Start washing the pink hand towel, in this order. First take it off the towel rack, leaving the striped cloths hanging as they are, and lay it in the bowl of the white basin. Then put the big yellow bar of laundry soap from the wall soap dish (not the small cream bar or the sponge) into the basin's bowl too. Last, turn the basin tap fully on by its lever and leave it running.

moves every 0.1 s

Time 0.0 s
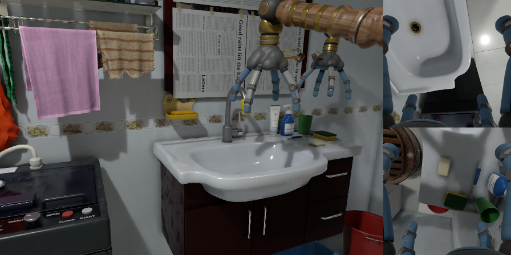C512 R650523548490599493519509598195t500390679i609500679m500609679r391500679e756468522 L561525467499599512578508438195t500610679i610500679m500390679r390500679e624477378

R501499499 L502499499
hold
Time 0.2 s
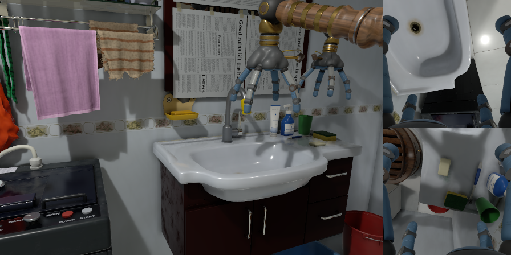C512 R650523548490599493519509598195t500390679i609500679m500609679r391500679e756468523 L561525467499599512578508438195t500610679i610500679m500390679r390500679e625477378

R502498500e499502502 L501498500e498504502
Re499505503 Le497508503
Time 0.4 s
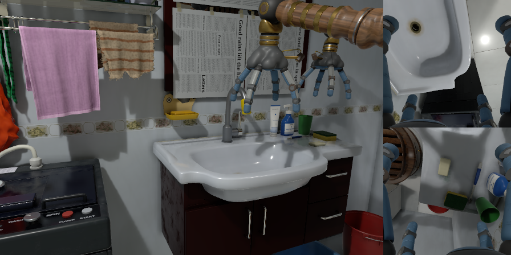C512 R650523548490599493519509598195t500390679i609500679m500609679r391500679e756468523 L561524467499599512578508438195t500610679i610500679m500390679r390500679e624477378

Re498508505 Le496511503
Re498510506 Le495513503
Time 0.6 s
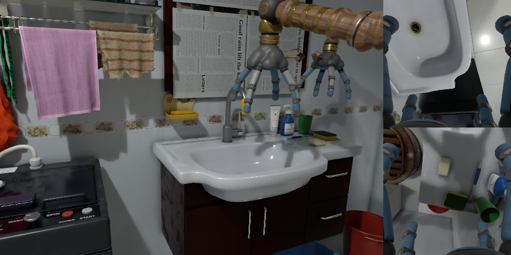C512 R650523548490599493519509598195t500390679i609500679m500609679r391500679e756470523 L561524467499599512578508438195t500610679i610500679m500390679r390500679e624479378

Re497512506 Le494516503
Re497513507 Le494517504
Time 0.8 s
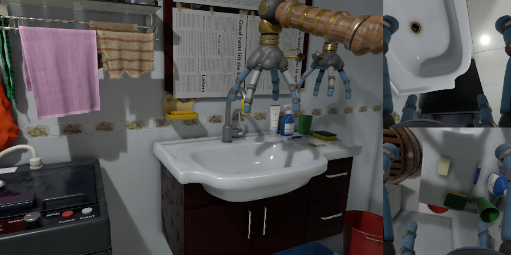C512 R650523548490599493519509598195t500390679i609500679m500609679r391500679e756473524 L561524467499599512578508438195t500610679i610500679m500390679r390500679e623483379

Re497514507 Le493518504
Re496514507 Le492519504
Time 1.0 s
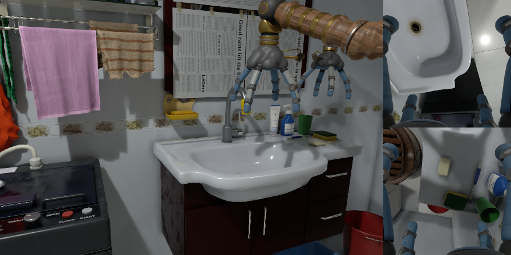C512 R650523548490599493519509598195t500390679i609500679m500609679r391500679e756476525 L561524467499599512578508438195t500610679i610500679m500390679r390500679e622487379

Re496514508 Le491519504
Re496513508 Le491518504
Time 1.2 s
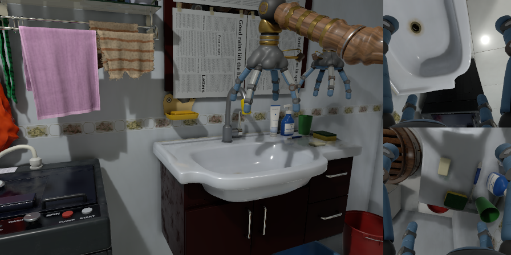C512 R650523548490599493519509598195t500390679i609500679m500609679r391500679e755479527 L561524467499599512578508438195t500610679i610500679m500390679r390500679e620491380

Re496513507 Le491517504
R501500499e496511507 L502499499e491515503
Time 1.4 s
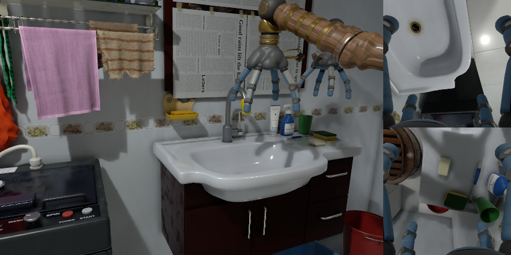C512 R650523548490599493519509598195t500390679i609500679m500609679r391500679e754482528 L561524467499599512578508438195t500610679i610500679m500390679r390500679e618495381

Re497509506 Le492512503
Re497507505 Le493510502
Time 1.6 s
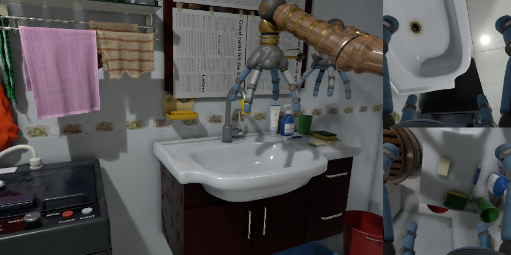C512 R650523548490599493519509598195t500390679i609500679m500609679r391500679e754485529 L561524467499599512578508438195t500610679i610500679m500390679r390500679e617498381

R502500499 L501500500
Re498503502 Le496504501
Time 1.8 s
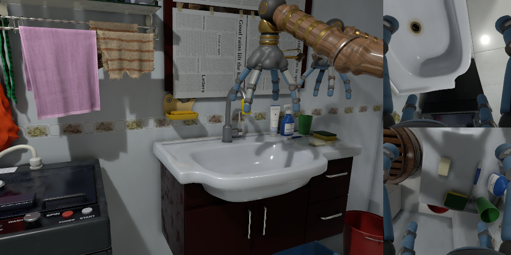C512 R650523548490599493519509598195t500390679i609500679m500609679r391500679e754486530 L561524467499599512578508438195t500610679i610500679m500390679r390500679e616499381

L502500499
hold
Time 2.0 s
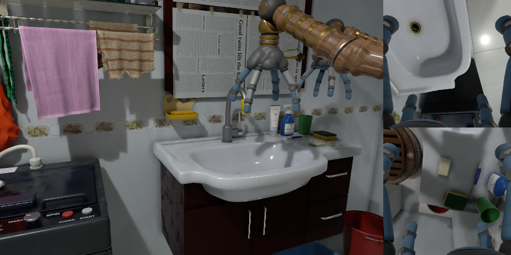C512 R650523548490599493519509598195t500390679i609500679m500609679r391500679e754487530 L561524467499599512578508438195t500610679i610500679m500390679r390500679e615500381

hold
hold
L492495499502499501500t500498500i498500500m500502500r502500500e489493493
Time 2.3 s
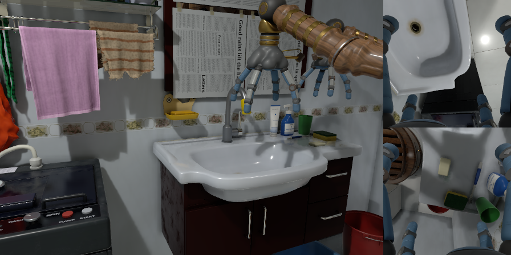C512 R650523548490599493519509598195t500390679i609500679m500609679r391500679e754486530 L561524467499599512578508438195t500610679i610500679m500390679r390500679e616500381

L482491498503498503500t500493500i493500500m500507500r507500500e479485483
L470485496505497505500t500488500i488500500m500512500r512500500e468474474
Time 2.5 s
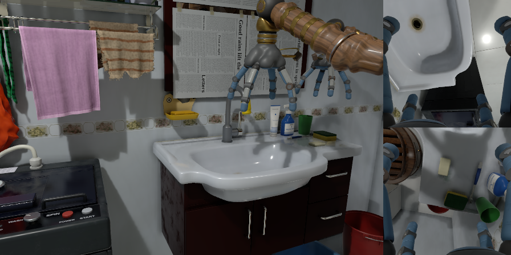C512 R650523548490599493519509598195t500390679i609500679m500609679r391500679e753486530 L557523467497599514579511439194t500607679i607500679m500393679r393500679e611496378

L461481496507496505500t500489500i488500500m500512500r512500500e462464467
L455478496508495506500t500492500i489500500m500511500r511500500e463460467
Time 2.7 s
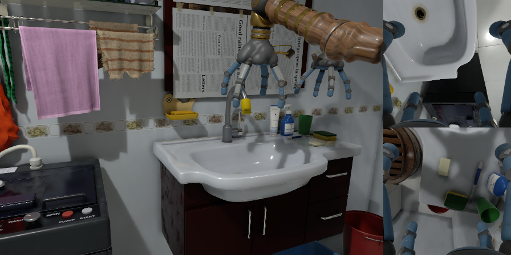C512 R650523548490599493519509598195t500390679i609500679m500609679r391500679e753486530 L549519467493598518580516442177t500598679i598500679m500402679r402500679e603489371

L454477496508495507500t500495500i489500500m500511500r511500500e474471479
L454476496509495507500t500495500i489500500m500511500r511500500
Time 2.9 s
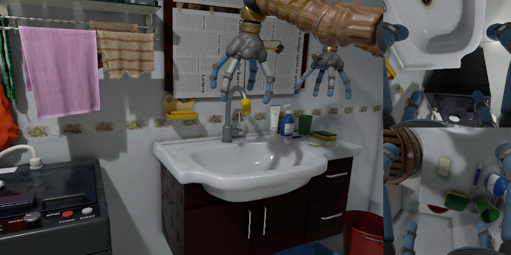C512 R650523547490599493519509598195t500390679i609500679m500609679r391500679e754486530 L538514466488597523581523447167t500595679i592500679m500408679r408500679e597482366

L453476497509495507500t500494500i489500500m500511500r511500500
L453476497509495507500t500493500i489500500m500511500r511500500
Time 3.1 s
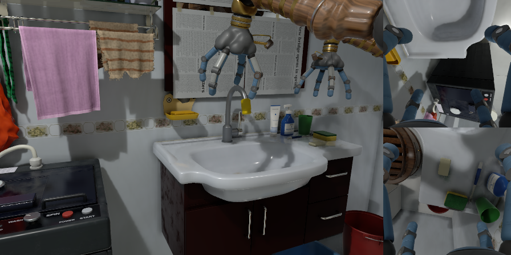C512 R650523548490599493519509598195t500390679i609500679m500609679r391500679e754487530 L527509466483594528582530451156t500591679i585500679m500415679r415500679e594480365

L453477496508495507500t500492500i488500500m500511500r511500500
L453477495508495507500t500491500i488500500m500512500r512500500
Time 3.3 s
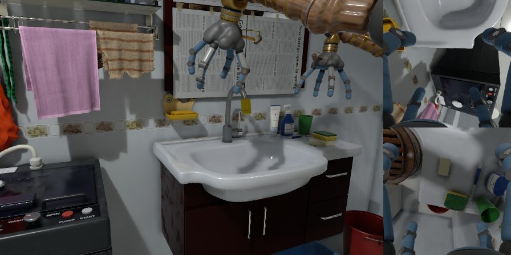C512 R650523548490599493519509598195t500390679i609500679m500609679r391500679e754487530 L517504466478592533582536456145t500586679i578500679m500421679r422500679e592477365

L453477495508495508500t500491500i488500500m500512500r512500500
L454477496509494508500t500491500i488500500m500512500r512500500
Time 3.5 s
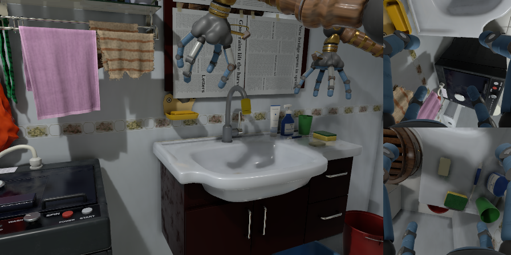C512 R650523548490599493519509598195t500390679i609500679m500609679r391500679e754487530 L506500465472589537582542461132t500580679i571500679m500429679r429500679e589475365

L454477496509494508500t500491500i488500500m500512500r512500500
L454477496508495507500t500491500i488500500m500512500r512500500e489493507
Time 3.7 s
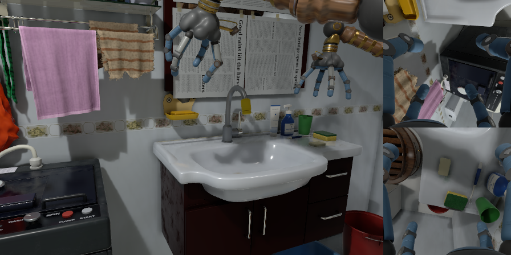C512 R650523548490599493519509598195t500390679i609500679m500609679r391500679e754487530 L496495465466585542581548468120t500575679i564500679m500436679r436500679e587473365

L453477496508495507500t500490500i488500500m500512500r512500500
L453478496508494508500t500488500i488500500m500512500r512500500
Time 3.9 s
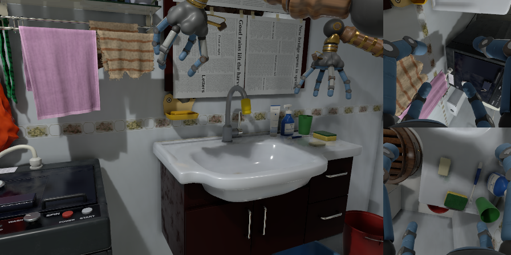C512 R650523548490599493519509598195t500390679i609500679m500609679r391500679e754486530 L485490464462581545580553473107t500569679i557500679m500443679r443500679e584471367

L453478496508494508500t500488500i487500500m500513500r513500500
L454477496508494508500t500488500i487500500m500513500r513500500
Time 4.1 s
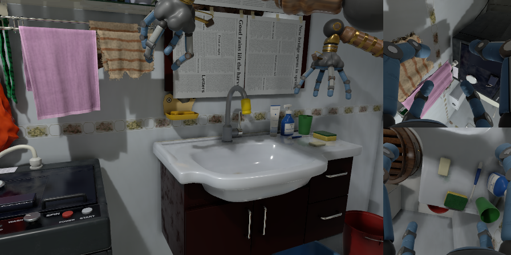C512 R650523548490599493519509598195t500390679i609500679m500609679r391500679e754486530 L474485464456576548579558480091t500561679i550500679m500450679r450500679e581469368

L454476495508494508500t500487500i487500500m500513500r513500500e485491511
L454477496508495507500t500487500i494500500m500506500r506500500e485491513
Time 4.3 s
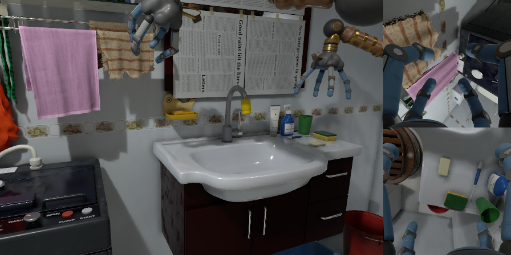C512 R650523548490599493519509598195t500390679i609500679m500609679r391500679e754486530 L463480463450571550576563487076t500553679i542500679m500458679r458500679e577466370

L453478496508495507500t500487500i495500500m500506500r506500500e484489513
R501499500 L453477496508494508500i498500499m500502499r502500499e484488513
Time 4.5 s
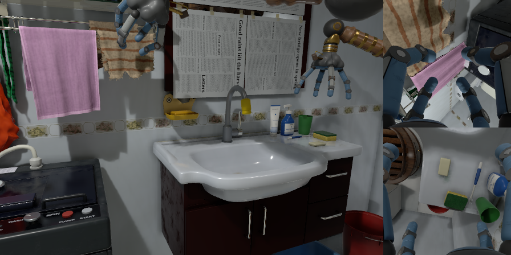C512 R650523548490599493519509598195t500390679i609500679m500609679r391500679e754487530 L453475463446566552574567493065t500545679i539500679m500461679r461500679e574463372

L454477497508494508500t500493497i487500495m500513495r513500495e484488515
L454477496508494508500t500497500i499500500m500501500r501500500e483487517
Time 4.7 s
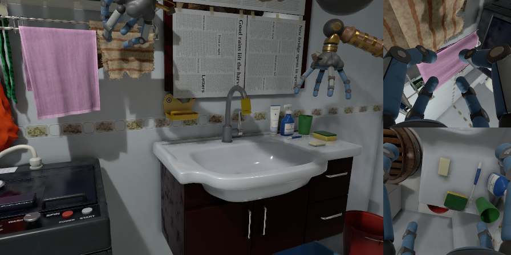C512 R650523548490599493519509598195t500390679i609500679m500609679r391500679e754486530 L442471463440560554571571500056t500540679i536500678m500464678r464500678e570460375

L454478496508494508500t500495498i495500498m500505498r505500498e483486518
L456478496507494507500t500487495i485500493m500515493r515500493e483484519
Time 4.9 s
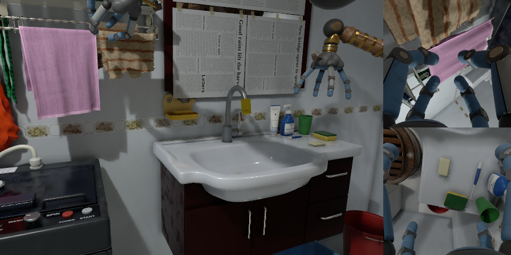C512 R650523548490599493519509598195t500390679i609500679m500609679r391500679e754487530 L431466462436554555567574507052t500538678i533500678m500467678r467500678e567457378

L460480496507495507500t500499500i503500501m500497501r497500501
L469484497506496506500t500497500i495500499m500505499r505500499
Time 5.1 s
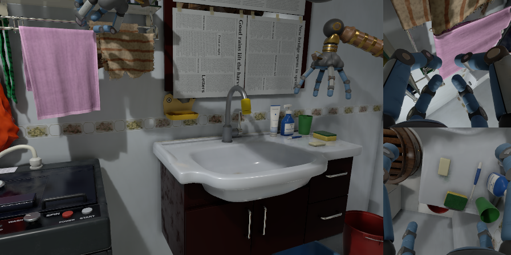C512 R650523548490599493519509598195t500390679i609500679m500609679r391500679e754486530 L422461462432548555564576513036t500531675i525500674m500475674r475500674e563453382

L480489498504496504500t500506504i512500505m500488505r488500505
L491493498
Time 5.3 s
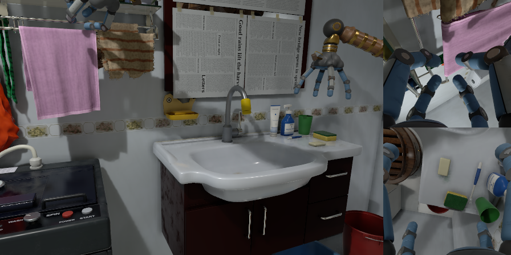C512 R650523548490599493519509598195t500390679i609500679m500609679r391500679e754487530 L416459462429544555561577517043t500533677i529500676m500471676r471500676e561451384

L499497498
hold
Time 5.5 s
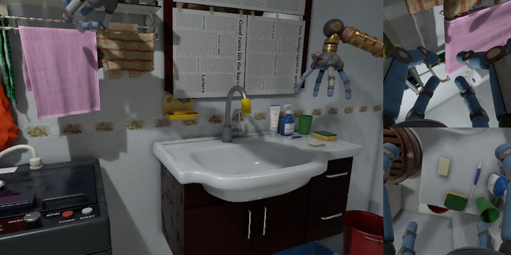C512 R650523548490599493519509598195t500390679i609500679m500609679r391500679e754487530 L416459461428544554561577518052t500536679i536500678m500464678r464500678e561451385

hold
hold
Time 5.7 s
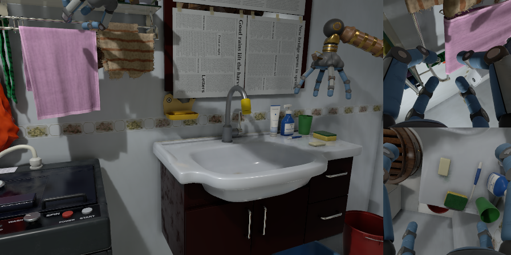C512 R650523548490599493519509598195t500390679i609500679m500609679r391500679e754487530 L416459461428544554561578518053t500536679i537500679m500463679r464500679e561451384

hold
L503498500
hold
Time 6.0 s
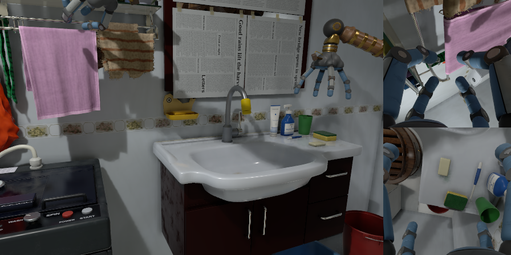C512 R650523548490599493519509598195t500390679i609500679m500609679r391500679e754486530 L416459461428544554561578518053t500536679i537500679m500463679r464500679e561451384

L503498499
hold
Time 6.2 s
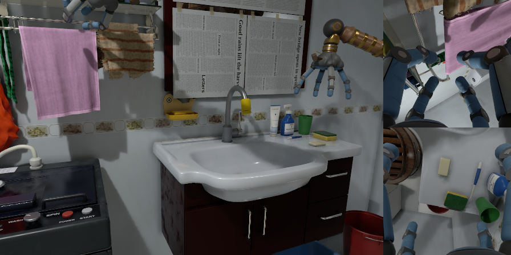C512 R650523548490599493519509598195t500390679i609500679m500609679r391500679e754486530 L416459461428544554561578518053t500536679i537500679m500463679r464500679e561451384

L502498499
hold
L499500501t500499500i499500500m500501500r501500500
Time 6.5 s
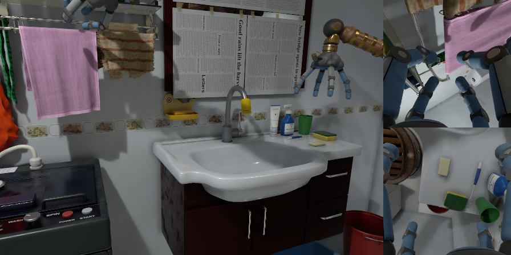C512 R650523548490599493519509598195t500390679i609500679m500609679r391500679e754486530 L416459461428544554561578518053t500536679i537500679m500463679r464500679e561451384

L494503505t500495498i495500498m500505498r505500498
L489506509t500497500i498500500m500502500r502500500
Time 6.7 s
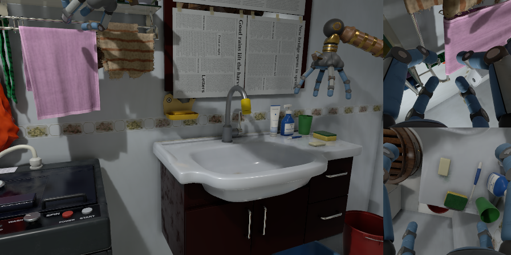C512 R650523548490599493519509598195t500390679i609500679m500609679r391500679e754486530 L414460462428544554561578518051t500535679i535500678m500465678r465500678e560450386

L486507511t500498499i498500499m500502499r502500499
L485508512t500497499i495500499m500505499r505500499
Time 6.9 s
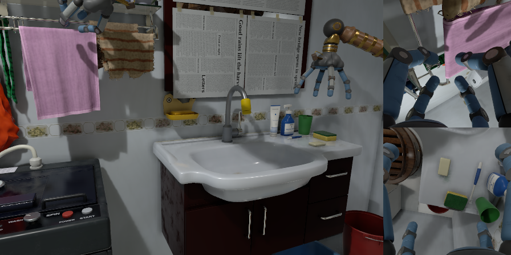C512 R650523548490599493519509598195t500390679i609500679m500609679r391500679e754486530 L411462465428544554561578517047t500533678i534500678m500466678r466500678e558448390

L485508512t500500501i501500500m500499500r499500500
L486508511t500498499i497500499m500503499r503500499e487482524
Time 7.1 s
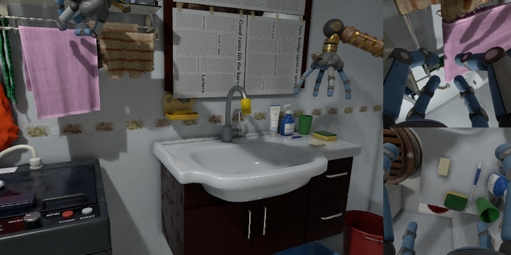C512 R650523548490599493519509598195t500390679i609500679m500609679r391500679e754486530 L407464468429544555561577517044t500532678i532500677m500468677r468500677e556445394

L485507510t500502501i502500502m500498502r498500502
L486507509t500496500i498500501m500502501r502500501e489484534
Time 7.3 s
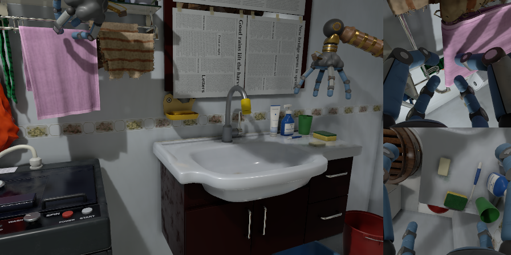C512 R650523548490599493519509598195t500390679i609500679m500609679r391500679e754487530 L403466470428544555561578517044t500532678i532500677m500468678r468500677e553441399

L488505509t500497501m500502501e493489540
L494504507i496500500m500504500r504500500e495493533
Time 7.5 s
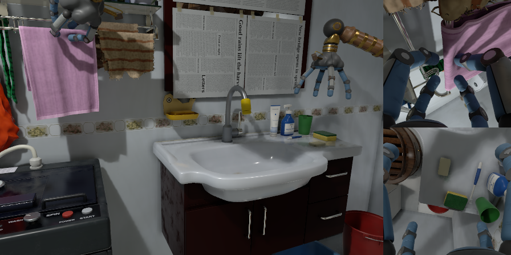C512 R650523548490599493519509598195t500390679i609500679m500609679r391500679e754487530 L400467472428543555561578518041t500530679i532500679m500468679r469500679e552439406

L500502504t500496500i496500500m500504500r504500500e497496519
Lt500496500i496500500m500504500r504500500
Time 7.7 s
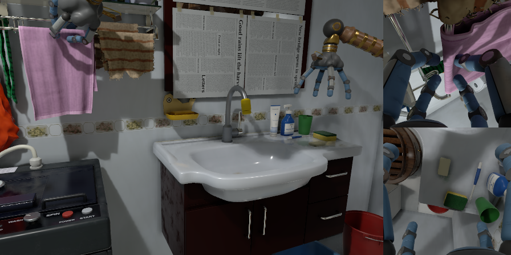C512 R650523548490599493519509598195t500390679i609500679m500609679r391500679e754486530 L399469473428544555561578517038t500528679i529500679m500471679r471500679e552439409

L503498498t500496500i496500500m500505500r504500500
Lt500496500i496500500m500505500r504500500
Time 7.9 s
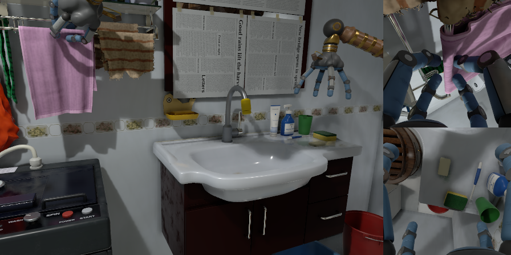C512 R650523548490599493519509598195t500390679i609500679m500609679r391500679e754487530 L399469473428544554561578518033t500525679i527500679m500473679r473500679e552439409

Lt500495500i495500500m500505500r505500500
Lt500495500i495500500m500505500r505500500
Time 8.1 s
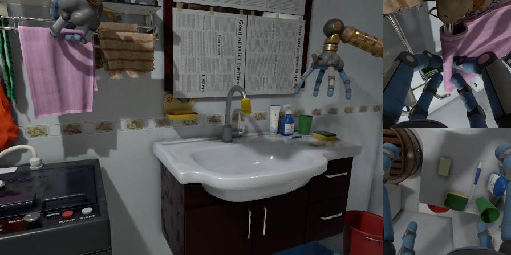C512 R650523548490599493519509598195t500390679i609500679m500609679r391500679e754487530 L399469473428544554561578518027t500523679i525500679m500476679r475500679e552439410

Lt500495500i495500500m500505500r505500500
Lt500495500i495500500m500505500r505500500
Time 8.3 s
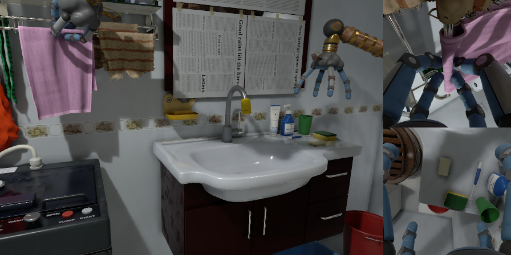C512 R650523548490599493519509598195t500390679i609500679m500609679r391500679e754487530 L399469473428544554561578518022t500520679i522500679m500479679r477500679e552439410

L504496499t500495500i495500500m500505500r506500500
Lt500494500i495500500m500506500r507499499
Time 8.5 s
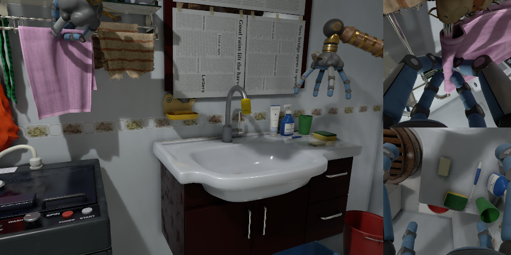C512 R650523548490599493519509598195t500390679i609500679m500609679r391500679e754487530 L399469473428544554561578518019t500518680i519500679m500480680r478501680e552439409

L504496500t500493499i495500500m500507499r508499499
L504496500t500497498i494500499m499508498r504499498
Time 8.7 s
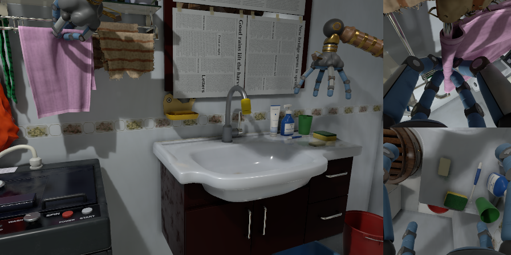C512 R650523548490599493519509598195t500390679i609500679m500609679r391500679e754487530 L399469473428544554561578518017t500518681i517500680m501481681r479501681e552440409

Li494500499m499504498
Li493500499
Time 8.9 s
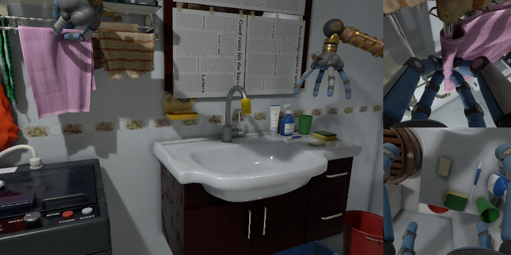C512 R650523548490599493519509598195t500390679i609500679m500609679r391500679e754487530 L399468473428544554560578518017t500519681i516500680m501482681r479502681e552440409

L505496499i493500499
L507494497i492501498
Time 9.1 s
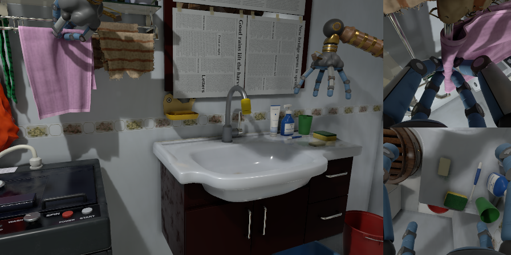C512 R650523548490599493519509598195t500390679i609500679m500609679r391500679e754487530 L399468473428544554560578518018t500519681i514499681m501482680r478502681e552440408

L509493495i491501499e500500492
L510492493m499504498r505498498e501500489
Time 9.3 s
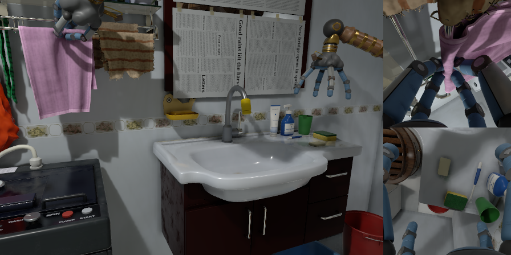C512 R650523548490599493519509598195t500390679i609500679m500609679r391500679e754487530 L400468473428544554561578517019t500520681i514498682m501482680r479502681e552441406

L511491492t500491496i489502494m499509496r510498496e501500489
L511490492t500487494i484502489m499514493r514498493e501499490
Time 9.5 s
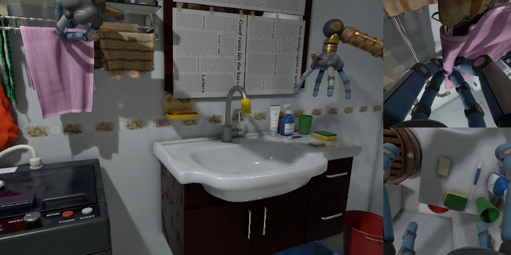C512 R650523548490599493519509598195t500390679i609500679m500609679r391500679e754487530 L402468472428544554561578517018t500522682i515497684m500484680r481501680e553442403

R503499499 L510490492t500485492i480503487m500515492r514499492e500498491
L509491492r511499494e500497491
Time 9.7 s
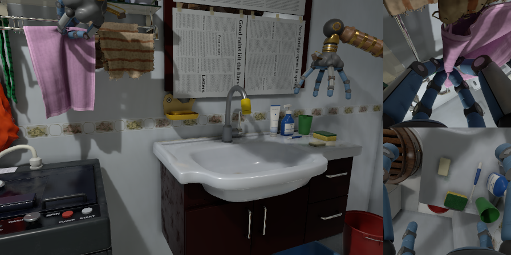C512 R650523548490599493519509598195t500390679i609500679m500609679r391500679e754487530 L403466470428544554560578518011t500518680i513497681m501488678r485502678e554442399

L509492494t500488494
R500500500 L509496494m499510495
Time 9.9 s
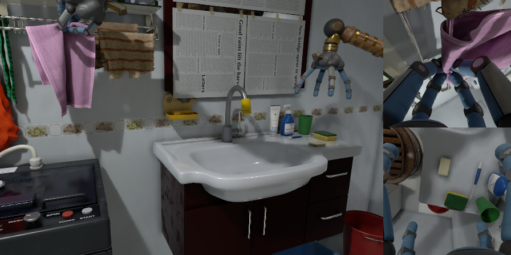C512 R650523547490599493519509598195t500390679i609500679m500609679r391500679e754487530 L405464469428543554560578518009t500517679i511498680m501488677r486502677e554443396

L510498489
L513498481
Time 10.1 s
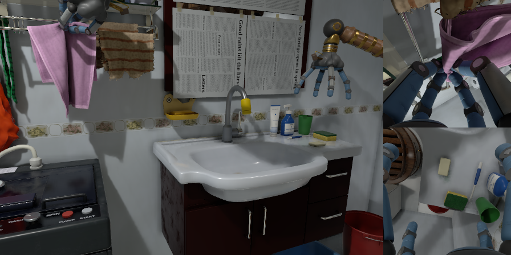C512 R650523548490599493519509598195t500390679i609500679m500609679r391500679e754487530 L406464467428544554560578518009t500516679i511498680m500488678r485502678e556444393

R502499499 L517498472
L521498466
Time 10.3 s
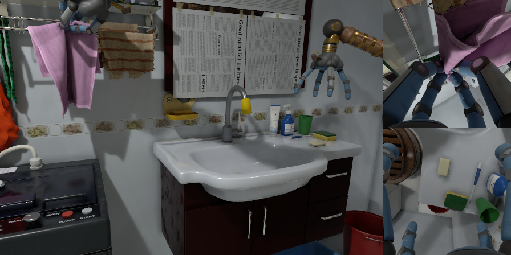C512 R649523548490599493519509598195t500390679i609500679m500609679r391500679e754487530 L409465461428544554560578518009t500516679i511498680m500488678r485502678e558447388

L523497463
L524499462
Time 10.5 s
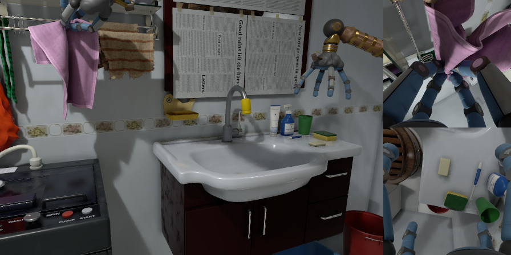C512 R650523548490599493519509598195t500390679i609500679m500609679r391500679e754487530 L414464453428544554560578518009t500516679i511498680m500488678r485502678e562451380

L523499463e518515477
L522500464e518514480
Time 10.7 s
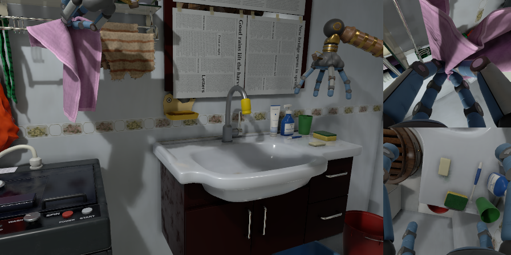C512 R650523548490599493519509598195t500390679i609500679m500609679r391500679e754487530 L419464445428543554560578518009t500516679i511498680m500488678r485502678e567454374

L522499464e518512479
L522498462e518511479
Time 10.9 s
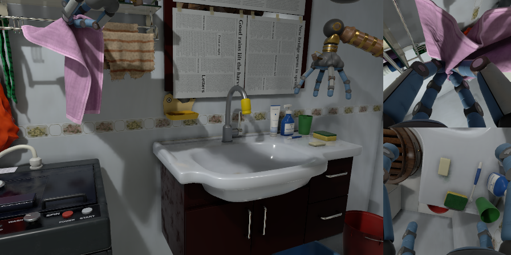C512 R650523548490599493519509598195t500390679i609500679m500609679r391500679e754487530 L423464438428543554560578518009t500516679i511498680m500488678r485502678e571457369

L523499462e519510480
L522498463e518509482
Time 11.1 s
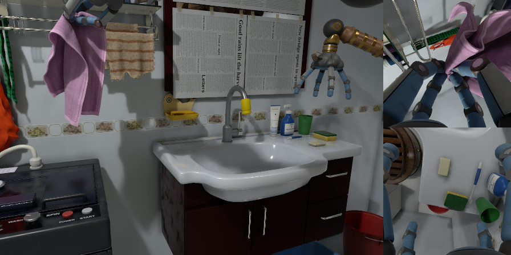C512 R650523548490599493519509598195t500390679i609500679m500609679r391500679e754487530 L428464429428543554560578518009t500516679i511498680m500488678r485502678e576460364

L520499467
L516499475
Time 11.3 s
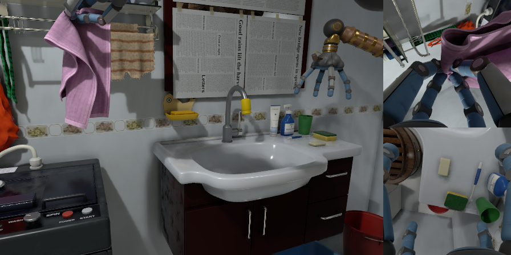C512 R650523548490599493519509598195t500390679i609500679m500609679r391500679e754487530 L432464422428543554560578518009t500516679i511498680m500488678r485502678e580463360

L510499484
L505499493
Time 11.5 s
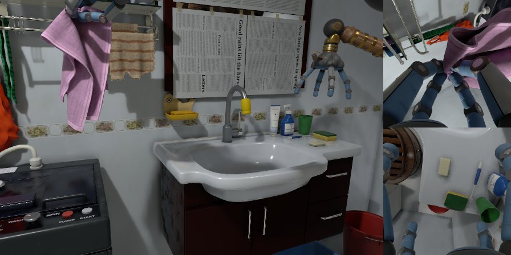C512 R650523548490599493519509598195t500390679i609500679m500609679r391500679e754487530 L434464418428543554560578518009t500516679i511498680m500488678r485502678e583463358

hold
hold
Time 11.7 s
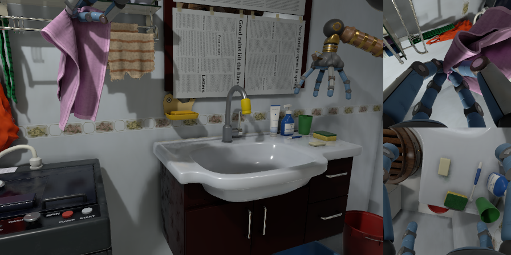C512 R650523548490599493519509598195t500390679i609500679m500609679r391500679e754487530 L434464418428544554560578518009t500516679i511498680m500488678r485502678e583463358

hold
hold
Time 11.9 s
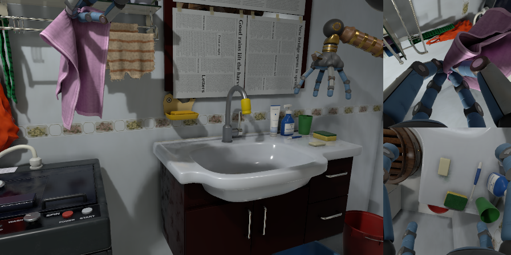C512 R650523548490599493519509598195t500390679i609500679m500609679r391500679e754487530 L434464418428544554561578518009t500516679i511498680m500488678r485502678e583463358

hold
L501499499
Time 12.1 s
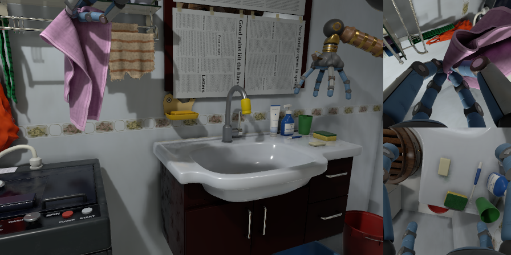C512 R650523548490599493519509598195t500390679i609500679m500609679r391500679e754487530 L434464418428544554561578518009t500516679i511498680m500488678r485502678e583463358

hold
hold
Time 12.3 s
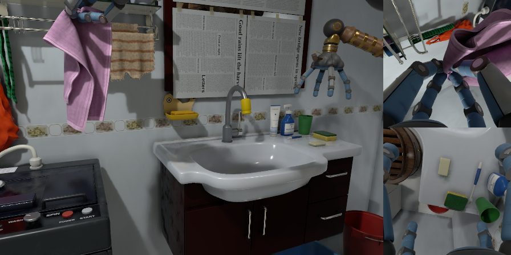C512 R650523548490599493519509598195t500390679i609500679m500609679r391500679e754487530 L434465418428544554561578518009t500516679i511498680m500488678r485502678e583463358

hold
hold
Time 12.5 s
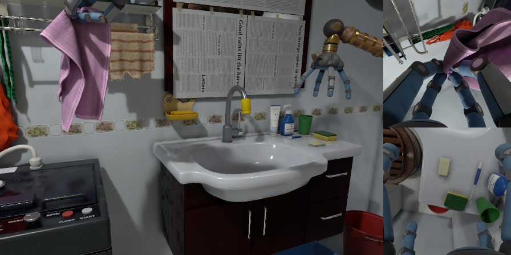C512 R650523548490599493519509598195t500390679i609500679m500609679r391500679e754487530 L434465418428544554561578518009t500516679i511498680m500488678r485502678e583463358

hold
L511501504499500499500t500486492i479502487m500516490r516498491
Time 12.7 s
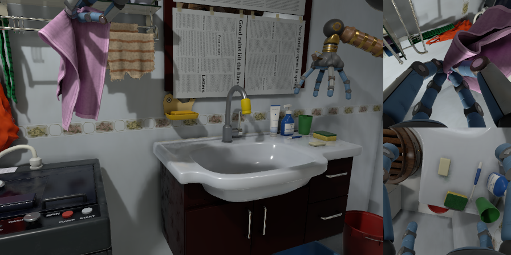C512 R650523548490599493519509598195t500390679i609500679m500609679r391500679e754487530 L434464418428544554561578518009t500516679i511498680m500488678r485502678e583463358

L521504510499501498500t500483490i475502484m500520487r520498488
L533507516498502497500e514515500
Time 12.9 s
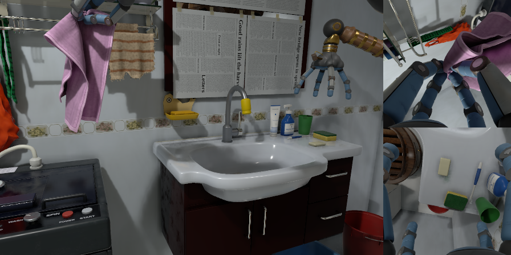C512 R650523548490599493519509598195t500390679i609500679m500609679r391500679e754487530 L438466420429545554562577517008t500516679i511498680m501488677r486502677e585465357

L542508520498502496500e517518501
L547511524497502495500e519519501
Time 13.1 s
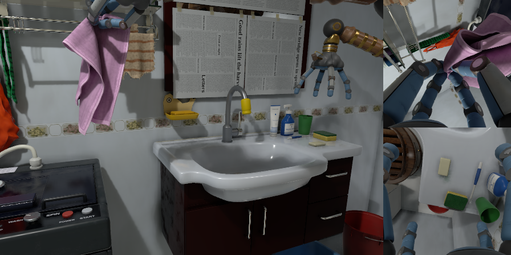C512 R650523548490599493519509598195t500390679i609500679m500609679r391500679e754486530 L447468424431548554564575515008t500516679i510498680m501488677r486502677e589469357

L548511525497502494500e518518501
L548512525497502494500e517517502
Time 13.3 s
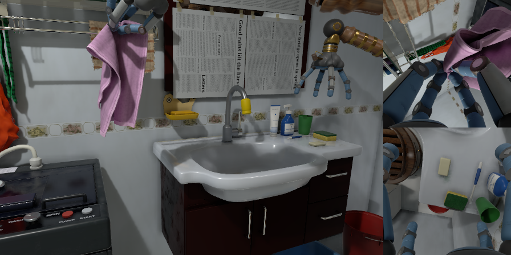C512 R650523548490599493519509598195t500390679i609500679m500609679r391500679e754487530 L457471430434552554567573512008t500516679i510498680m501488677r486502677e594474357

L548512525497503494500e517516503
L548512525498503494500e516515505
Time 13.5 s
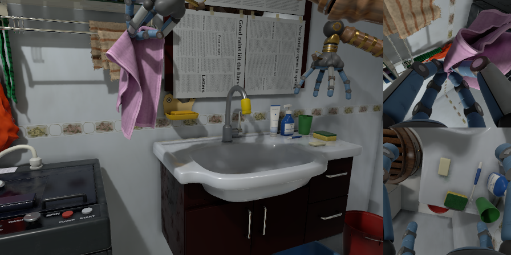C512 R650523548490599493519509598195t500390679i609500679m500609679r391500679e754487530 L467474435436556553570571509008t500516679i510498680m501488677r486502677e598478358

L549512525498503494500e515515506
L549512525497503494500e514514507
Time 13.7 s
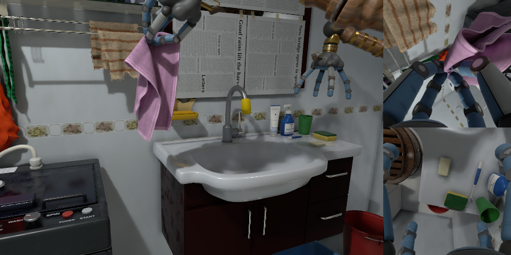C512 R650523548490599493519509598195t500390679i609500679m500609679r391500679e754487530 L478477441440559553573568507008t500516679i510498680m501488677r486502677e603482359

L549512525497503494500e513513508
L549512526497503493500e512513509
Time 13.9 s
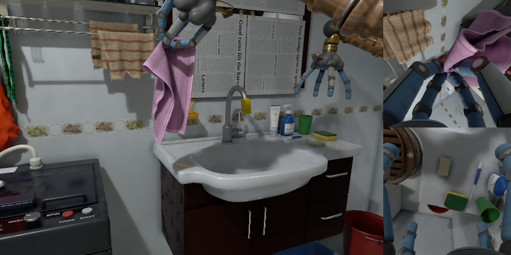C512 R650523548490599493519509598195t500390679i609500679m500609679r391500679e754486530 L488480446443563553576565505008t500516679i510498680m501489677r486502677e607485361

L548513525497502493500
L548513526497502494500
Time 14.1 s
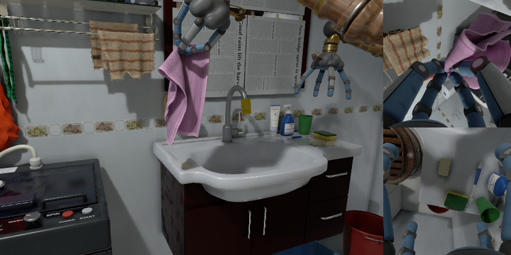C512 R650523548490599493519509598195t500390679i609500679m500609679r391500679e754487530 L499483452446566552579562502008t500516679i510498680m501489677r486502677e610489363

L549513525497503494500
L549512525497503493500e511512513
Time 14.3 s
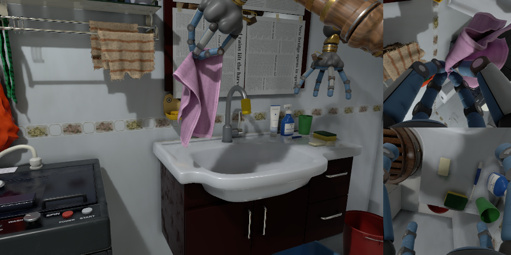C512 R650523548490599493519509598195t500390679i609500679m500609679r391500679e754486530 L509486457450569552581559500008t500516679i510498680m501489677r486502677e614492365

L549512525497503493500
L549513526497502494500
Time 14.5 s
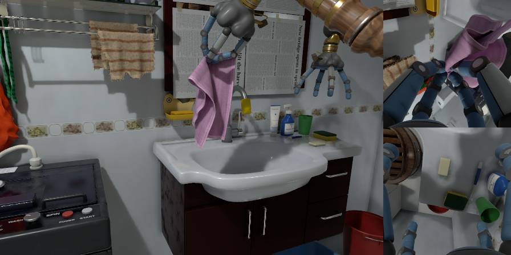C512 R650523548490599493519509598195t500390679i609500679m500609679r391500679e753486530 L519488463454572551583555497008t500516679i510498680m501489677r486502677e617495369

L549514525497502494500
L548515525497503494500
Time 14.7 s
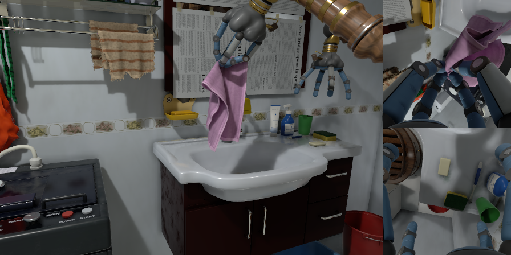C512 R650523548490599493519509598195t500390679i609500679m500609679r391500679e753486530 L530492468457575550585552495008t500516679i510499680m501489677r486502677e621498372

L547516525496503494500
L547519524496502494500
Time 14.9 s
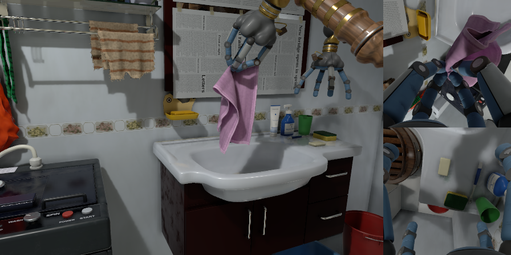C512 R650523548490599493519509598195t500390679i609500679m500609679r391500679e753486530 L540495474461578549587549493008t500516679i510499680m501489677r486502677e624500375

L546522523497502494500
L543526523497502494500
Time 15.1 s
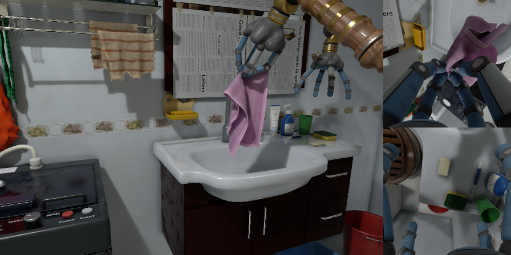C512 R650523548490599493519509598195t500390679i609500679m500609679r391500679e753486530 L550500479464580548589545491008t500516679i510499680m501489677r486502677e628503378

L541530522497502494500e512505504
L537534520497502495500e509501496
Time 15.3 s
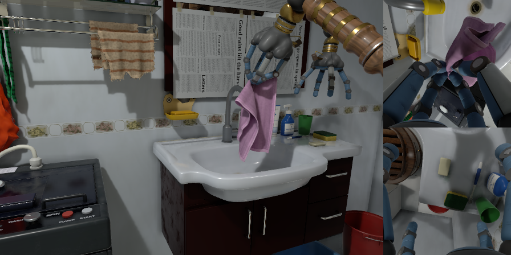C512 R650523548490599493519509598195t500390679i609500679m500609679r391500679e753486530 L559507484468583546590541489008t500516679i510499680m501489677r486502677e631504378

L533538518497501496500e507499493
R501499499 L528543516498501497500e506498491
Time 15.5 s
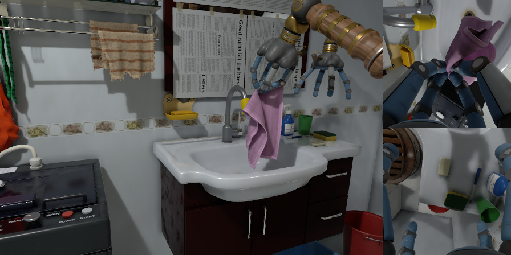C512 R650523548490599493519509598195t500390679i609500679m500609679r391500679e753486530 L566516488470585545591539487008t500516679i510499680m501489677r486503677e633503376

L523547513498501498500e505498490
L519549511498501498500e504498493
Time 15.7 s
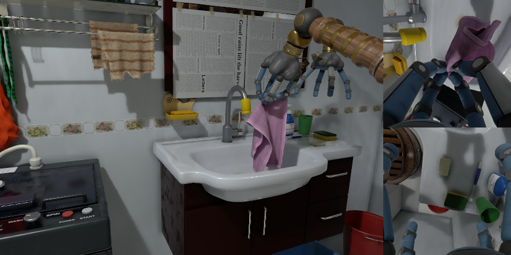C512 R650523548490599493519509598195t500390679i609500679m500609679r391500679e753486530 L571526491472586543592537486008t500516679i510499680m501489677r486503677e634503373

L517550510498500498500e503499496
L514551510499500498500e503500498
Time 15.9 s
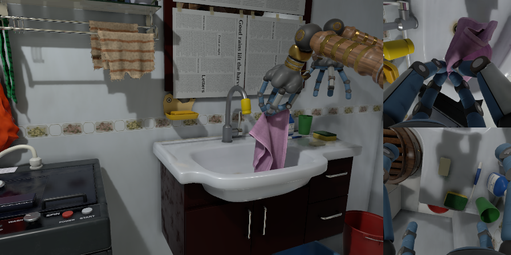C512 R650523548490599493519509598195t500390679i609500679m500609679r391500679e753486530 L574538494473587542592536486008t500516679i510499680m501489677r486503677e635502372

L512550509499500499500e503501501
L508547506499500499500e502502504
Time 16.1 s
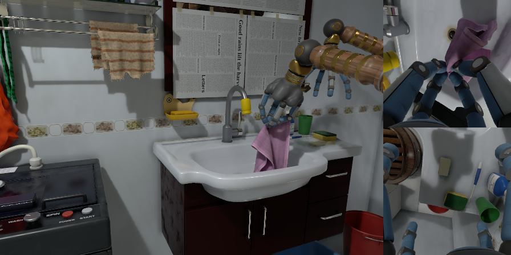C512 R650523548490599493519509598195t500390679i609500679m500609679r391500679e753486530 L577549496474587541593535485008t500516679i510499680m501489677r486503677e636502372

L505544505499500499500e501503506
L503543504499500499500e501503508
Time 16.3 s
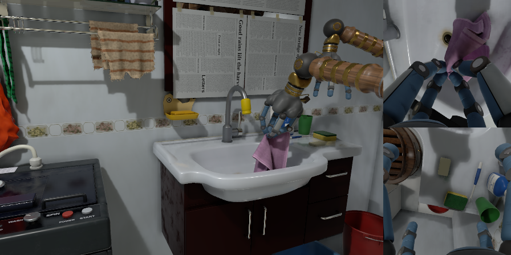C512 R650523548490599493519509598195t500390679i609500679m500609679r391500679e753486530 L578559497474588540593534485008t500516679i510499680m501489677r486503677e636503373

L502543503499501499500e502504509
L500543502499500499500e502505511
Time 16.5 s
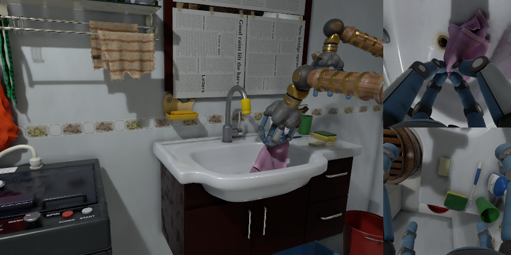C512 R650523548490599493519509598195t500390679i609500679m500609679r391500679e753486530 L578569498475589539593533484008t500516679i510499680m501489677r486503677e637504374

L499543502499500499500e501505513
L500543502499500499500e502505515
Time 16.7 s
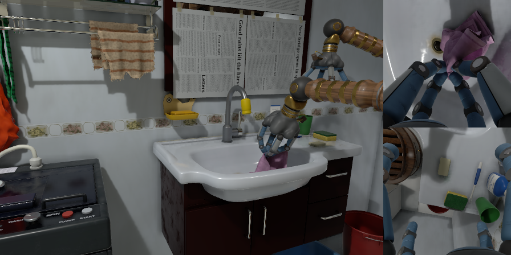C512 R650523548490599493519509598195t500390679i609500679m500609679r391500679e753486530 L578579499476589538593532484008t500516679i510499680m501489677r486503677e637505377

L500541503499500500500i476501484m499518488e502506516
L500533502499500500500t500493494i488501490m499508493r509497493
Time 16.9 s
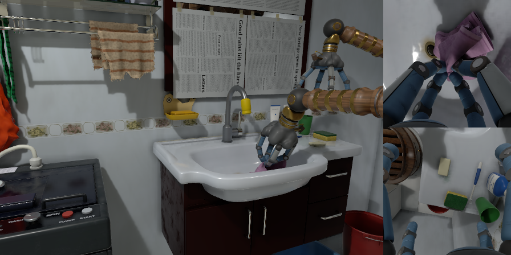C512 R650523548490599493519509598195t500390679i609500679m500609679r391500679e753486530 L577589500476590538593532484008t500516679i510499680m501489677r486503677e637506380

L500523501t500510498i513501499m499487500r490497499
L501511500t500520499i532502502m499473502r476498501
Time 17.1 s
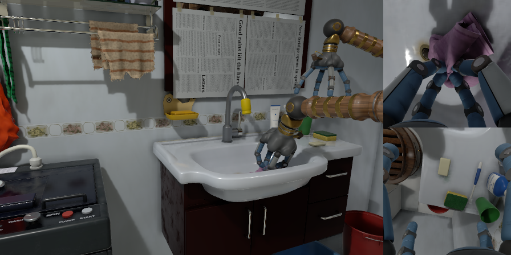C512 R650523548490599493519509598195t500390679i609500679m500609679r391500679e753486530 L577594500477590537594531484011t500518678i511499678m500487675r485502676e638507382

L501502499t500524501i529501501m500471504r474498503
Lt500516502m500479503
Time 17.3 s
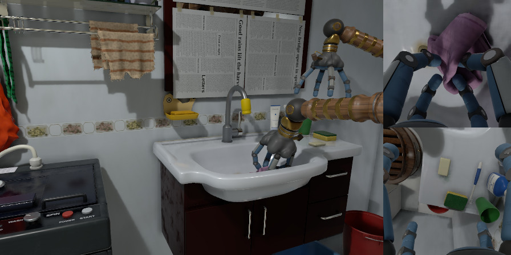C512 R650523548490599493519509598195t500390679i609500679m500609679r391500679e753486530 L577595500477590537594531484046t500534678i533500680m500468678r468500678e638507382

Lt500506501m500492501r492500501
Li502500500
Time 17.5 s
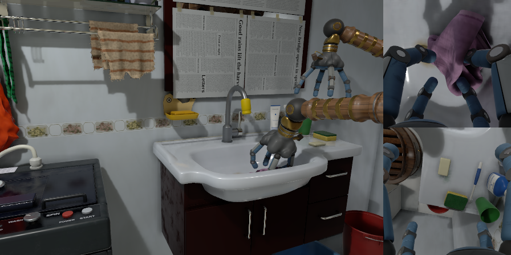C512 R650523548490599493519509598195t500390679i609500679m500609679r391500679e753486530 L577595500477590537594531484061t500540679i539500679m500460679r460500679e638507382

hold
L500499500
L500499501
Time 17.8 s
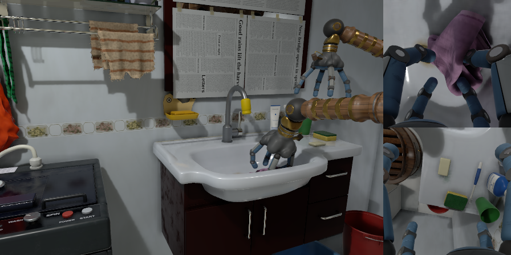C512 R650523548490599493519509598195t500390679i609500679m500609679r391500679e753486530 L577595500477590537594531484061t500540679i540500679m500460679r460500679e638507382

hold
L501499500
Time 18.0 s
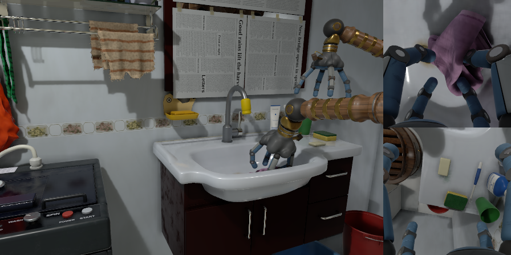C512 R650523548490599493519509598195t500390679i609500679m500609679r391500679e753486530 L577595500477590537594531484061t500540679i540500679m500460679r460500679e638507383

hold
hold
L499490497
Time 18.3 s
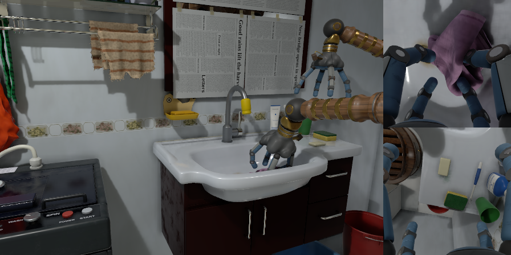C512 R650523548490599493519509598195t500390679i609500679m500609679r391500679e753486530 L577595500477590537594531484061t500540679i540500679m500460679r460500679e638507383

L497480494
L493474491
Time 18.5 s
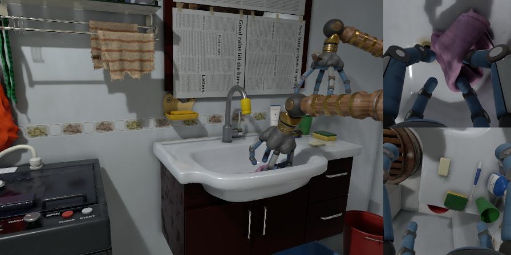C512 R650523548490599493519509598195t500390679i609500679m500609679r391500679e753486530 L576590499476590537594531484061t500540679i540500679m500460679r460500679e638506381

L489471491t500502500i503500500m500498500r497500500e493496494
L482468492499501499500t500508500i508500500m500492500r492500500
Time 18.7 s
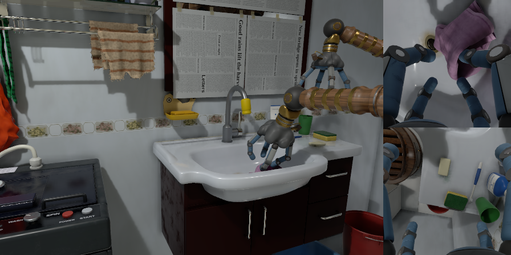C512 R650523548490599493519509598195t500390679i609500679m500609679r391500679e753486530 L573583497477590537594531483063t500541679i541500679m500459679r459500679e637505379

L474467493499502500500t500513500i513500500m500487500r487500500
L466467493500502500500t500517500i517500500m500483500r483500500
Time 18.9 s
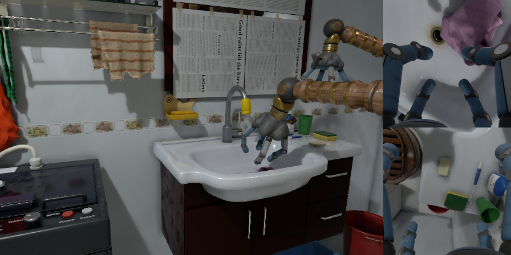C512 R650523548490599493519509598195t500390679i609500679m500609679r391500679e753486530 L566576495478590537593531482080t500550679i549500679m500451679r451500679e635505379

L462466494500503500500t500517500i518500500m500482500r482500500e489502514
L460465495500503500500t500517500i519500500m500481500r481500500e486503518
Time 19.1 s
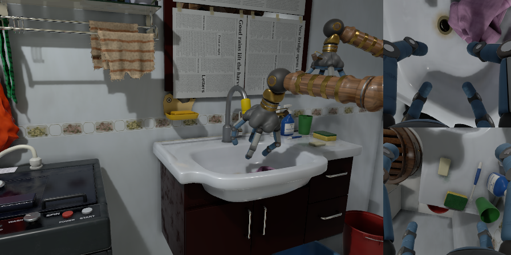C512 R650523548490599493519509598195t500390679i609500679m500609679r391500679e753486530 L557569494479590537593530479102t500561679i560500679m500440679r440500679e633505382

L459466496500502500500t500517500i519500500m500481500r481500500e485503521
L462470499500502500500t500518500i519500500m500481500r481500500e483502522
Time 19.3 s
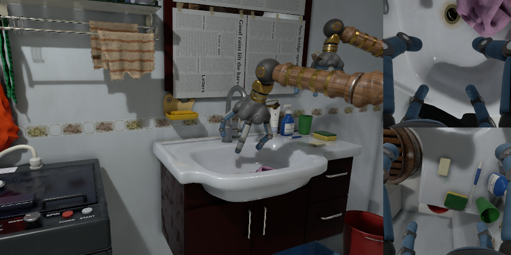C512 R650523548490599493519509598195t500390679i609500679m500609679r391500679e753486530 L548562494480591538593529478124t500572679i571500679m500428679r428500679e630506386

L465474502501502501500t500518500i519500500m500481500r481500500e478498518
L466475505501501502500e471493511
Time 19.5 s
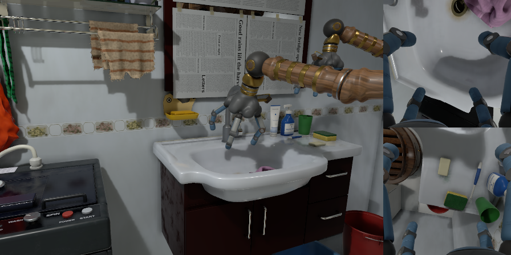C512 R650523548490599493519509598195t500390679i609500679m500609679r391500679e753486530 L540557494481590538593529476147t500583680i583500679m500417680r417500679e625505390

L466476509502501502500t500507499
L465477513503501502500
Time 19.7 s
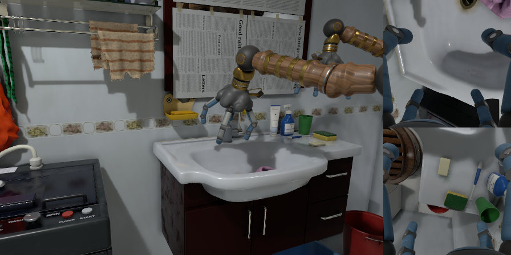C512 R650523548490599493519509598195t500390679i609500679m500609679r391500679e753486530 L533552497481590540592530475154t500587679i587500679m500413679r413500679e617503391

L462478518503501503500
L461478524504501503500
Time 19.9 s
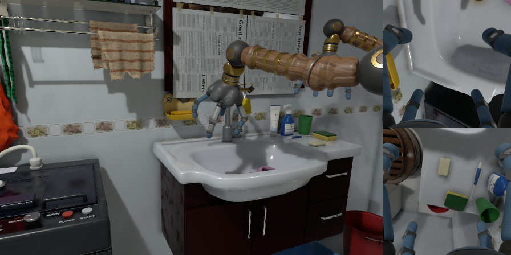C512 R650523548490599493519509598195t500390679i609500679m500609679r391500679e753486530 L524547502480589541591532475155t500588679i587500679m500413679r413500679e607499392

L461479529505501503500
L462481531505501504500
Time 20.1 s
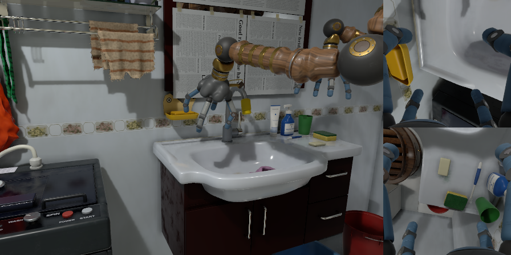C512 R650523548490599493519509598195t500390679i609500679m500609679r391500679e753486530 L515543509480587544591534475155t500588679i587500679m500413679r413500679e597494395

L464482531505501504500
L467484529505501503500
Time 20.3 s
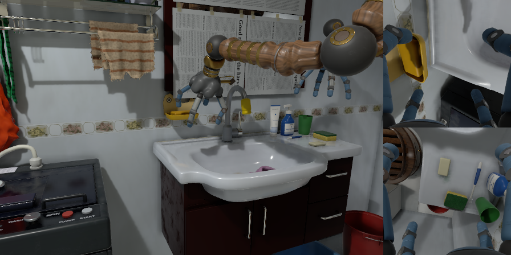C512 R650523548490599493519509598195t500390679i609500679m500609679r391500679e754486530 L508540516479585547590536475155t500588679i587500679m500413679r413500679e589489399

L474487522505500503500
L483491514e488492513
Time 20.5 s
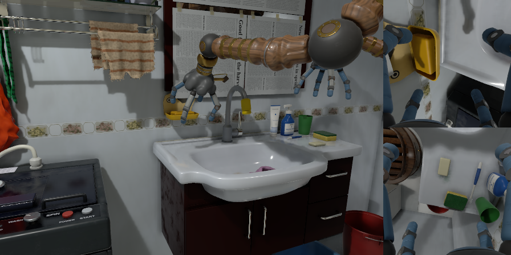C512 R650523548490599493519509598195t500390679i609500679m500609679r391500679e754487530 L502537521478584550589538476155t500588679i587500679m500413679r413500679e583485403

L492495506502500502500
hold
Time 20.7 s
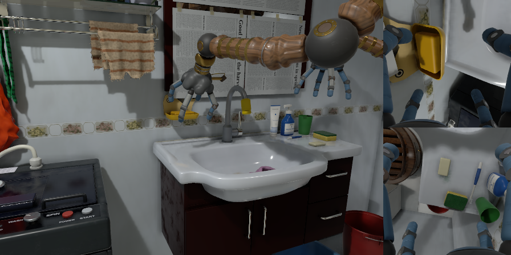C512 R650523548490599493519509598195t500390679i609500679m500609679r391500679e754487530 L501537522477583550589539476155t500588679i587500679m500413679r413500679e582484405

hold
hold
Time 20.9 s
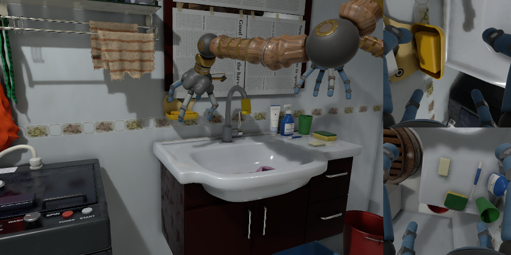C512 R650523548490599493519509598195t500390679i609500679m500609679r391500679e754487530 L501537522477583551589539476155t500588679i587500679m500413679r413500679e582484404

hold
hold
L500502504498500499500
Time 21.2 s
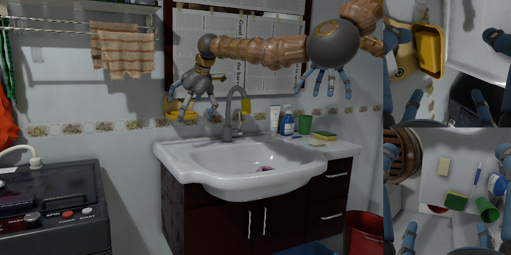C512 R650523548490599493519509598195t500390679i609500679m500609679r391500679e754487530 L501537522477583551589539476155t500588679i587500679m500413679r413500679e583484404

L498505509495500498500
L496507514492500497500e475476523
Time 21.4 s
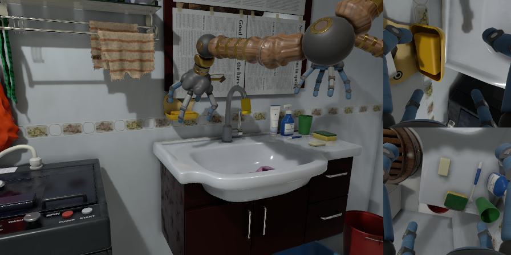C512 R650523548490599493519509598195t500390679i609500679m500609679r391500679e754487530 L500538524478585548590537475155t500588679i587500679m500413679r413500679e580482407

L494509515491499496500t500497500i498500499m500503499r503500500e470470526
L495511512493499497500e476475523
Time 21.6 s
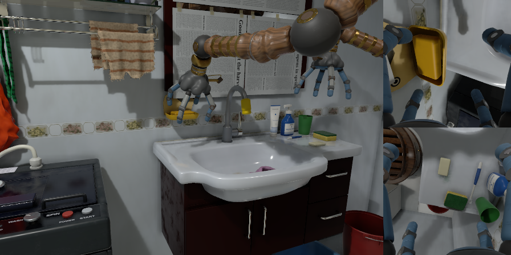C512 R650523548490599493519509598195t500390679i609500679m500609679r391500679e754486530 L499541527481589542591532473154t500587679i587500679m500413679r413500679e573476412

L498512507496500498500i498500500r502500500e481478515
L500512502e485481507
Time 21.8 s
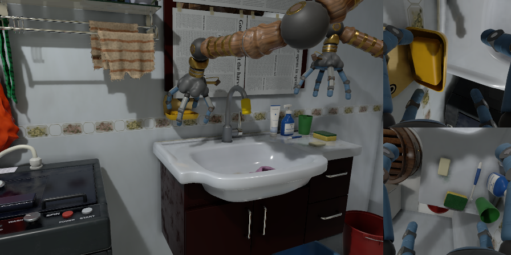C512 R650523548490599493519509598195t500390679i609500679m500609679r391500679e754487530 L498545529482591538591530472150t500585679i585500679m500416679r415500679e570471415

L500510499t500498500i497500500m500502500r503500500e490486504
L501508498500500500500i495500500m500505500r504500500e494492504
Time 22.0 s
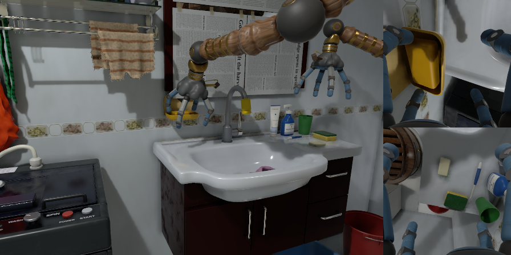C512 R650523548490599493519509598195t500390679i609500679m500609679r391500679e754487530 L498547529482591538591530472149t500585679i584500679m500416678r415500679e567468415

L501504499t500492501i487500501m500514501r513500501e496495505
L501503499t500497500i499500500m500502500r503500500e497496505
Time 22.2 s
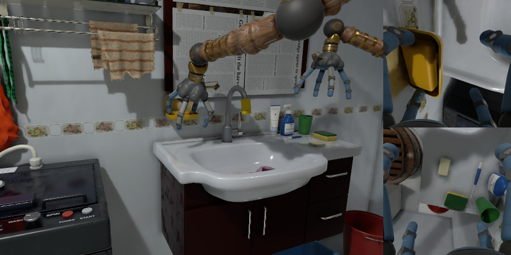C512 R650523548490599493519509598195t500390679i609500679m500609679r391500679e754487530 L498548529482591538591530472143t500582679i582500679m500420679r420500679e567467415

L501503499t500497500i492500500m500508500r507500500e497495504
L502505499t500492500i482499499m501518499r514500499e496495505
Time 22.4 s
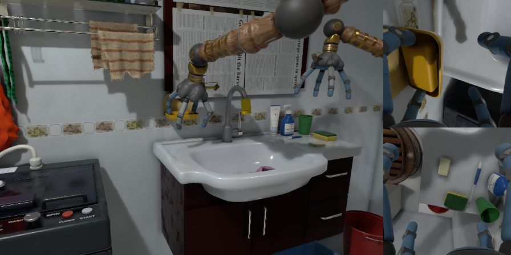C512 R650523548490599493519509598195t500390679i609500679m500609679r391500679e754487530 L497549529482591538591530472139t500580679i581501679m499421679r423500679e566466415

L502504499t500501500i499499500m501499500r497500500e496495505
L502503499e496495505
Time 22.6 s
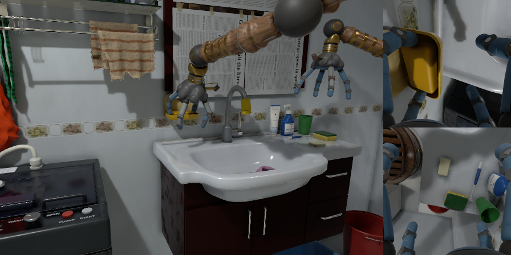C512 R650523548490599493519509598195t500390679i609500679m500609679r391500679e754487530 L497550529482590539591530472133t500575679i579502678m498423678r430500679e565465415

Lm503496501e497496506
L501502500t500496500i499499501m501501501r502500500
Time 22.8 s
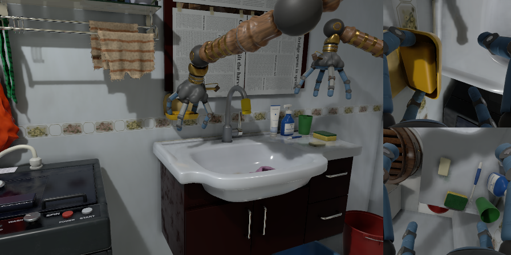C512 R650523547490599493519509598195t500390679i609500679m500609679r391500679e753487530 L498550529482590539591531473140t500580679i581500678m500421678r422500679e565465414

Li499500500r504500499
L501502500t500495500m499501500
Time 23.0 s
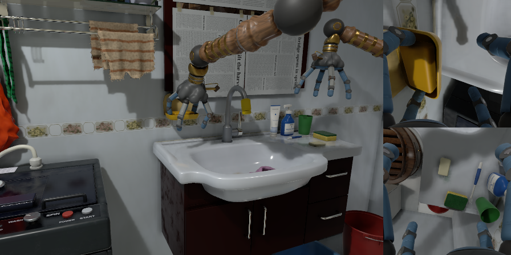C512 R650523548490599493519509598195t500390679i609500679m500609679r391500679e753487530 L497550529481590539591531473135t500576679i582501679m500421679r424500679e565465414

Lt500499500i496499500m500504500
Lt500493500i485499501m500514500r511500500
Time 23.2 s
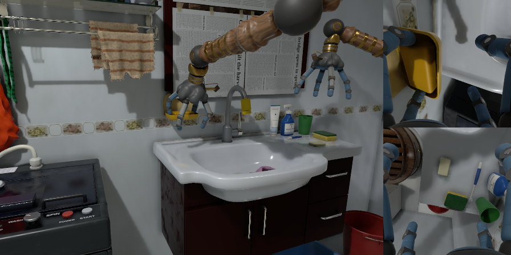C512 R650523548490599493519509598195t500390679i609500679m500609679r391500679e753487530 L497550529481590539591531472134t500575679i581501678m500422678r426500678e565465414

L502502500t500485499i474499499m500526498r522500498
Lt500480498i465499497m500534496r529500496
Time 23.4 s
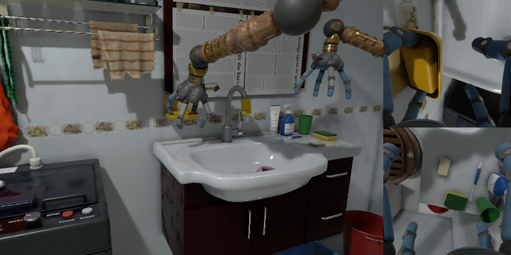C512 R650523548490599493519509598195t500390679i609500679m500609679r391500679e754487530 L497550529481590540591531472120t500565678i577503679m497425678r440500678e565465414

Lt500505500i494498500m502503500r492500500
L503504498i496495500m505500501r482500502
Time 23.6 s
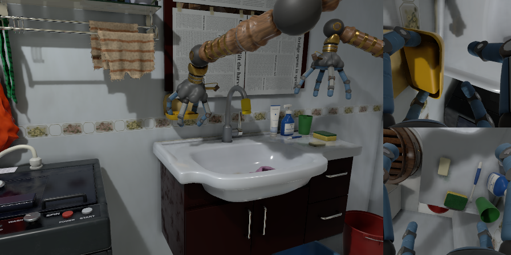C512 R650523548490599493519509598195t500390679i609500679m500609679r391500679e754487530 L497549529481590540591531473119t500565678i576505678m495426678r441500678e565465414

hold
Li494494500m506502501
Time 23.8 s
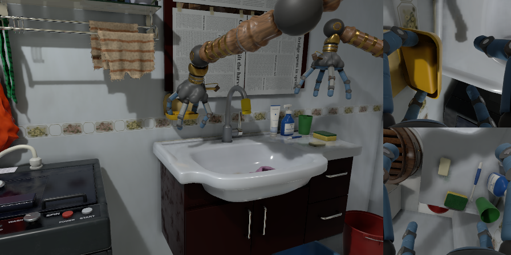C512 R650523547490599493519509598195t500390679i609500679m500609679r391500679e753487530 L497550529481590539591531473129t500573679i578503678m498424678r428500679e565465414

Li492494501m506503501
L501503500i491494501m506504501
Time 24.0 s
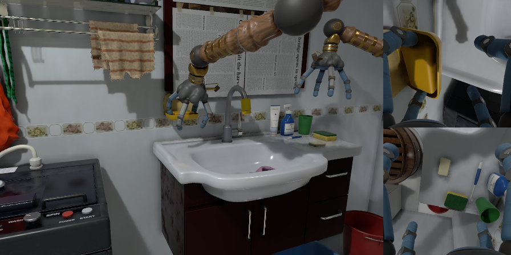C512 R650523547490599493519509598195t500390679i609500679m500609679r391500679e753487530 L497550529481590539591531473130t500573679i579502678m498423679r427500679e565465414

Li490493501
Li488493501m505506501
Li487493500m505507500
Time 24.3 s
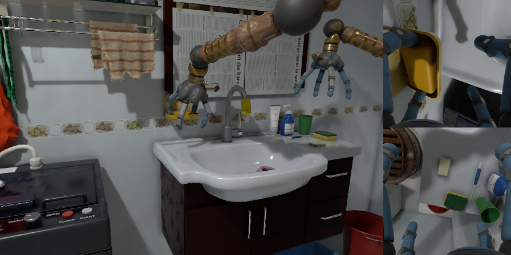C512 R650523548490599493519509598195t500390679i609500679m500609679r391500679e753487530 L497550529481590540591531473131t500573679i579502679m499423679r427500679e565465414

Li486493500m506508500
L501500500i485492500m506509500
L502495500i484492500m506510500
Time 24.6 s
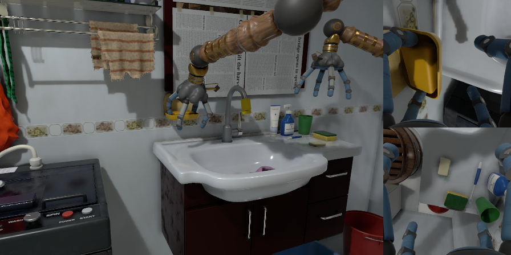C512 R650523548490599493519509598195t500390679i609500679m500609679r391500679e753487530 L497550529482590539591531472131t500573679i578502679m499423679r427500679e565465414

L502489500i483492500
L502485499i484491499m507512500
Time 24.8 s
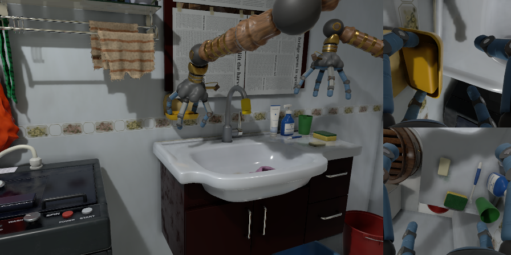C512 R650523548490599493519509598195t500390679i609500679m500609679r391500679e753487530 L497548529482591539591530472132t500573679i576502679m497422679r427500679e564464414

L503482496i485491499m509513500
L504482494i485490498m510514499
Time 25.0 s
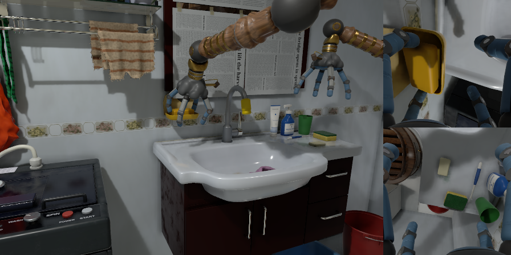C512 R650523548490599493519509598195t500390679i609500679m500609679r391500679e754487530 L498545529482591538591530472132t500573679i575502679m497422679r427500679e563463413

L504483493m510515499
L503485494i484490498m511516499
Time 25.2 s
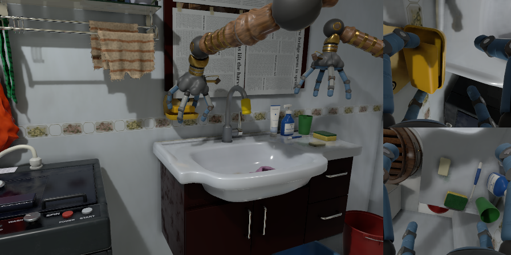C512 R650523548490599493519509598195t500390679i609500679m500609679r391500679e754487530 L498542527482591538591530472132t500573679i575502679m497421679r427500679e563462410

L502489495m512517499
L502494498i484489498m512518498
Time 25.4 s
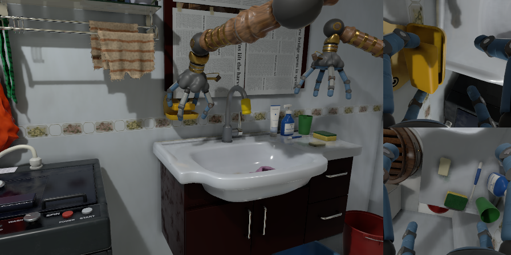C512 R650523548490599493519509598195t500390679i609500679m500609679r391500679e754487530 L498539526482591538591530472132t500573679i574502679m497422679r427500679e563462409

Lm513519498
Li484488498m513520498
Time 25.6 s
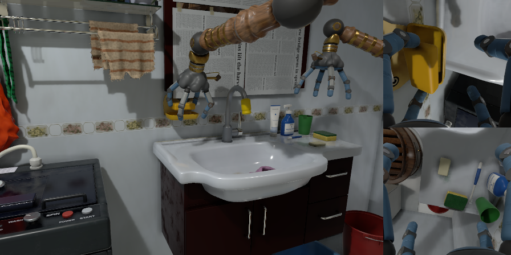C512 R650523548490599493519509598195t500390679i609500679m500609679r391500679e754487530 L498539526482591538591529472131t500573679i575502679m497422679r427500679e563461409

Lm514520498
R501499499t500503500i497500500m500497500r503500500 L503498497i483487498m514521498
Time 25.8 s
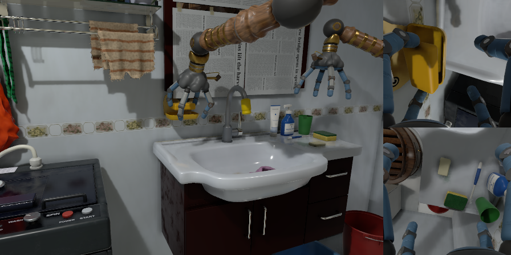C512 R650523548490599493519509598195t500390679i609500679m500609679r391500679e754487530 L499539526482591538591529472131t500573679i575502679m497422679r427500679e563461409

R496500500502499502500t500509500i491500500m500491500r509500500 L507497490499500500500i483487497m515522497
R491501500503498503500t500512500i488500500m500488500r512500500 L512496481498499500500i482486497m515523497
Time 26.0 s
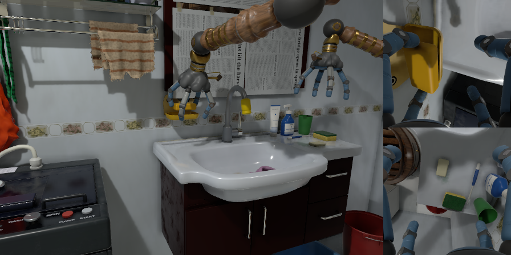C512 R648523548488599495517507598187t500397679i603500679m500603679r397500679e753487530 L500539523482591537591529472130t500573679i576502679m497423679r427500679e563462407

R488502500503497503500t500510500i489500500m500489500r511500500 L518496471497498499500m516523497e514517481
R485503501504496504500t500507500i489500500m500489500r511500500 L522498464497497498500i480485497m516523497e519522477
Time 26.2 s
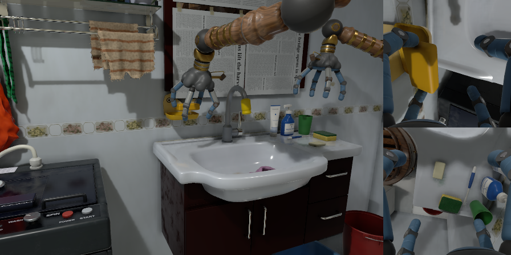C512 R645524548486599496515506599173t500403679i596500679m500596679r404500679e752486530 L504538516483592534592527473130t500573679i576502679m497424679r427500679e566465402

R481504501506496505500t500505500i489500500m500489500r511500500 L525503461496495497500
R478504502507496506500t500505500i489500500m500489500r511500500 L528508458495494497500i479485497m517524497
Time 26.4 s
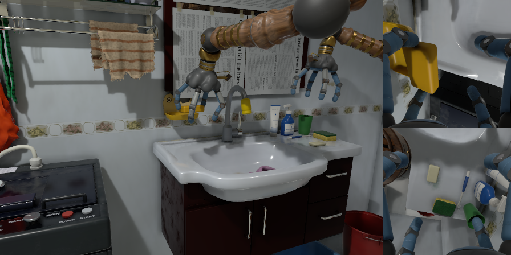C512 R640525549483599501512501599163t500407679i589500679m500589679r411500679e751486530 L510540508483594531594525476130t500573679i577502679m498424679r427500679e570469395

R476504503507495507500t500506500i489500500m500489500r511500500 L530513458495494497500i478484497
R475504503507494508500t500508500i489500500m500489500r511500500e493497502 L531518461495493497500i477484497m518525496
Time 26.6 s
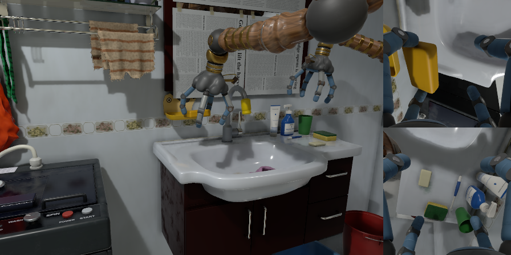C512 R634526550478597505508497600152t500411679i583500679m500583679r417500679e749486530 L516543499483595527595523480130t500573679i577502679m498424679r427500679e574472388

R474505503507495508500t500508500i489500500m500489500r511500500e493497502 L532525468494492496500m518526496
R474505503507495507500t500509500i489500500m500489500r511500500e492497501 L533532476495491496500i476483497
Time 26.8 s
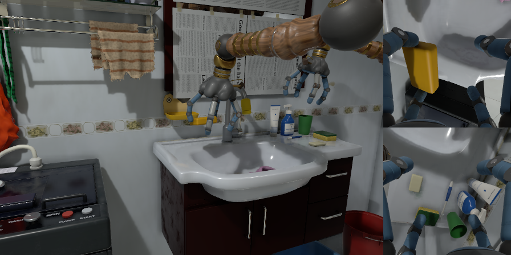C512 R628528551473596509504492600140t500416679i576500679m500576679r424500679e748485531 L522549492484596522597519485130t500573679i577502679m498424679r427500679e579476384

R474505503507494507500t500509500i489500500m500489500r511500500e492498499 L532539487495491496500i475483496m519527496
R474504502508494508500t500509500i488500500m500488500r512500500e492499499 L531543495495491496500i475482496
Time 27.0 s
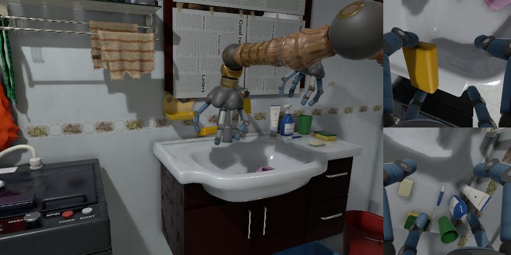C512 R622529552468594512500487599128t500422679i569500679m500569679r431500679e746484530 L529558490486597518598516491130t500573679i577502679m498424679r427500679e584480383

R474505503508495508500t500509500i488500500m500488500r512500500 L530544500496491497500i474482496m520528495
R474505502507495508500t500509500i488500500m500488500r512500500 L528543502497491497500
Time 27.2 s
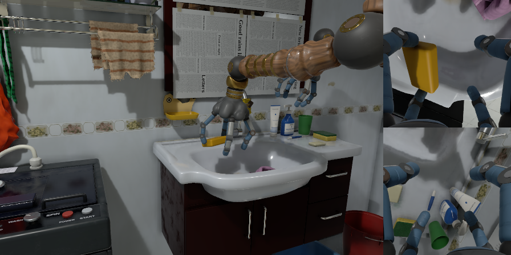C512 R615530553463591516497481598115t500427679i562500679m500562679r438500679e745484530 L535569490487598514599513498129t500573679i577502679m498424679r427500679e589485386

R474504502507494508500t500511500i487500500m500487500r513500500 L526540504497491497500i473481496
R475505503508494507500t500512500i487500500m500487500r513500500 L523536506497492498500i472481496m521529495
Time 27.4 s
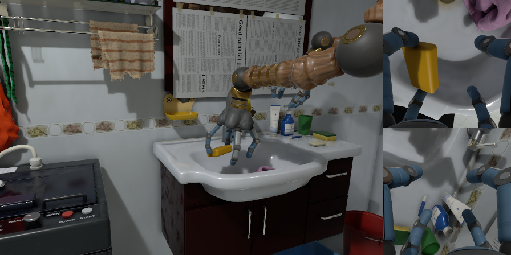C512 R609531553457588519493476597101t500434679i555500679m500555679r445500679e743484530 L540577491489599511599511505130t500573679i577502679m498424679r427500679e592489389

R474505502507495507500t500512500i487500500m500487500r513500500 L520533508497492498500i472480495
R474505502507495508500t500513500i487500500m500487500r513500500e491497500 L518530510498492497500i471480495m521530494
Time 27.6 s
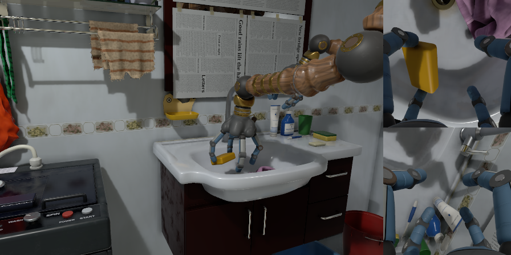C512 R603532554453585522491471595086t500442679i547500679m500547679r453500679e740484529 L545585493490599508599509510130t500573679i577502679m498424679r427500679e595492394

R474504503508494508500t500513500i487500500m500487500r513500500 L517529512498493497500m522531494
R475504503508494508500t500513499i494500499m500494499r506500499 L516527512498493498500i470479495
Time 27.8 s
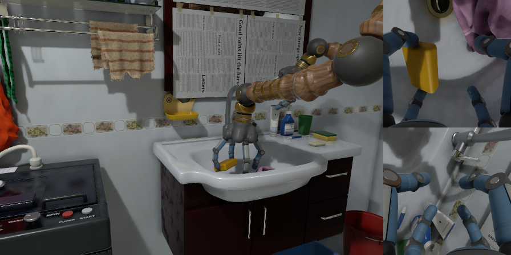C512 R597533555447581524488465593070t500451679i540500679m500540679r460500679e739483529 L548592496493600506599507515129t500573679i577502679m498424679r427500679e597494399

R475504503507495508500t500513499i493500499m500493499r507500499 L513523510498494498500i469479495
R475505502507495507500t500513500 L509518506499496499500t500504500i473478495m523528495r496500500
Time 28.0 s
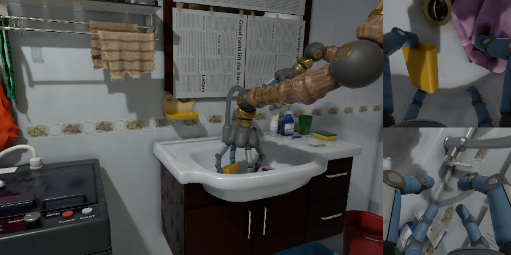C512 R591535556442577526487459590059t500459679i537500679m500537679r463500679e736483528 L550597498494600504598505520130t500573679i577502679m498424679r427500679e598496404

R476504503507495507500t500503499i492500498m500492498r508500498 L506513504500498499500t500510500i479478497m523522497r490500500
R478504502506495507500t500511495i479500491m500479491r521500491 L504511502t500515500i486477499m524515499r485500500
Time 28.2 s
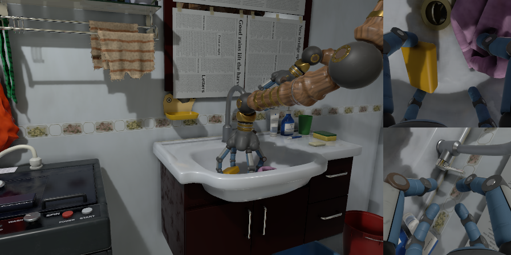C512 R585536557438573528485454588051t500462678i533500678m500533678r467500678e734483528 L551600498495600503598504521138t500580679i579501679m500422679r421500679e598496406

R482503502505496506500t500501500i499500500m500499500r501500500e489495500 L502510501500500500500t500517500i493477501m524507500r482500500
R485502502505497505500t500511497i491500496m500491496r509500496 L502508501t500514500i495479501m521504501r486500500
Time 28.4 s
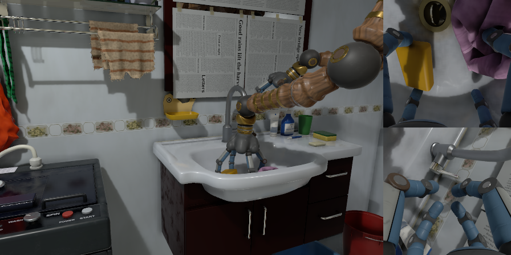C512 R581537557434570529485451586040t500466677i526500675m500526675r474500675e732482528 L551603499495600503598504521155t500590679i586495680m507416680r410500679e598496408

R489501502504497504500t500496503i511500505m500511505r489500505 L502504501500500500500t500509500i494482501m518505500
R492501500503498503500t500498502 Lt500505499i493483499m517504499
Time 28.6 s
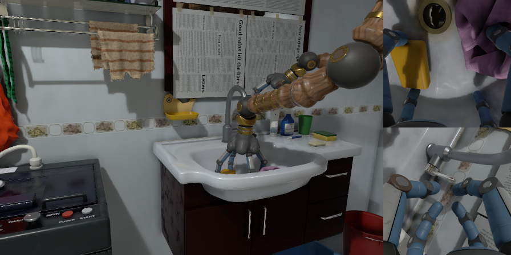C512 R578537558432568529484448584041t500468677i528500676m500528676r472500676e730481527 L552603499495600503598504521163t500596679i591490680m510413681r405500679e598496409

R496500501501499502500 L500500499t500503499i491486499m514504499
Li490489499m511504499
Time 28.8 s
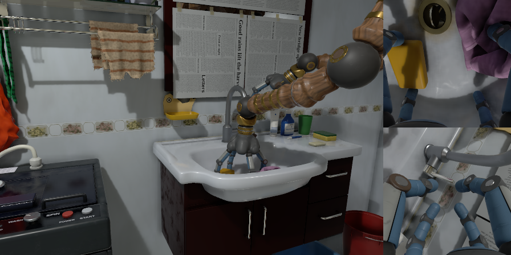C512 R577537558431567529484447584049t500465679i534500679m500534679r467500679e729481527 L552603499495600503598504521168t500597678i594487679m513410680r405500679e598496409

R501499500 Li489492500m508504500r498500500
Ri501500500m500501500r499500500 Li489494501m506504500
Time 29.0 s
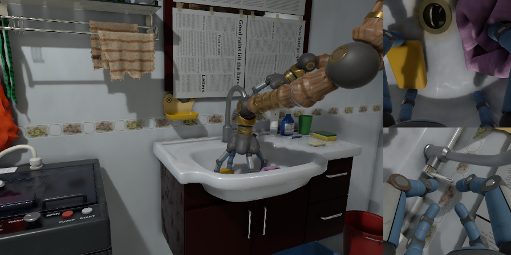C512 R577537558431567529484447584049t500465679i534500679m500534679r466500679e729481527 L552603499495600503598504521169t500597678i594487679m513408680r405501679e598496409

Li490496500m504503499r498499499
Li491498500m502503499
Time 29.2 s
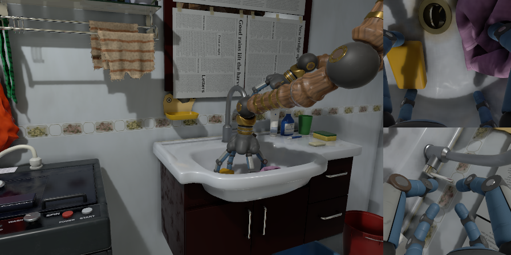C512 R577537558431567529484447584050t500465679i535500679m500535679r466500679e729481527 L552603499495600503598504521170t500597678i593488679m513407679r405500679e598496409

Li492499501m500503500
Li494500500m499503500r497499499
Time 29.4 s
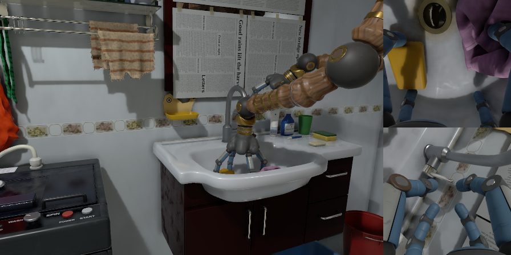C512 R577537558431567529484448584050t500465679i535500679m500535679r465500679e729481527 L552604499496600503598504521171t500598678i591489679m512407679r405501679e598496409

R502498499 Lt500500501i496501501m498502501
R503498499 Li497502500m498502500
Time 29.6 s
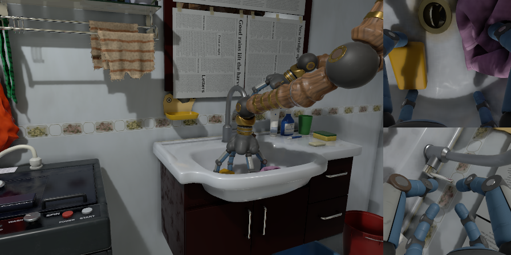C512 R577537558431567529484448584050t500465679i535500679m500535679r465500679e730481527 L552604499496600502598504521171t500598679i589491680m510407679r405500679e598496409

Li500503500m497501500
Li501503500m497500500r496499500
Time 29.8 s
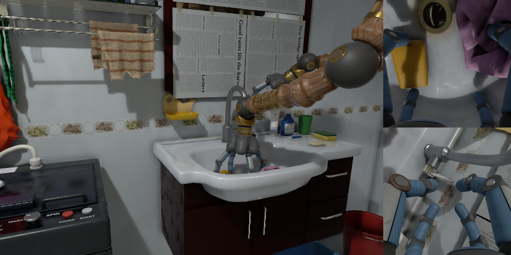C512 R577537558431567529484448584050t500465679i535500679m500535679r465500679e730481527 L552603499496600503598504521169t500598679i588492680m508409679r404500678e598496409

R501498499 Li506508499m492497500r497499500
Li507507499m493496500
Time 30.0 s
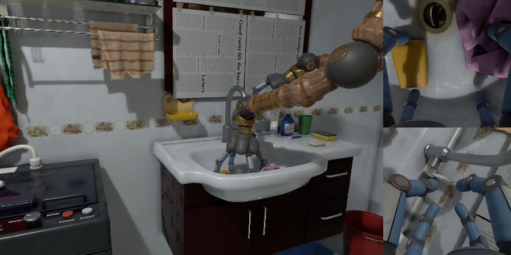C512 R577537558431567529484448584050t500465679i535500679m500535679r465500679e730481527 L552603499496600503598504521171t500598679i591497679m504407679r404500679e598496409

hold
hold
hold
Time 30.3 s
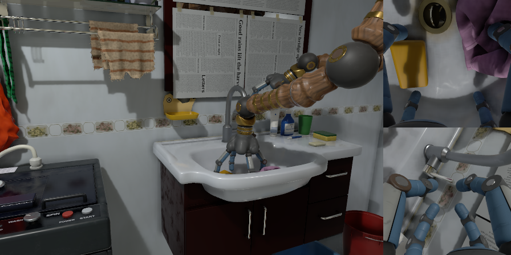C512 R577537558431567529484448584050t500465679i535500679m500535679r465500679e730481527 L552603499496600503598504521173t500597679i595500679m501405679r404500679e598496409

R496504502t500504500i497500500m500497500r503500500 L501491499
R491509504t500505500i495500500m500495500r505500500 L501482499501501501500
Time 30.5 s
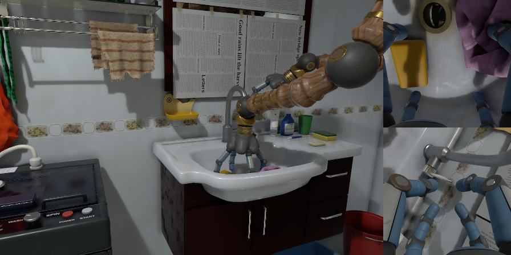C512 R576538558431567529484448584049t500466679i534500679m500534679r466500679e729481527 L552602499496600503598504521173t500597679i595500679m501405679r403499679e598496408

R488512505t500505500 L498477497500504500500t500499500r500501500
R487514505t500505500i495500500m500495500r505500500 L495474494500507500500r502501500
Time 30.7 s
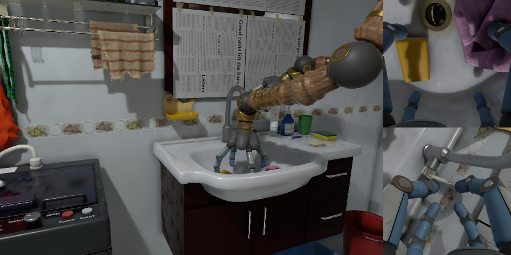C512 R573541560431567529484448584042t500470679i531500679m500531679r469500679e725479526 L551597499495600503598504518173t500597679i595500679m501405679r402499679e597495406

R486515505t500503499i497500499m500497499r503500499 L491467490500512500500e484487484
R486514506501500500500t500509496i488500495m500488495r512500495 L488460486500516500500e480483479
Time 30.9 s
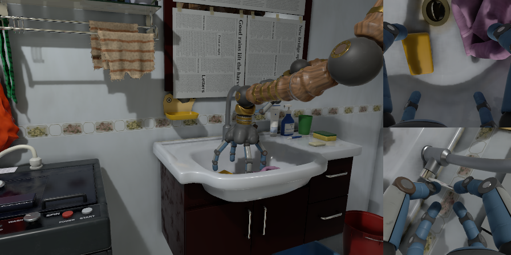C512 R570544561431567529484448584037t500472679i529500679m500529679r471500679e720477525 L549591497495600504599504510172t500597679i595500679m501405679r403500678e595493402

R486514506t500502499i497500499m500497499r503500499 L485455480501515501500e483483473
R486514505t500508497i489500495m500489495r511500495 L486453476503513502500e488484467
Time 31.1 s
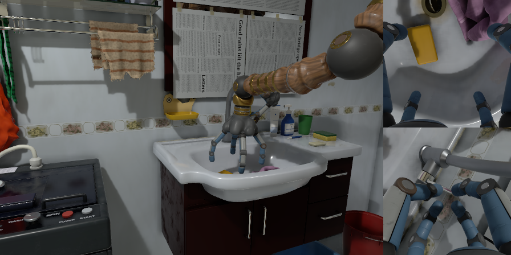C512 R566548563431567529484447583026t500477677i523500676m500523676r477500676e715475524 L546581493495600505600505498172t500596679i595500679m501405679r404500678e591490395

R488512505t500497502i504500503m500504503r496500503 L487452473504509503500e493485463
R491510504t500501500i498501500m500498500r502500500 L487453471505507503500
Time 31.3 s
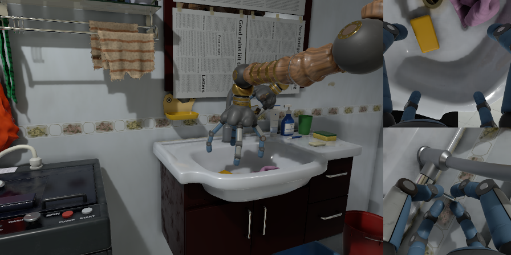C512 R563551564431567529484447583023t500479676i521500676m499521676r480500675e710472522 L543571487493599509599508491172t500596679i595500679m501405679r404500678e590487386

R495505502t500500499i497500499m501497499r502500500 L487454470505506504500
Rt500505498i492500497m500492497r507500497 L487454469505505504500
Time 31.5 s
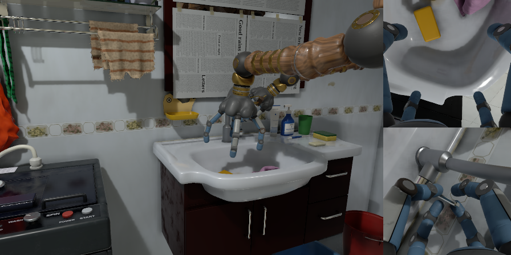C512 R561553564431567529484447583025t500477677i522500677m500522676r479500677e706471521 L540561481490599513598512486172t500596679i595500679m501405679r404500678e591484377

Rt500505498i493500497m500493497r507500497 L488455471505505503500
L489458473505505503500e500482469
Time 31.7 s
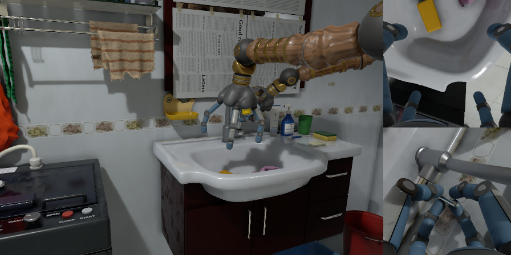C512 R561553564431567529484447583020t500478677i517500675m500518675r483500675e706471521 L537551475488598518597515483172t500596679i595500679m501405679r404500678e592481369

Rt500505498i496500498m500495498r504500498 L491467479503504503500
Rt500506497i496500498m500494497r505500498 L494477485502503502500
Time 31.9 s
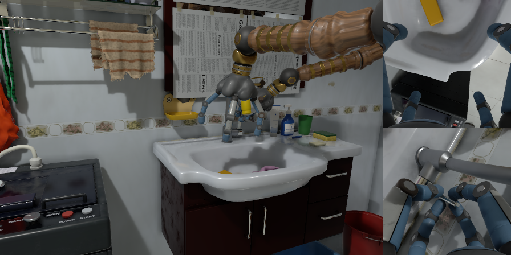C512 R562553565431567529484447583020t500479677i515500674m500518675r483500675e706471521 L534544470486597521596518481172t500596679i595500679m501405679r404500678e593477363

Rt500507497i495500498m500492496r506500497 L498488493
Rt500508496i495500497m500491495r507500496
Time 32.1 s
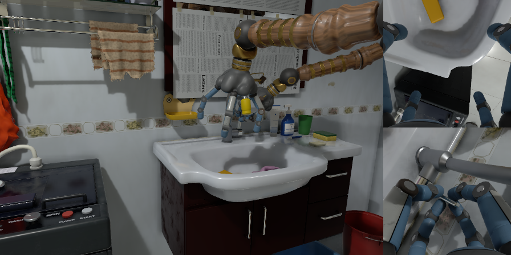C512 R562553565432567529484447583019t500479677i515500674m500517675r484500675e706471521 L533541468486596522596519479172t500596679i595500679m501405679r404500678e593476361

R502498500500500500500t500509496i494500497m500490495r508500496
Ri493500496m500490494r509500495
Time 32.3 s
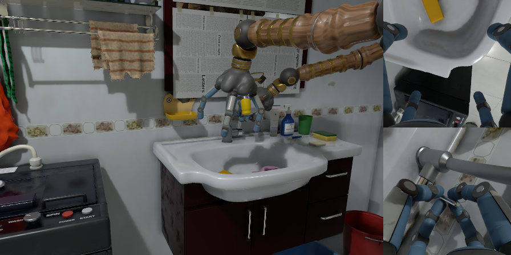C512 R562553565432567529484447583018t500479677i514500674m500517675r484500675e706471521 L533541468486597522596519479172t500596679i595500679m501405679r404500678e593476361

Rt500510495i492500495m500489493r510500494 L501499499
R502498499i491500495m500488493r511500494
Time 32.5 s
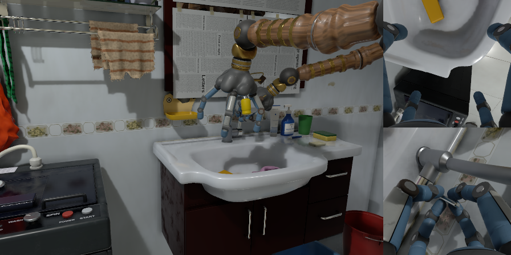C512 R562553565432567529484447583018t500480677i514500674m500517675r484500674e706471521 L533541468486597522596519479172t500596679i595500679m501405679r404500678e593476361

R503499497501500501500t500511494i490500494m500487492r512499493
R504499495503500502500t500512494i489500494m500485492r513499493
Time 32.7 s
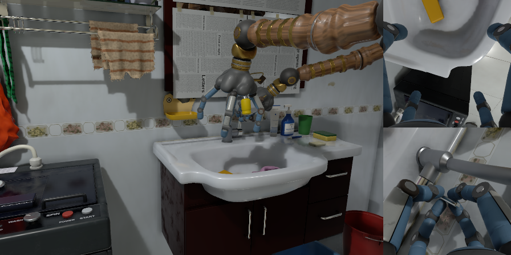C512 R562553564432567530484447583017t500480677i514500674m500517675r484501674e707471521 L533541468486597522596519479172t500596679i595500679m501405679r404500678e593476361

R505500492505500502500t500512493i488500493m500484490r514499492
R506500489506500503500
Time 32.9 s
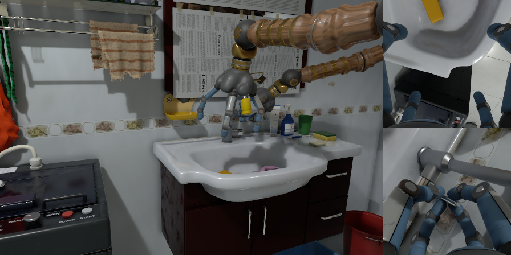C512 R562553563431565532484443581016t500481676i514500674m500517675r485501674e708473520 L533541468486597522596519479172t500596679i595500679m501405679r404500678e593476361

R507502487507500504500t500513492i486500491m499482488r515498491
R507503486507500504500i484500490m499481488r515498491e508514489
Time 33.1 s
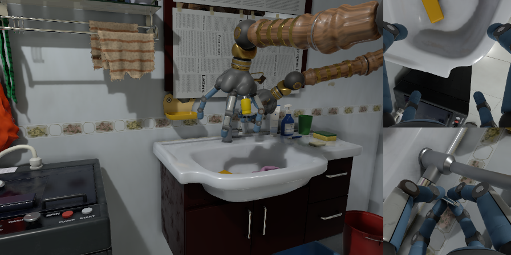C512 R564553560429561535486439578014t500482675i514499674m501516674r485502674e711477518 L533541468486597522596519479172t500596679i595500679m501405679r404500678e593476361

R507505485507500504500t500513493i483501489m498481488r516497490e507514488
R507506486508500504500r516496490e507515485
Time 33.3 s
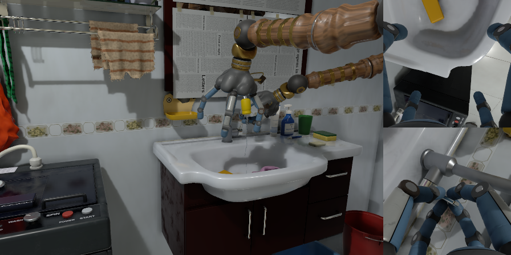C512 R565554558428558539487434574013t500483675i514498674m501515674r486503674e713480516 L533541468486597522596519479172t500596679i595500679m501405679r404500678e593476361

R507507486508500504500t500512493i483503489r516495490
R506508487508500504500i483504488
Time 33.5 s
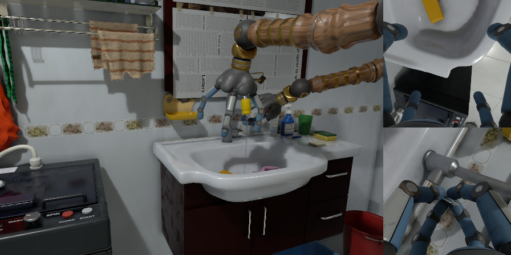C512 R565555555427554542489429570012t500483675i514498674m502515674r486503674e715483513 L533541468486597522596519479172t500596679i595500679m501405679r404500678e593476361

R506509487507500504500m496483489r515494490
R506510487506500504500i483505488r515493490
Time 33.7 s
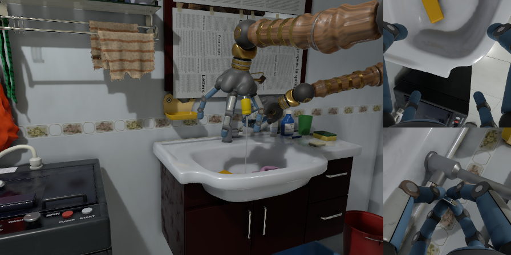C512 R566557553426550545491426566012t500483675i514498674m502514673r486503673e716486509 L533541468486597522596519479172t500596679i595500679m501405679r404500678e593476361

R506510489506500504500r515492491
R505510490506499504500i482506488m495484491 L501499500
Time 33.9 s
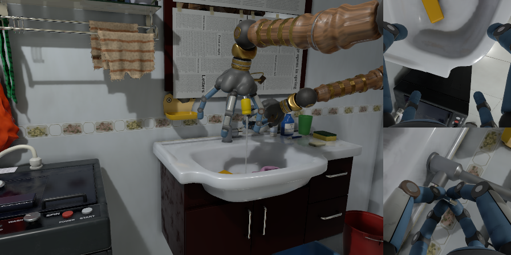C512 R567559552425546548492422562011t500483675i514498674m502514673r487503673e717489506 L533541468486597522596519479172t500596679i595500679m501405679r404500678e593476361

R504509492505499503500i482507488r514491492
R503507493503499502500i482507487m494485491
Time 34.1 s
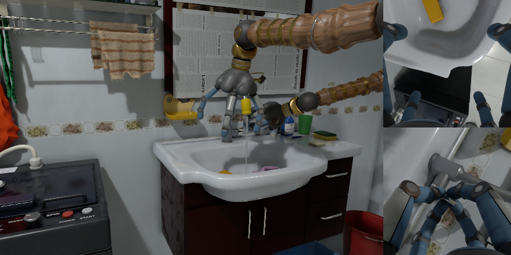C512 R568560550424542549493419559011t500483675i514498674m502514673r487503673e717490503 L533541468486597522596519479172t500596679i595500679m501405679r404500678e593476361

Ri481508487r514490491
R502503497t501511493
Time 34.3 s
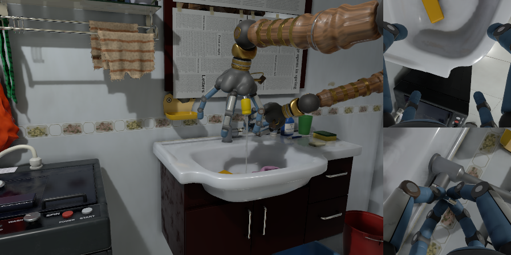C512 R568561550424542550494419558011t500484675i514498674m502514673r487503673e717490502 L533541468486597522596519479172t500596679i595500679m501405679r404500678e593476361

Rt501511493m493485491
Rt501511493i481508486
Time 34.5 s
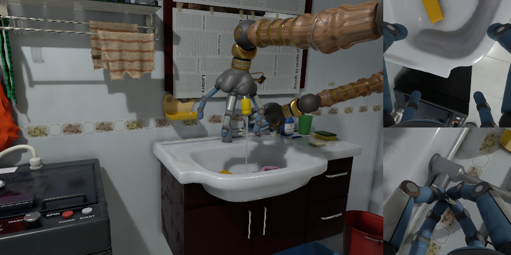C512 R568561550424542550494419558011t500484675i514498674m502514673r487502673e717490502 L533541468486597522596519479172t500596679i595500679m501405679r404500678e593476361

Rt501511493r514490492
Rt500505497i490504494m496492496r507496496
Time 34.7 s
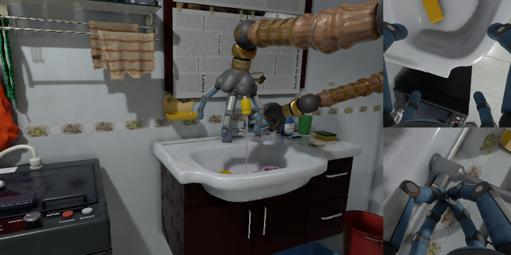C512 R568561550424542550494419558011t500484675i514498674m502514673r487502673e717490502 L533541468486597522596519479172t500596679i595500679m501405679r404500678e593476361

Rt500499500i500499500m500499500r501500500
Ri501500500m500501500r499500500
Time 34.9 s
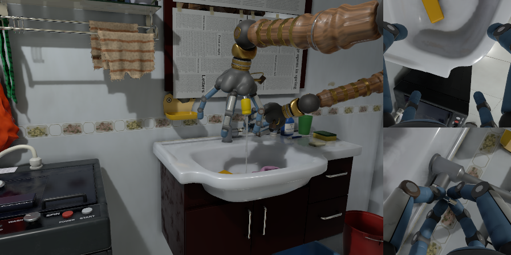C512 R568561550424542550494419558013t500483675i515498675m503516674r487503673e717490502 L533541468486597522596519479172t500596679i595500679m501405679r404500678e593476361

Rt500498500i502500500m500501500r498500500
R501501498t500497500i502500499m500501499r497499500
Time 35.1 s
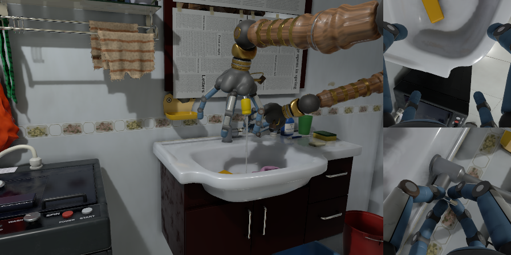C512 R568561550424542549494419559016t500482675i516498675m503518675r485503673e717491502 L533541468486597522596519479172t500596679i595500679m501405679r404500678e593476361

Rt500497500i503500500m500501499r497499500
Rt500489502i512501502m499511501r488499503
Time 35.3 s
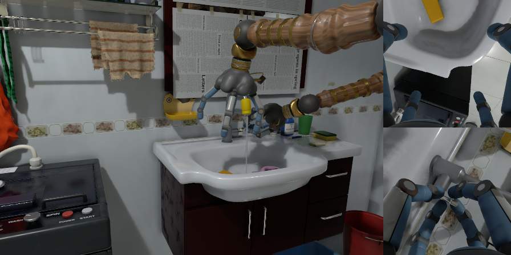C512 R568561550424542549494419559020t500480675i518498674m503519674r483502673e717491502 L533541468486597522596519479172t500596679i595500679m501405679r404500678e593476361

Rt500487503i514501503m498516503r485499504
Rt500489503i513501503m497517504r485499504
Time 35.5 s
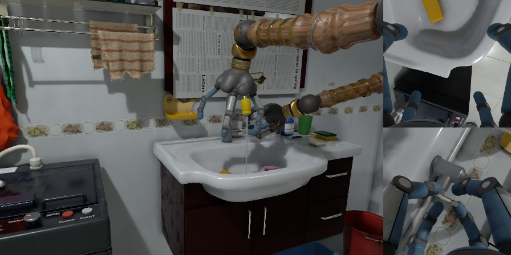C512 R568562550423542549494420559039t500470677i528499676m501529676r473501676e717491502 L533541468486597522596519479172t500596679i595500679m501405679r404500678e593476361

Rt500494502i509501503m498509503r490499503
Rt500497501m499503502
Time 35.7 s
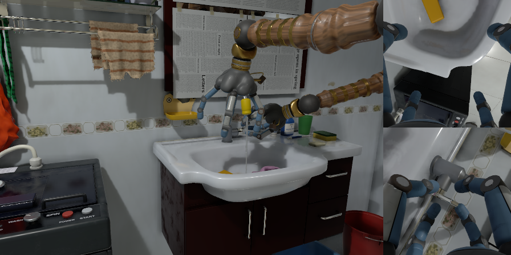C512 R568562550423542549494420559049t500467678i533499678m500535678r468501678e717491502 L533541468486597522596519479172t500596679i595500679m501405679r404500678e593476361

Rr497499501
R505497498
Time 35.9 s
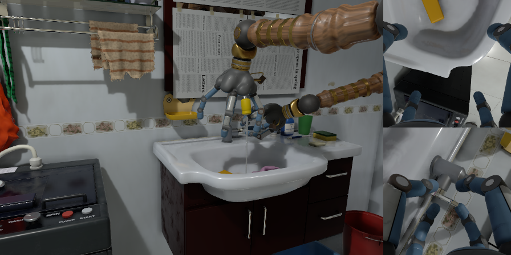C512 R568561550423542549494420559050t500466679i534500679m500535679r466500678e717491502 L533541468486597522596519479172t500596679i595500679m501405679r404500678e593476361

R511493493t500499500
R517490490i501500500
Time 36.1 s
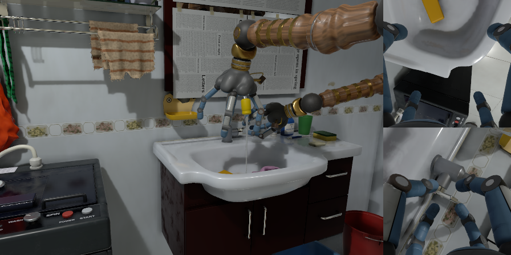C512 R570560548423542549493420559050t500466679i534500679m500535679r466500678e720492502 L533541469486597522596519479172t500596679i595500679m501405679r404500678e593476361

R520489488
R520488489
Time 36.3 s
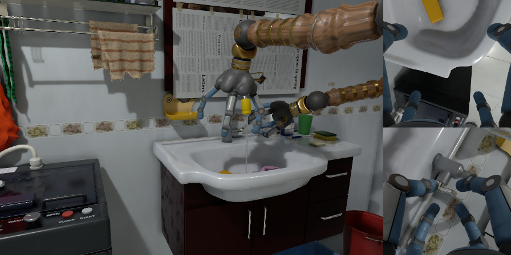C512 R575558545424542549493420559050t500465679i535500679m500535679r466500678e727496501 L533541468486597522596519479172t500596679i595500679m501405679r404500678e593476361

R520487489499500500500
R523484489497501499500
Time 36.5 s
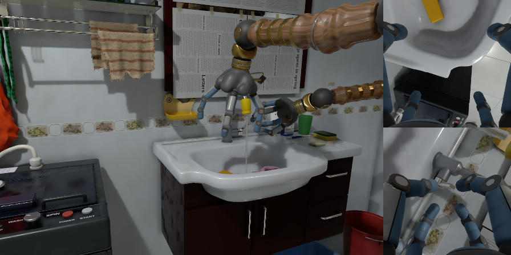C512 R579555543424543548493421560050t500465679i535500679m500535679r466500678e732499500 L533541468486597522596519479172t500596679i595500679m501405679r404500678e593476361

R527479488495501498500e529511497
R531474488493500498500e532511497
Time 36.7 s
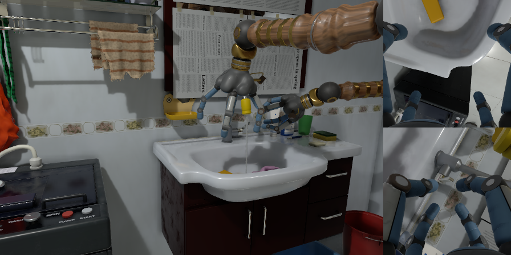C512 R585550540425547547492423564050t500465679i535500679m500535679r466500678e739502499 L533541468486597522596519479172t500596679i595500679m501405679r404500678e593476361

R535469487491500497500e533510494
R537468486490500496500
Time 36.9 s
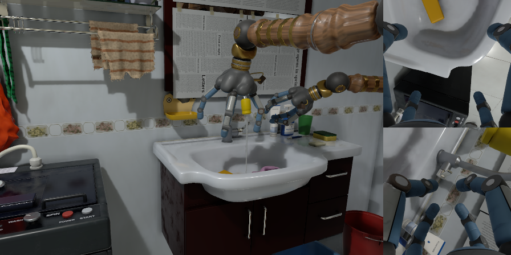C512 R593543537426552543490429569050t500465679i535500679m500535679r466500678e747504497 L533541468486597522596519479172t500596679i595500679m501405679r404500678e593476361

R535469487490500496500
R529474489492500496500
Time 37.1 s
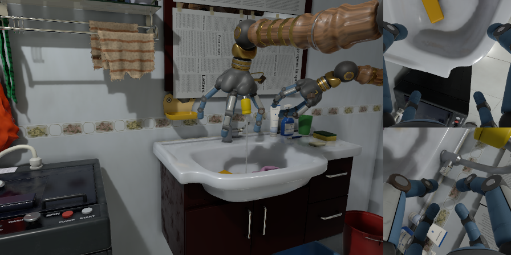C512 R600537534427557539488434574050t500465679i535500679m500535679r466500678e753506493 L533541468486597522596519479172t500596679i595500679m501405679r404500678e593476361

R522481492494500497500
R513489495496500498500
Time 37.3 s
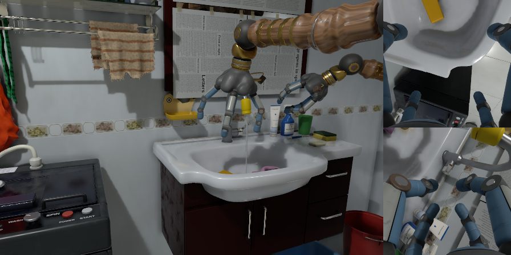C512 R604534532428559536487437577050t500465679i535500679m500535679r466500678e756508491 L533541468486597522596519479172t500596679i595500679m501405679r404500678e593476361

R506496498
hold
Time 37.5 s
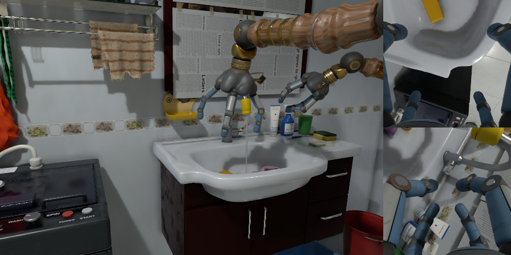C512 R604533532429560536486438577050t500465679i535500679m500535679r466500678e757508490 L533541468486597522596519479172t500596679i595500679m501405679r404500678e593476361

hold
hold
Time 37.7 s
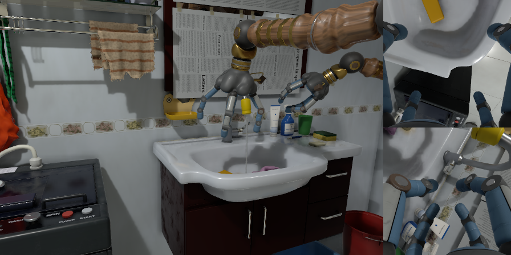C512 R604534532429560536486438577050t500465679i535500679m500535679r466500678e756508490 L533541469486597522596519479172t500596679i595500679m501405679r404500678e593476361

hold
hold
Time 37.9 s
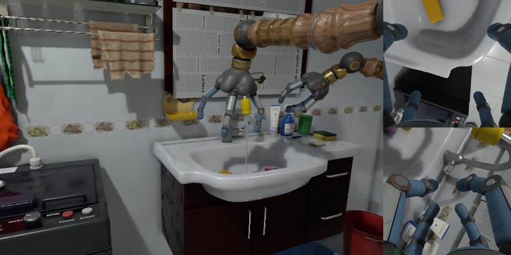C512 R604534532429560536486438577050t500465679i535500679m500535679r466500678e756508490 L533541468486597522596519479172t500596679i595500679m501405679r404500678e593476361

hold
hold
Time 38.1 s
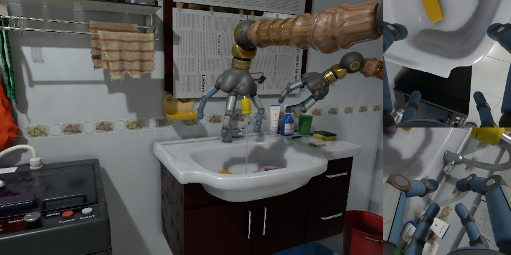C512 R604534532429560536486438577050t500465679i535500679m500535679r466500678e756508490 L533541468486597522596519479172t500596679i595500679m501405679r404500678e593476361

hold
hold
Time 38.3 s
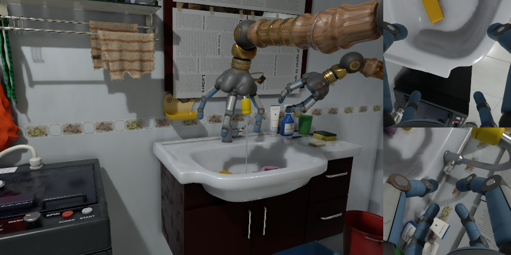C512 R604534532429560536486438577050t500465679i535500679m500535679r466500678e756508490 L533541468486597522596519479172t500596679i595500679m501405679r404500678e593476361

hold
hold
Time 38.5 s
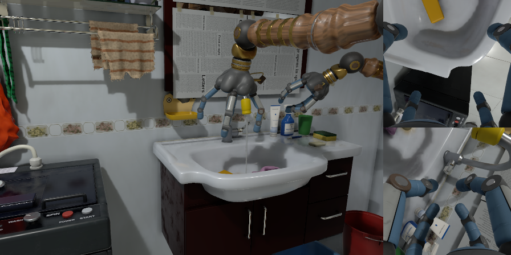C512 R604534532429560536486438577050t500465679i535500679m500535679r466500678e756508490 L533541468486597522596519479172t500596679i595500679m501405679r404500678e593476361

hold
hold
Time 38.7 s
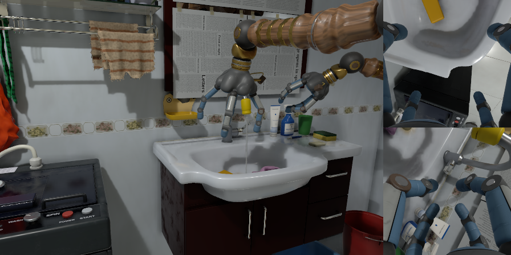C512 R604534532429560536486438577050t500465679i535500679m500535679r466500678e756508490 L533541468486597522596519479172t500596679i595500679m501405679r404500678e593476361

hold
hold
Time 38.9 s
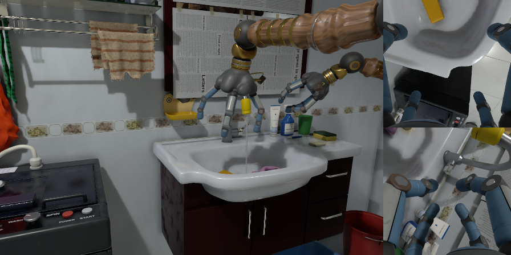C512 R604534532429560536486438577050t500465679i535500679m500535679r466500678e756508490 L533541468486597522596519479172t500596679i595500679m501405679r404500678e593476361

hold
hold
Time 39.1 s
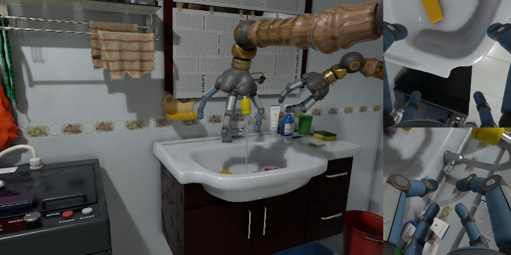C512 R604534532429560536486438577050t500465679i535500679m500535679r466500678e756508490 L533541468486597522596519479172t500596679i595500679m501405679r404500678e593476361

done
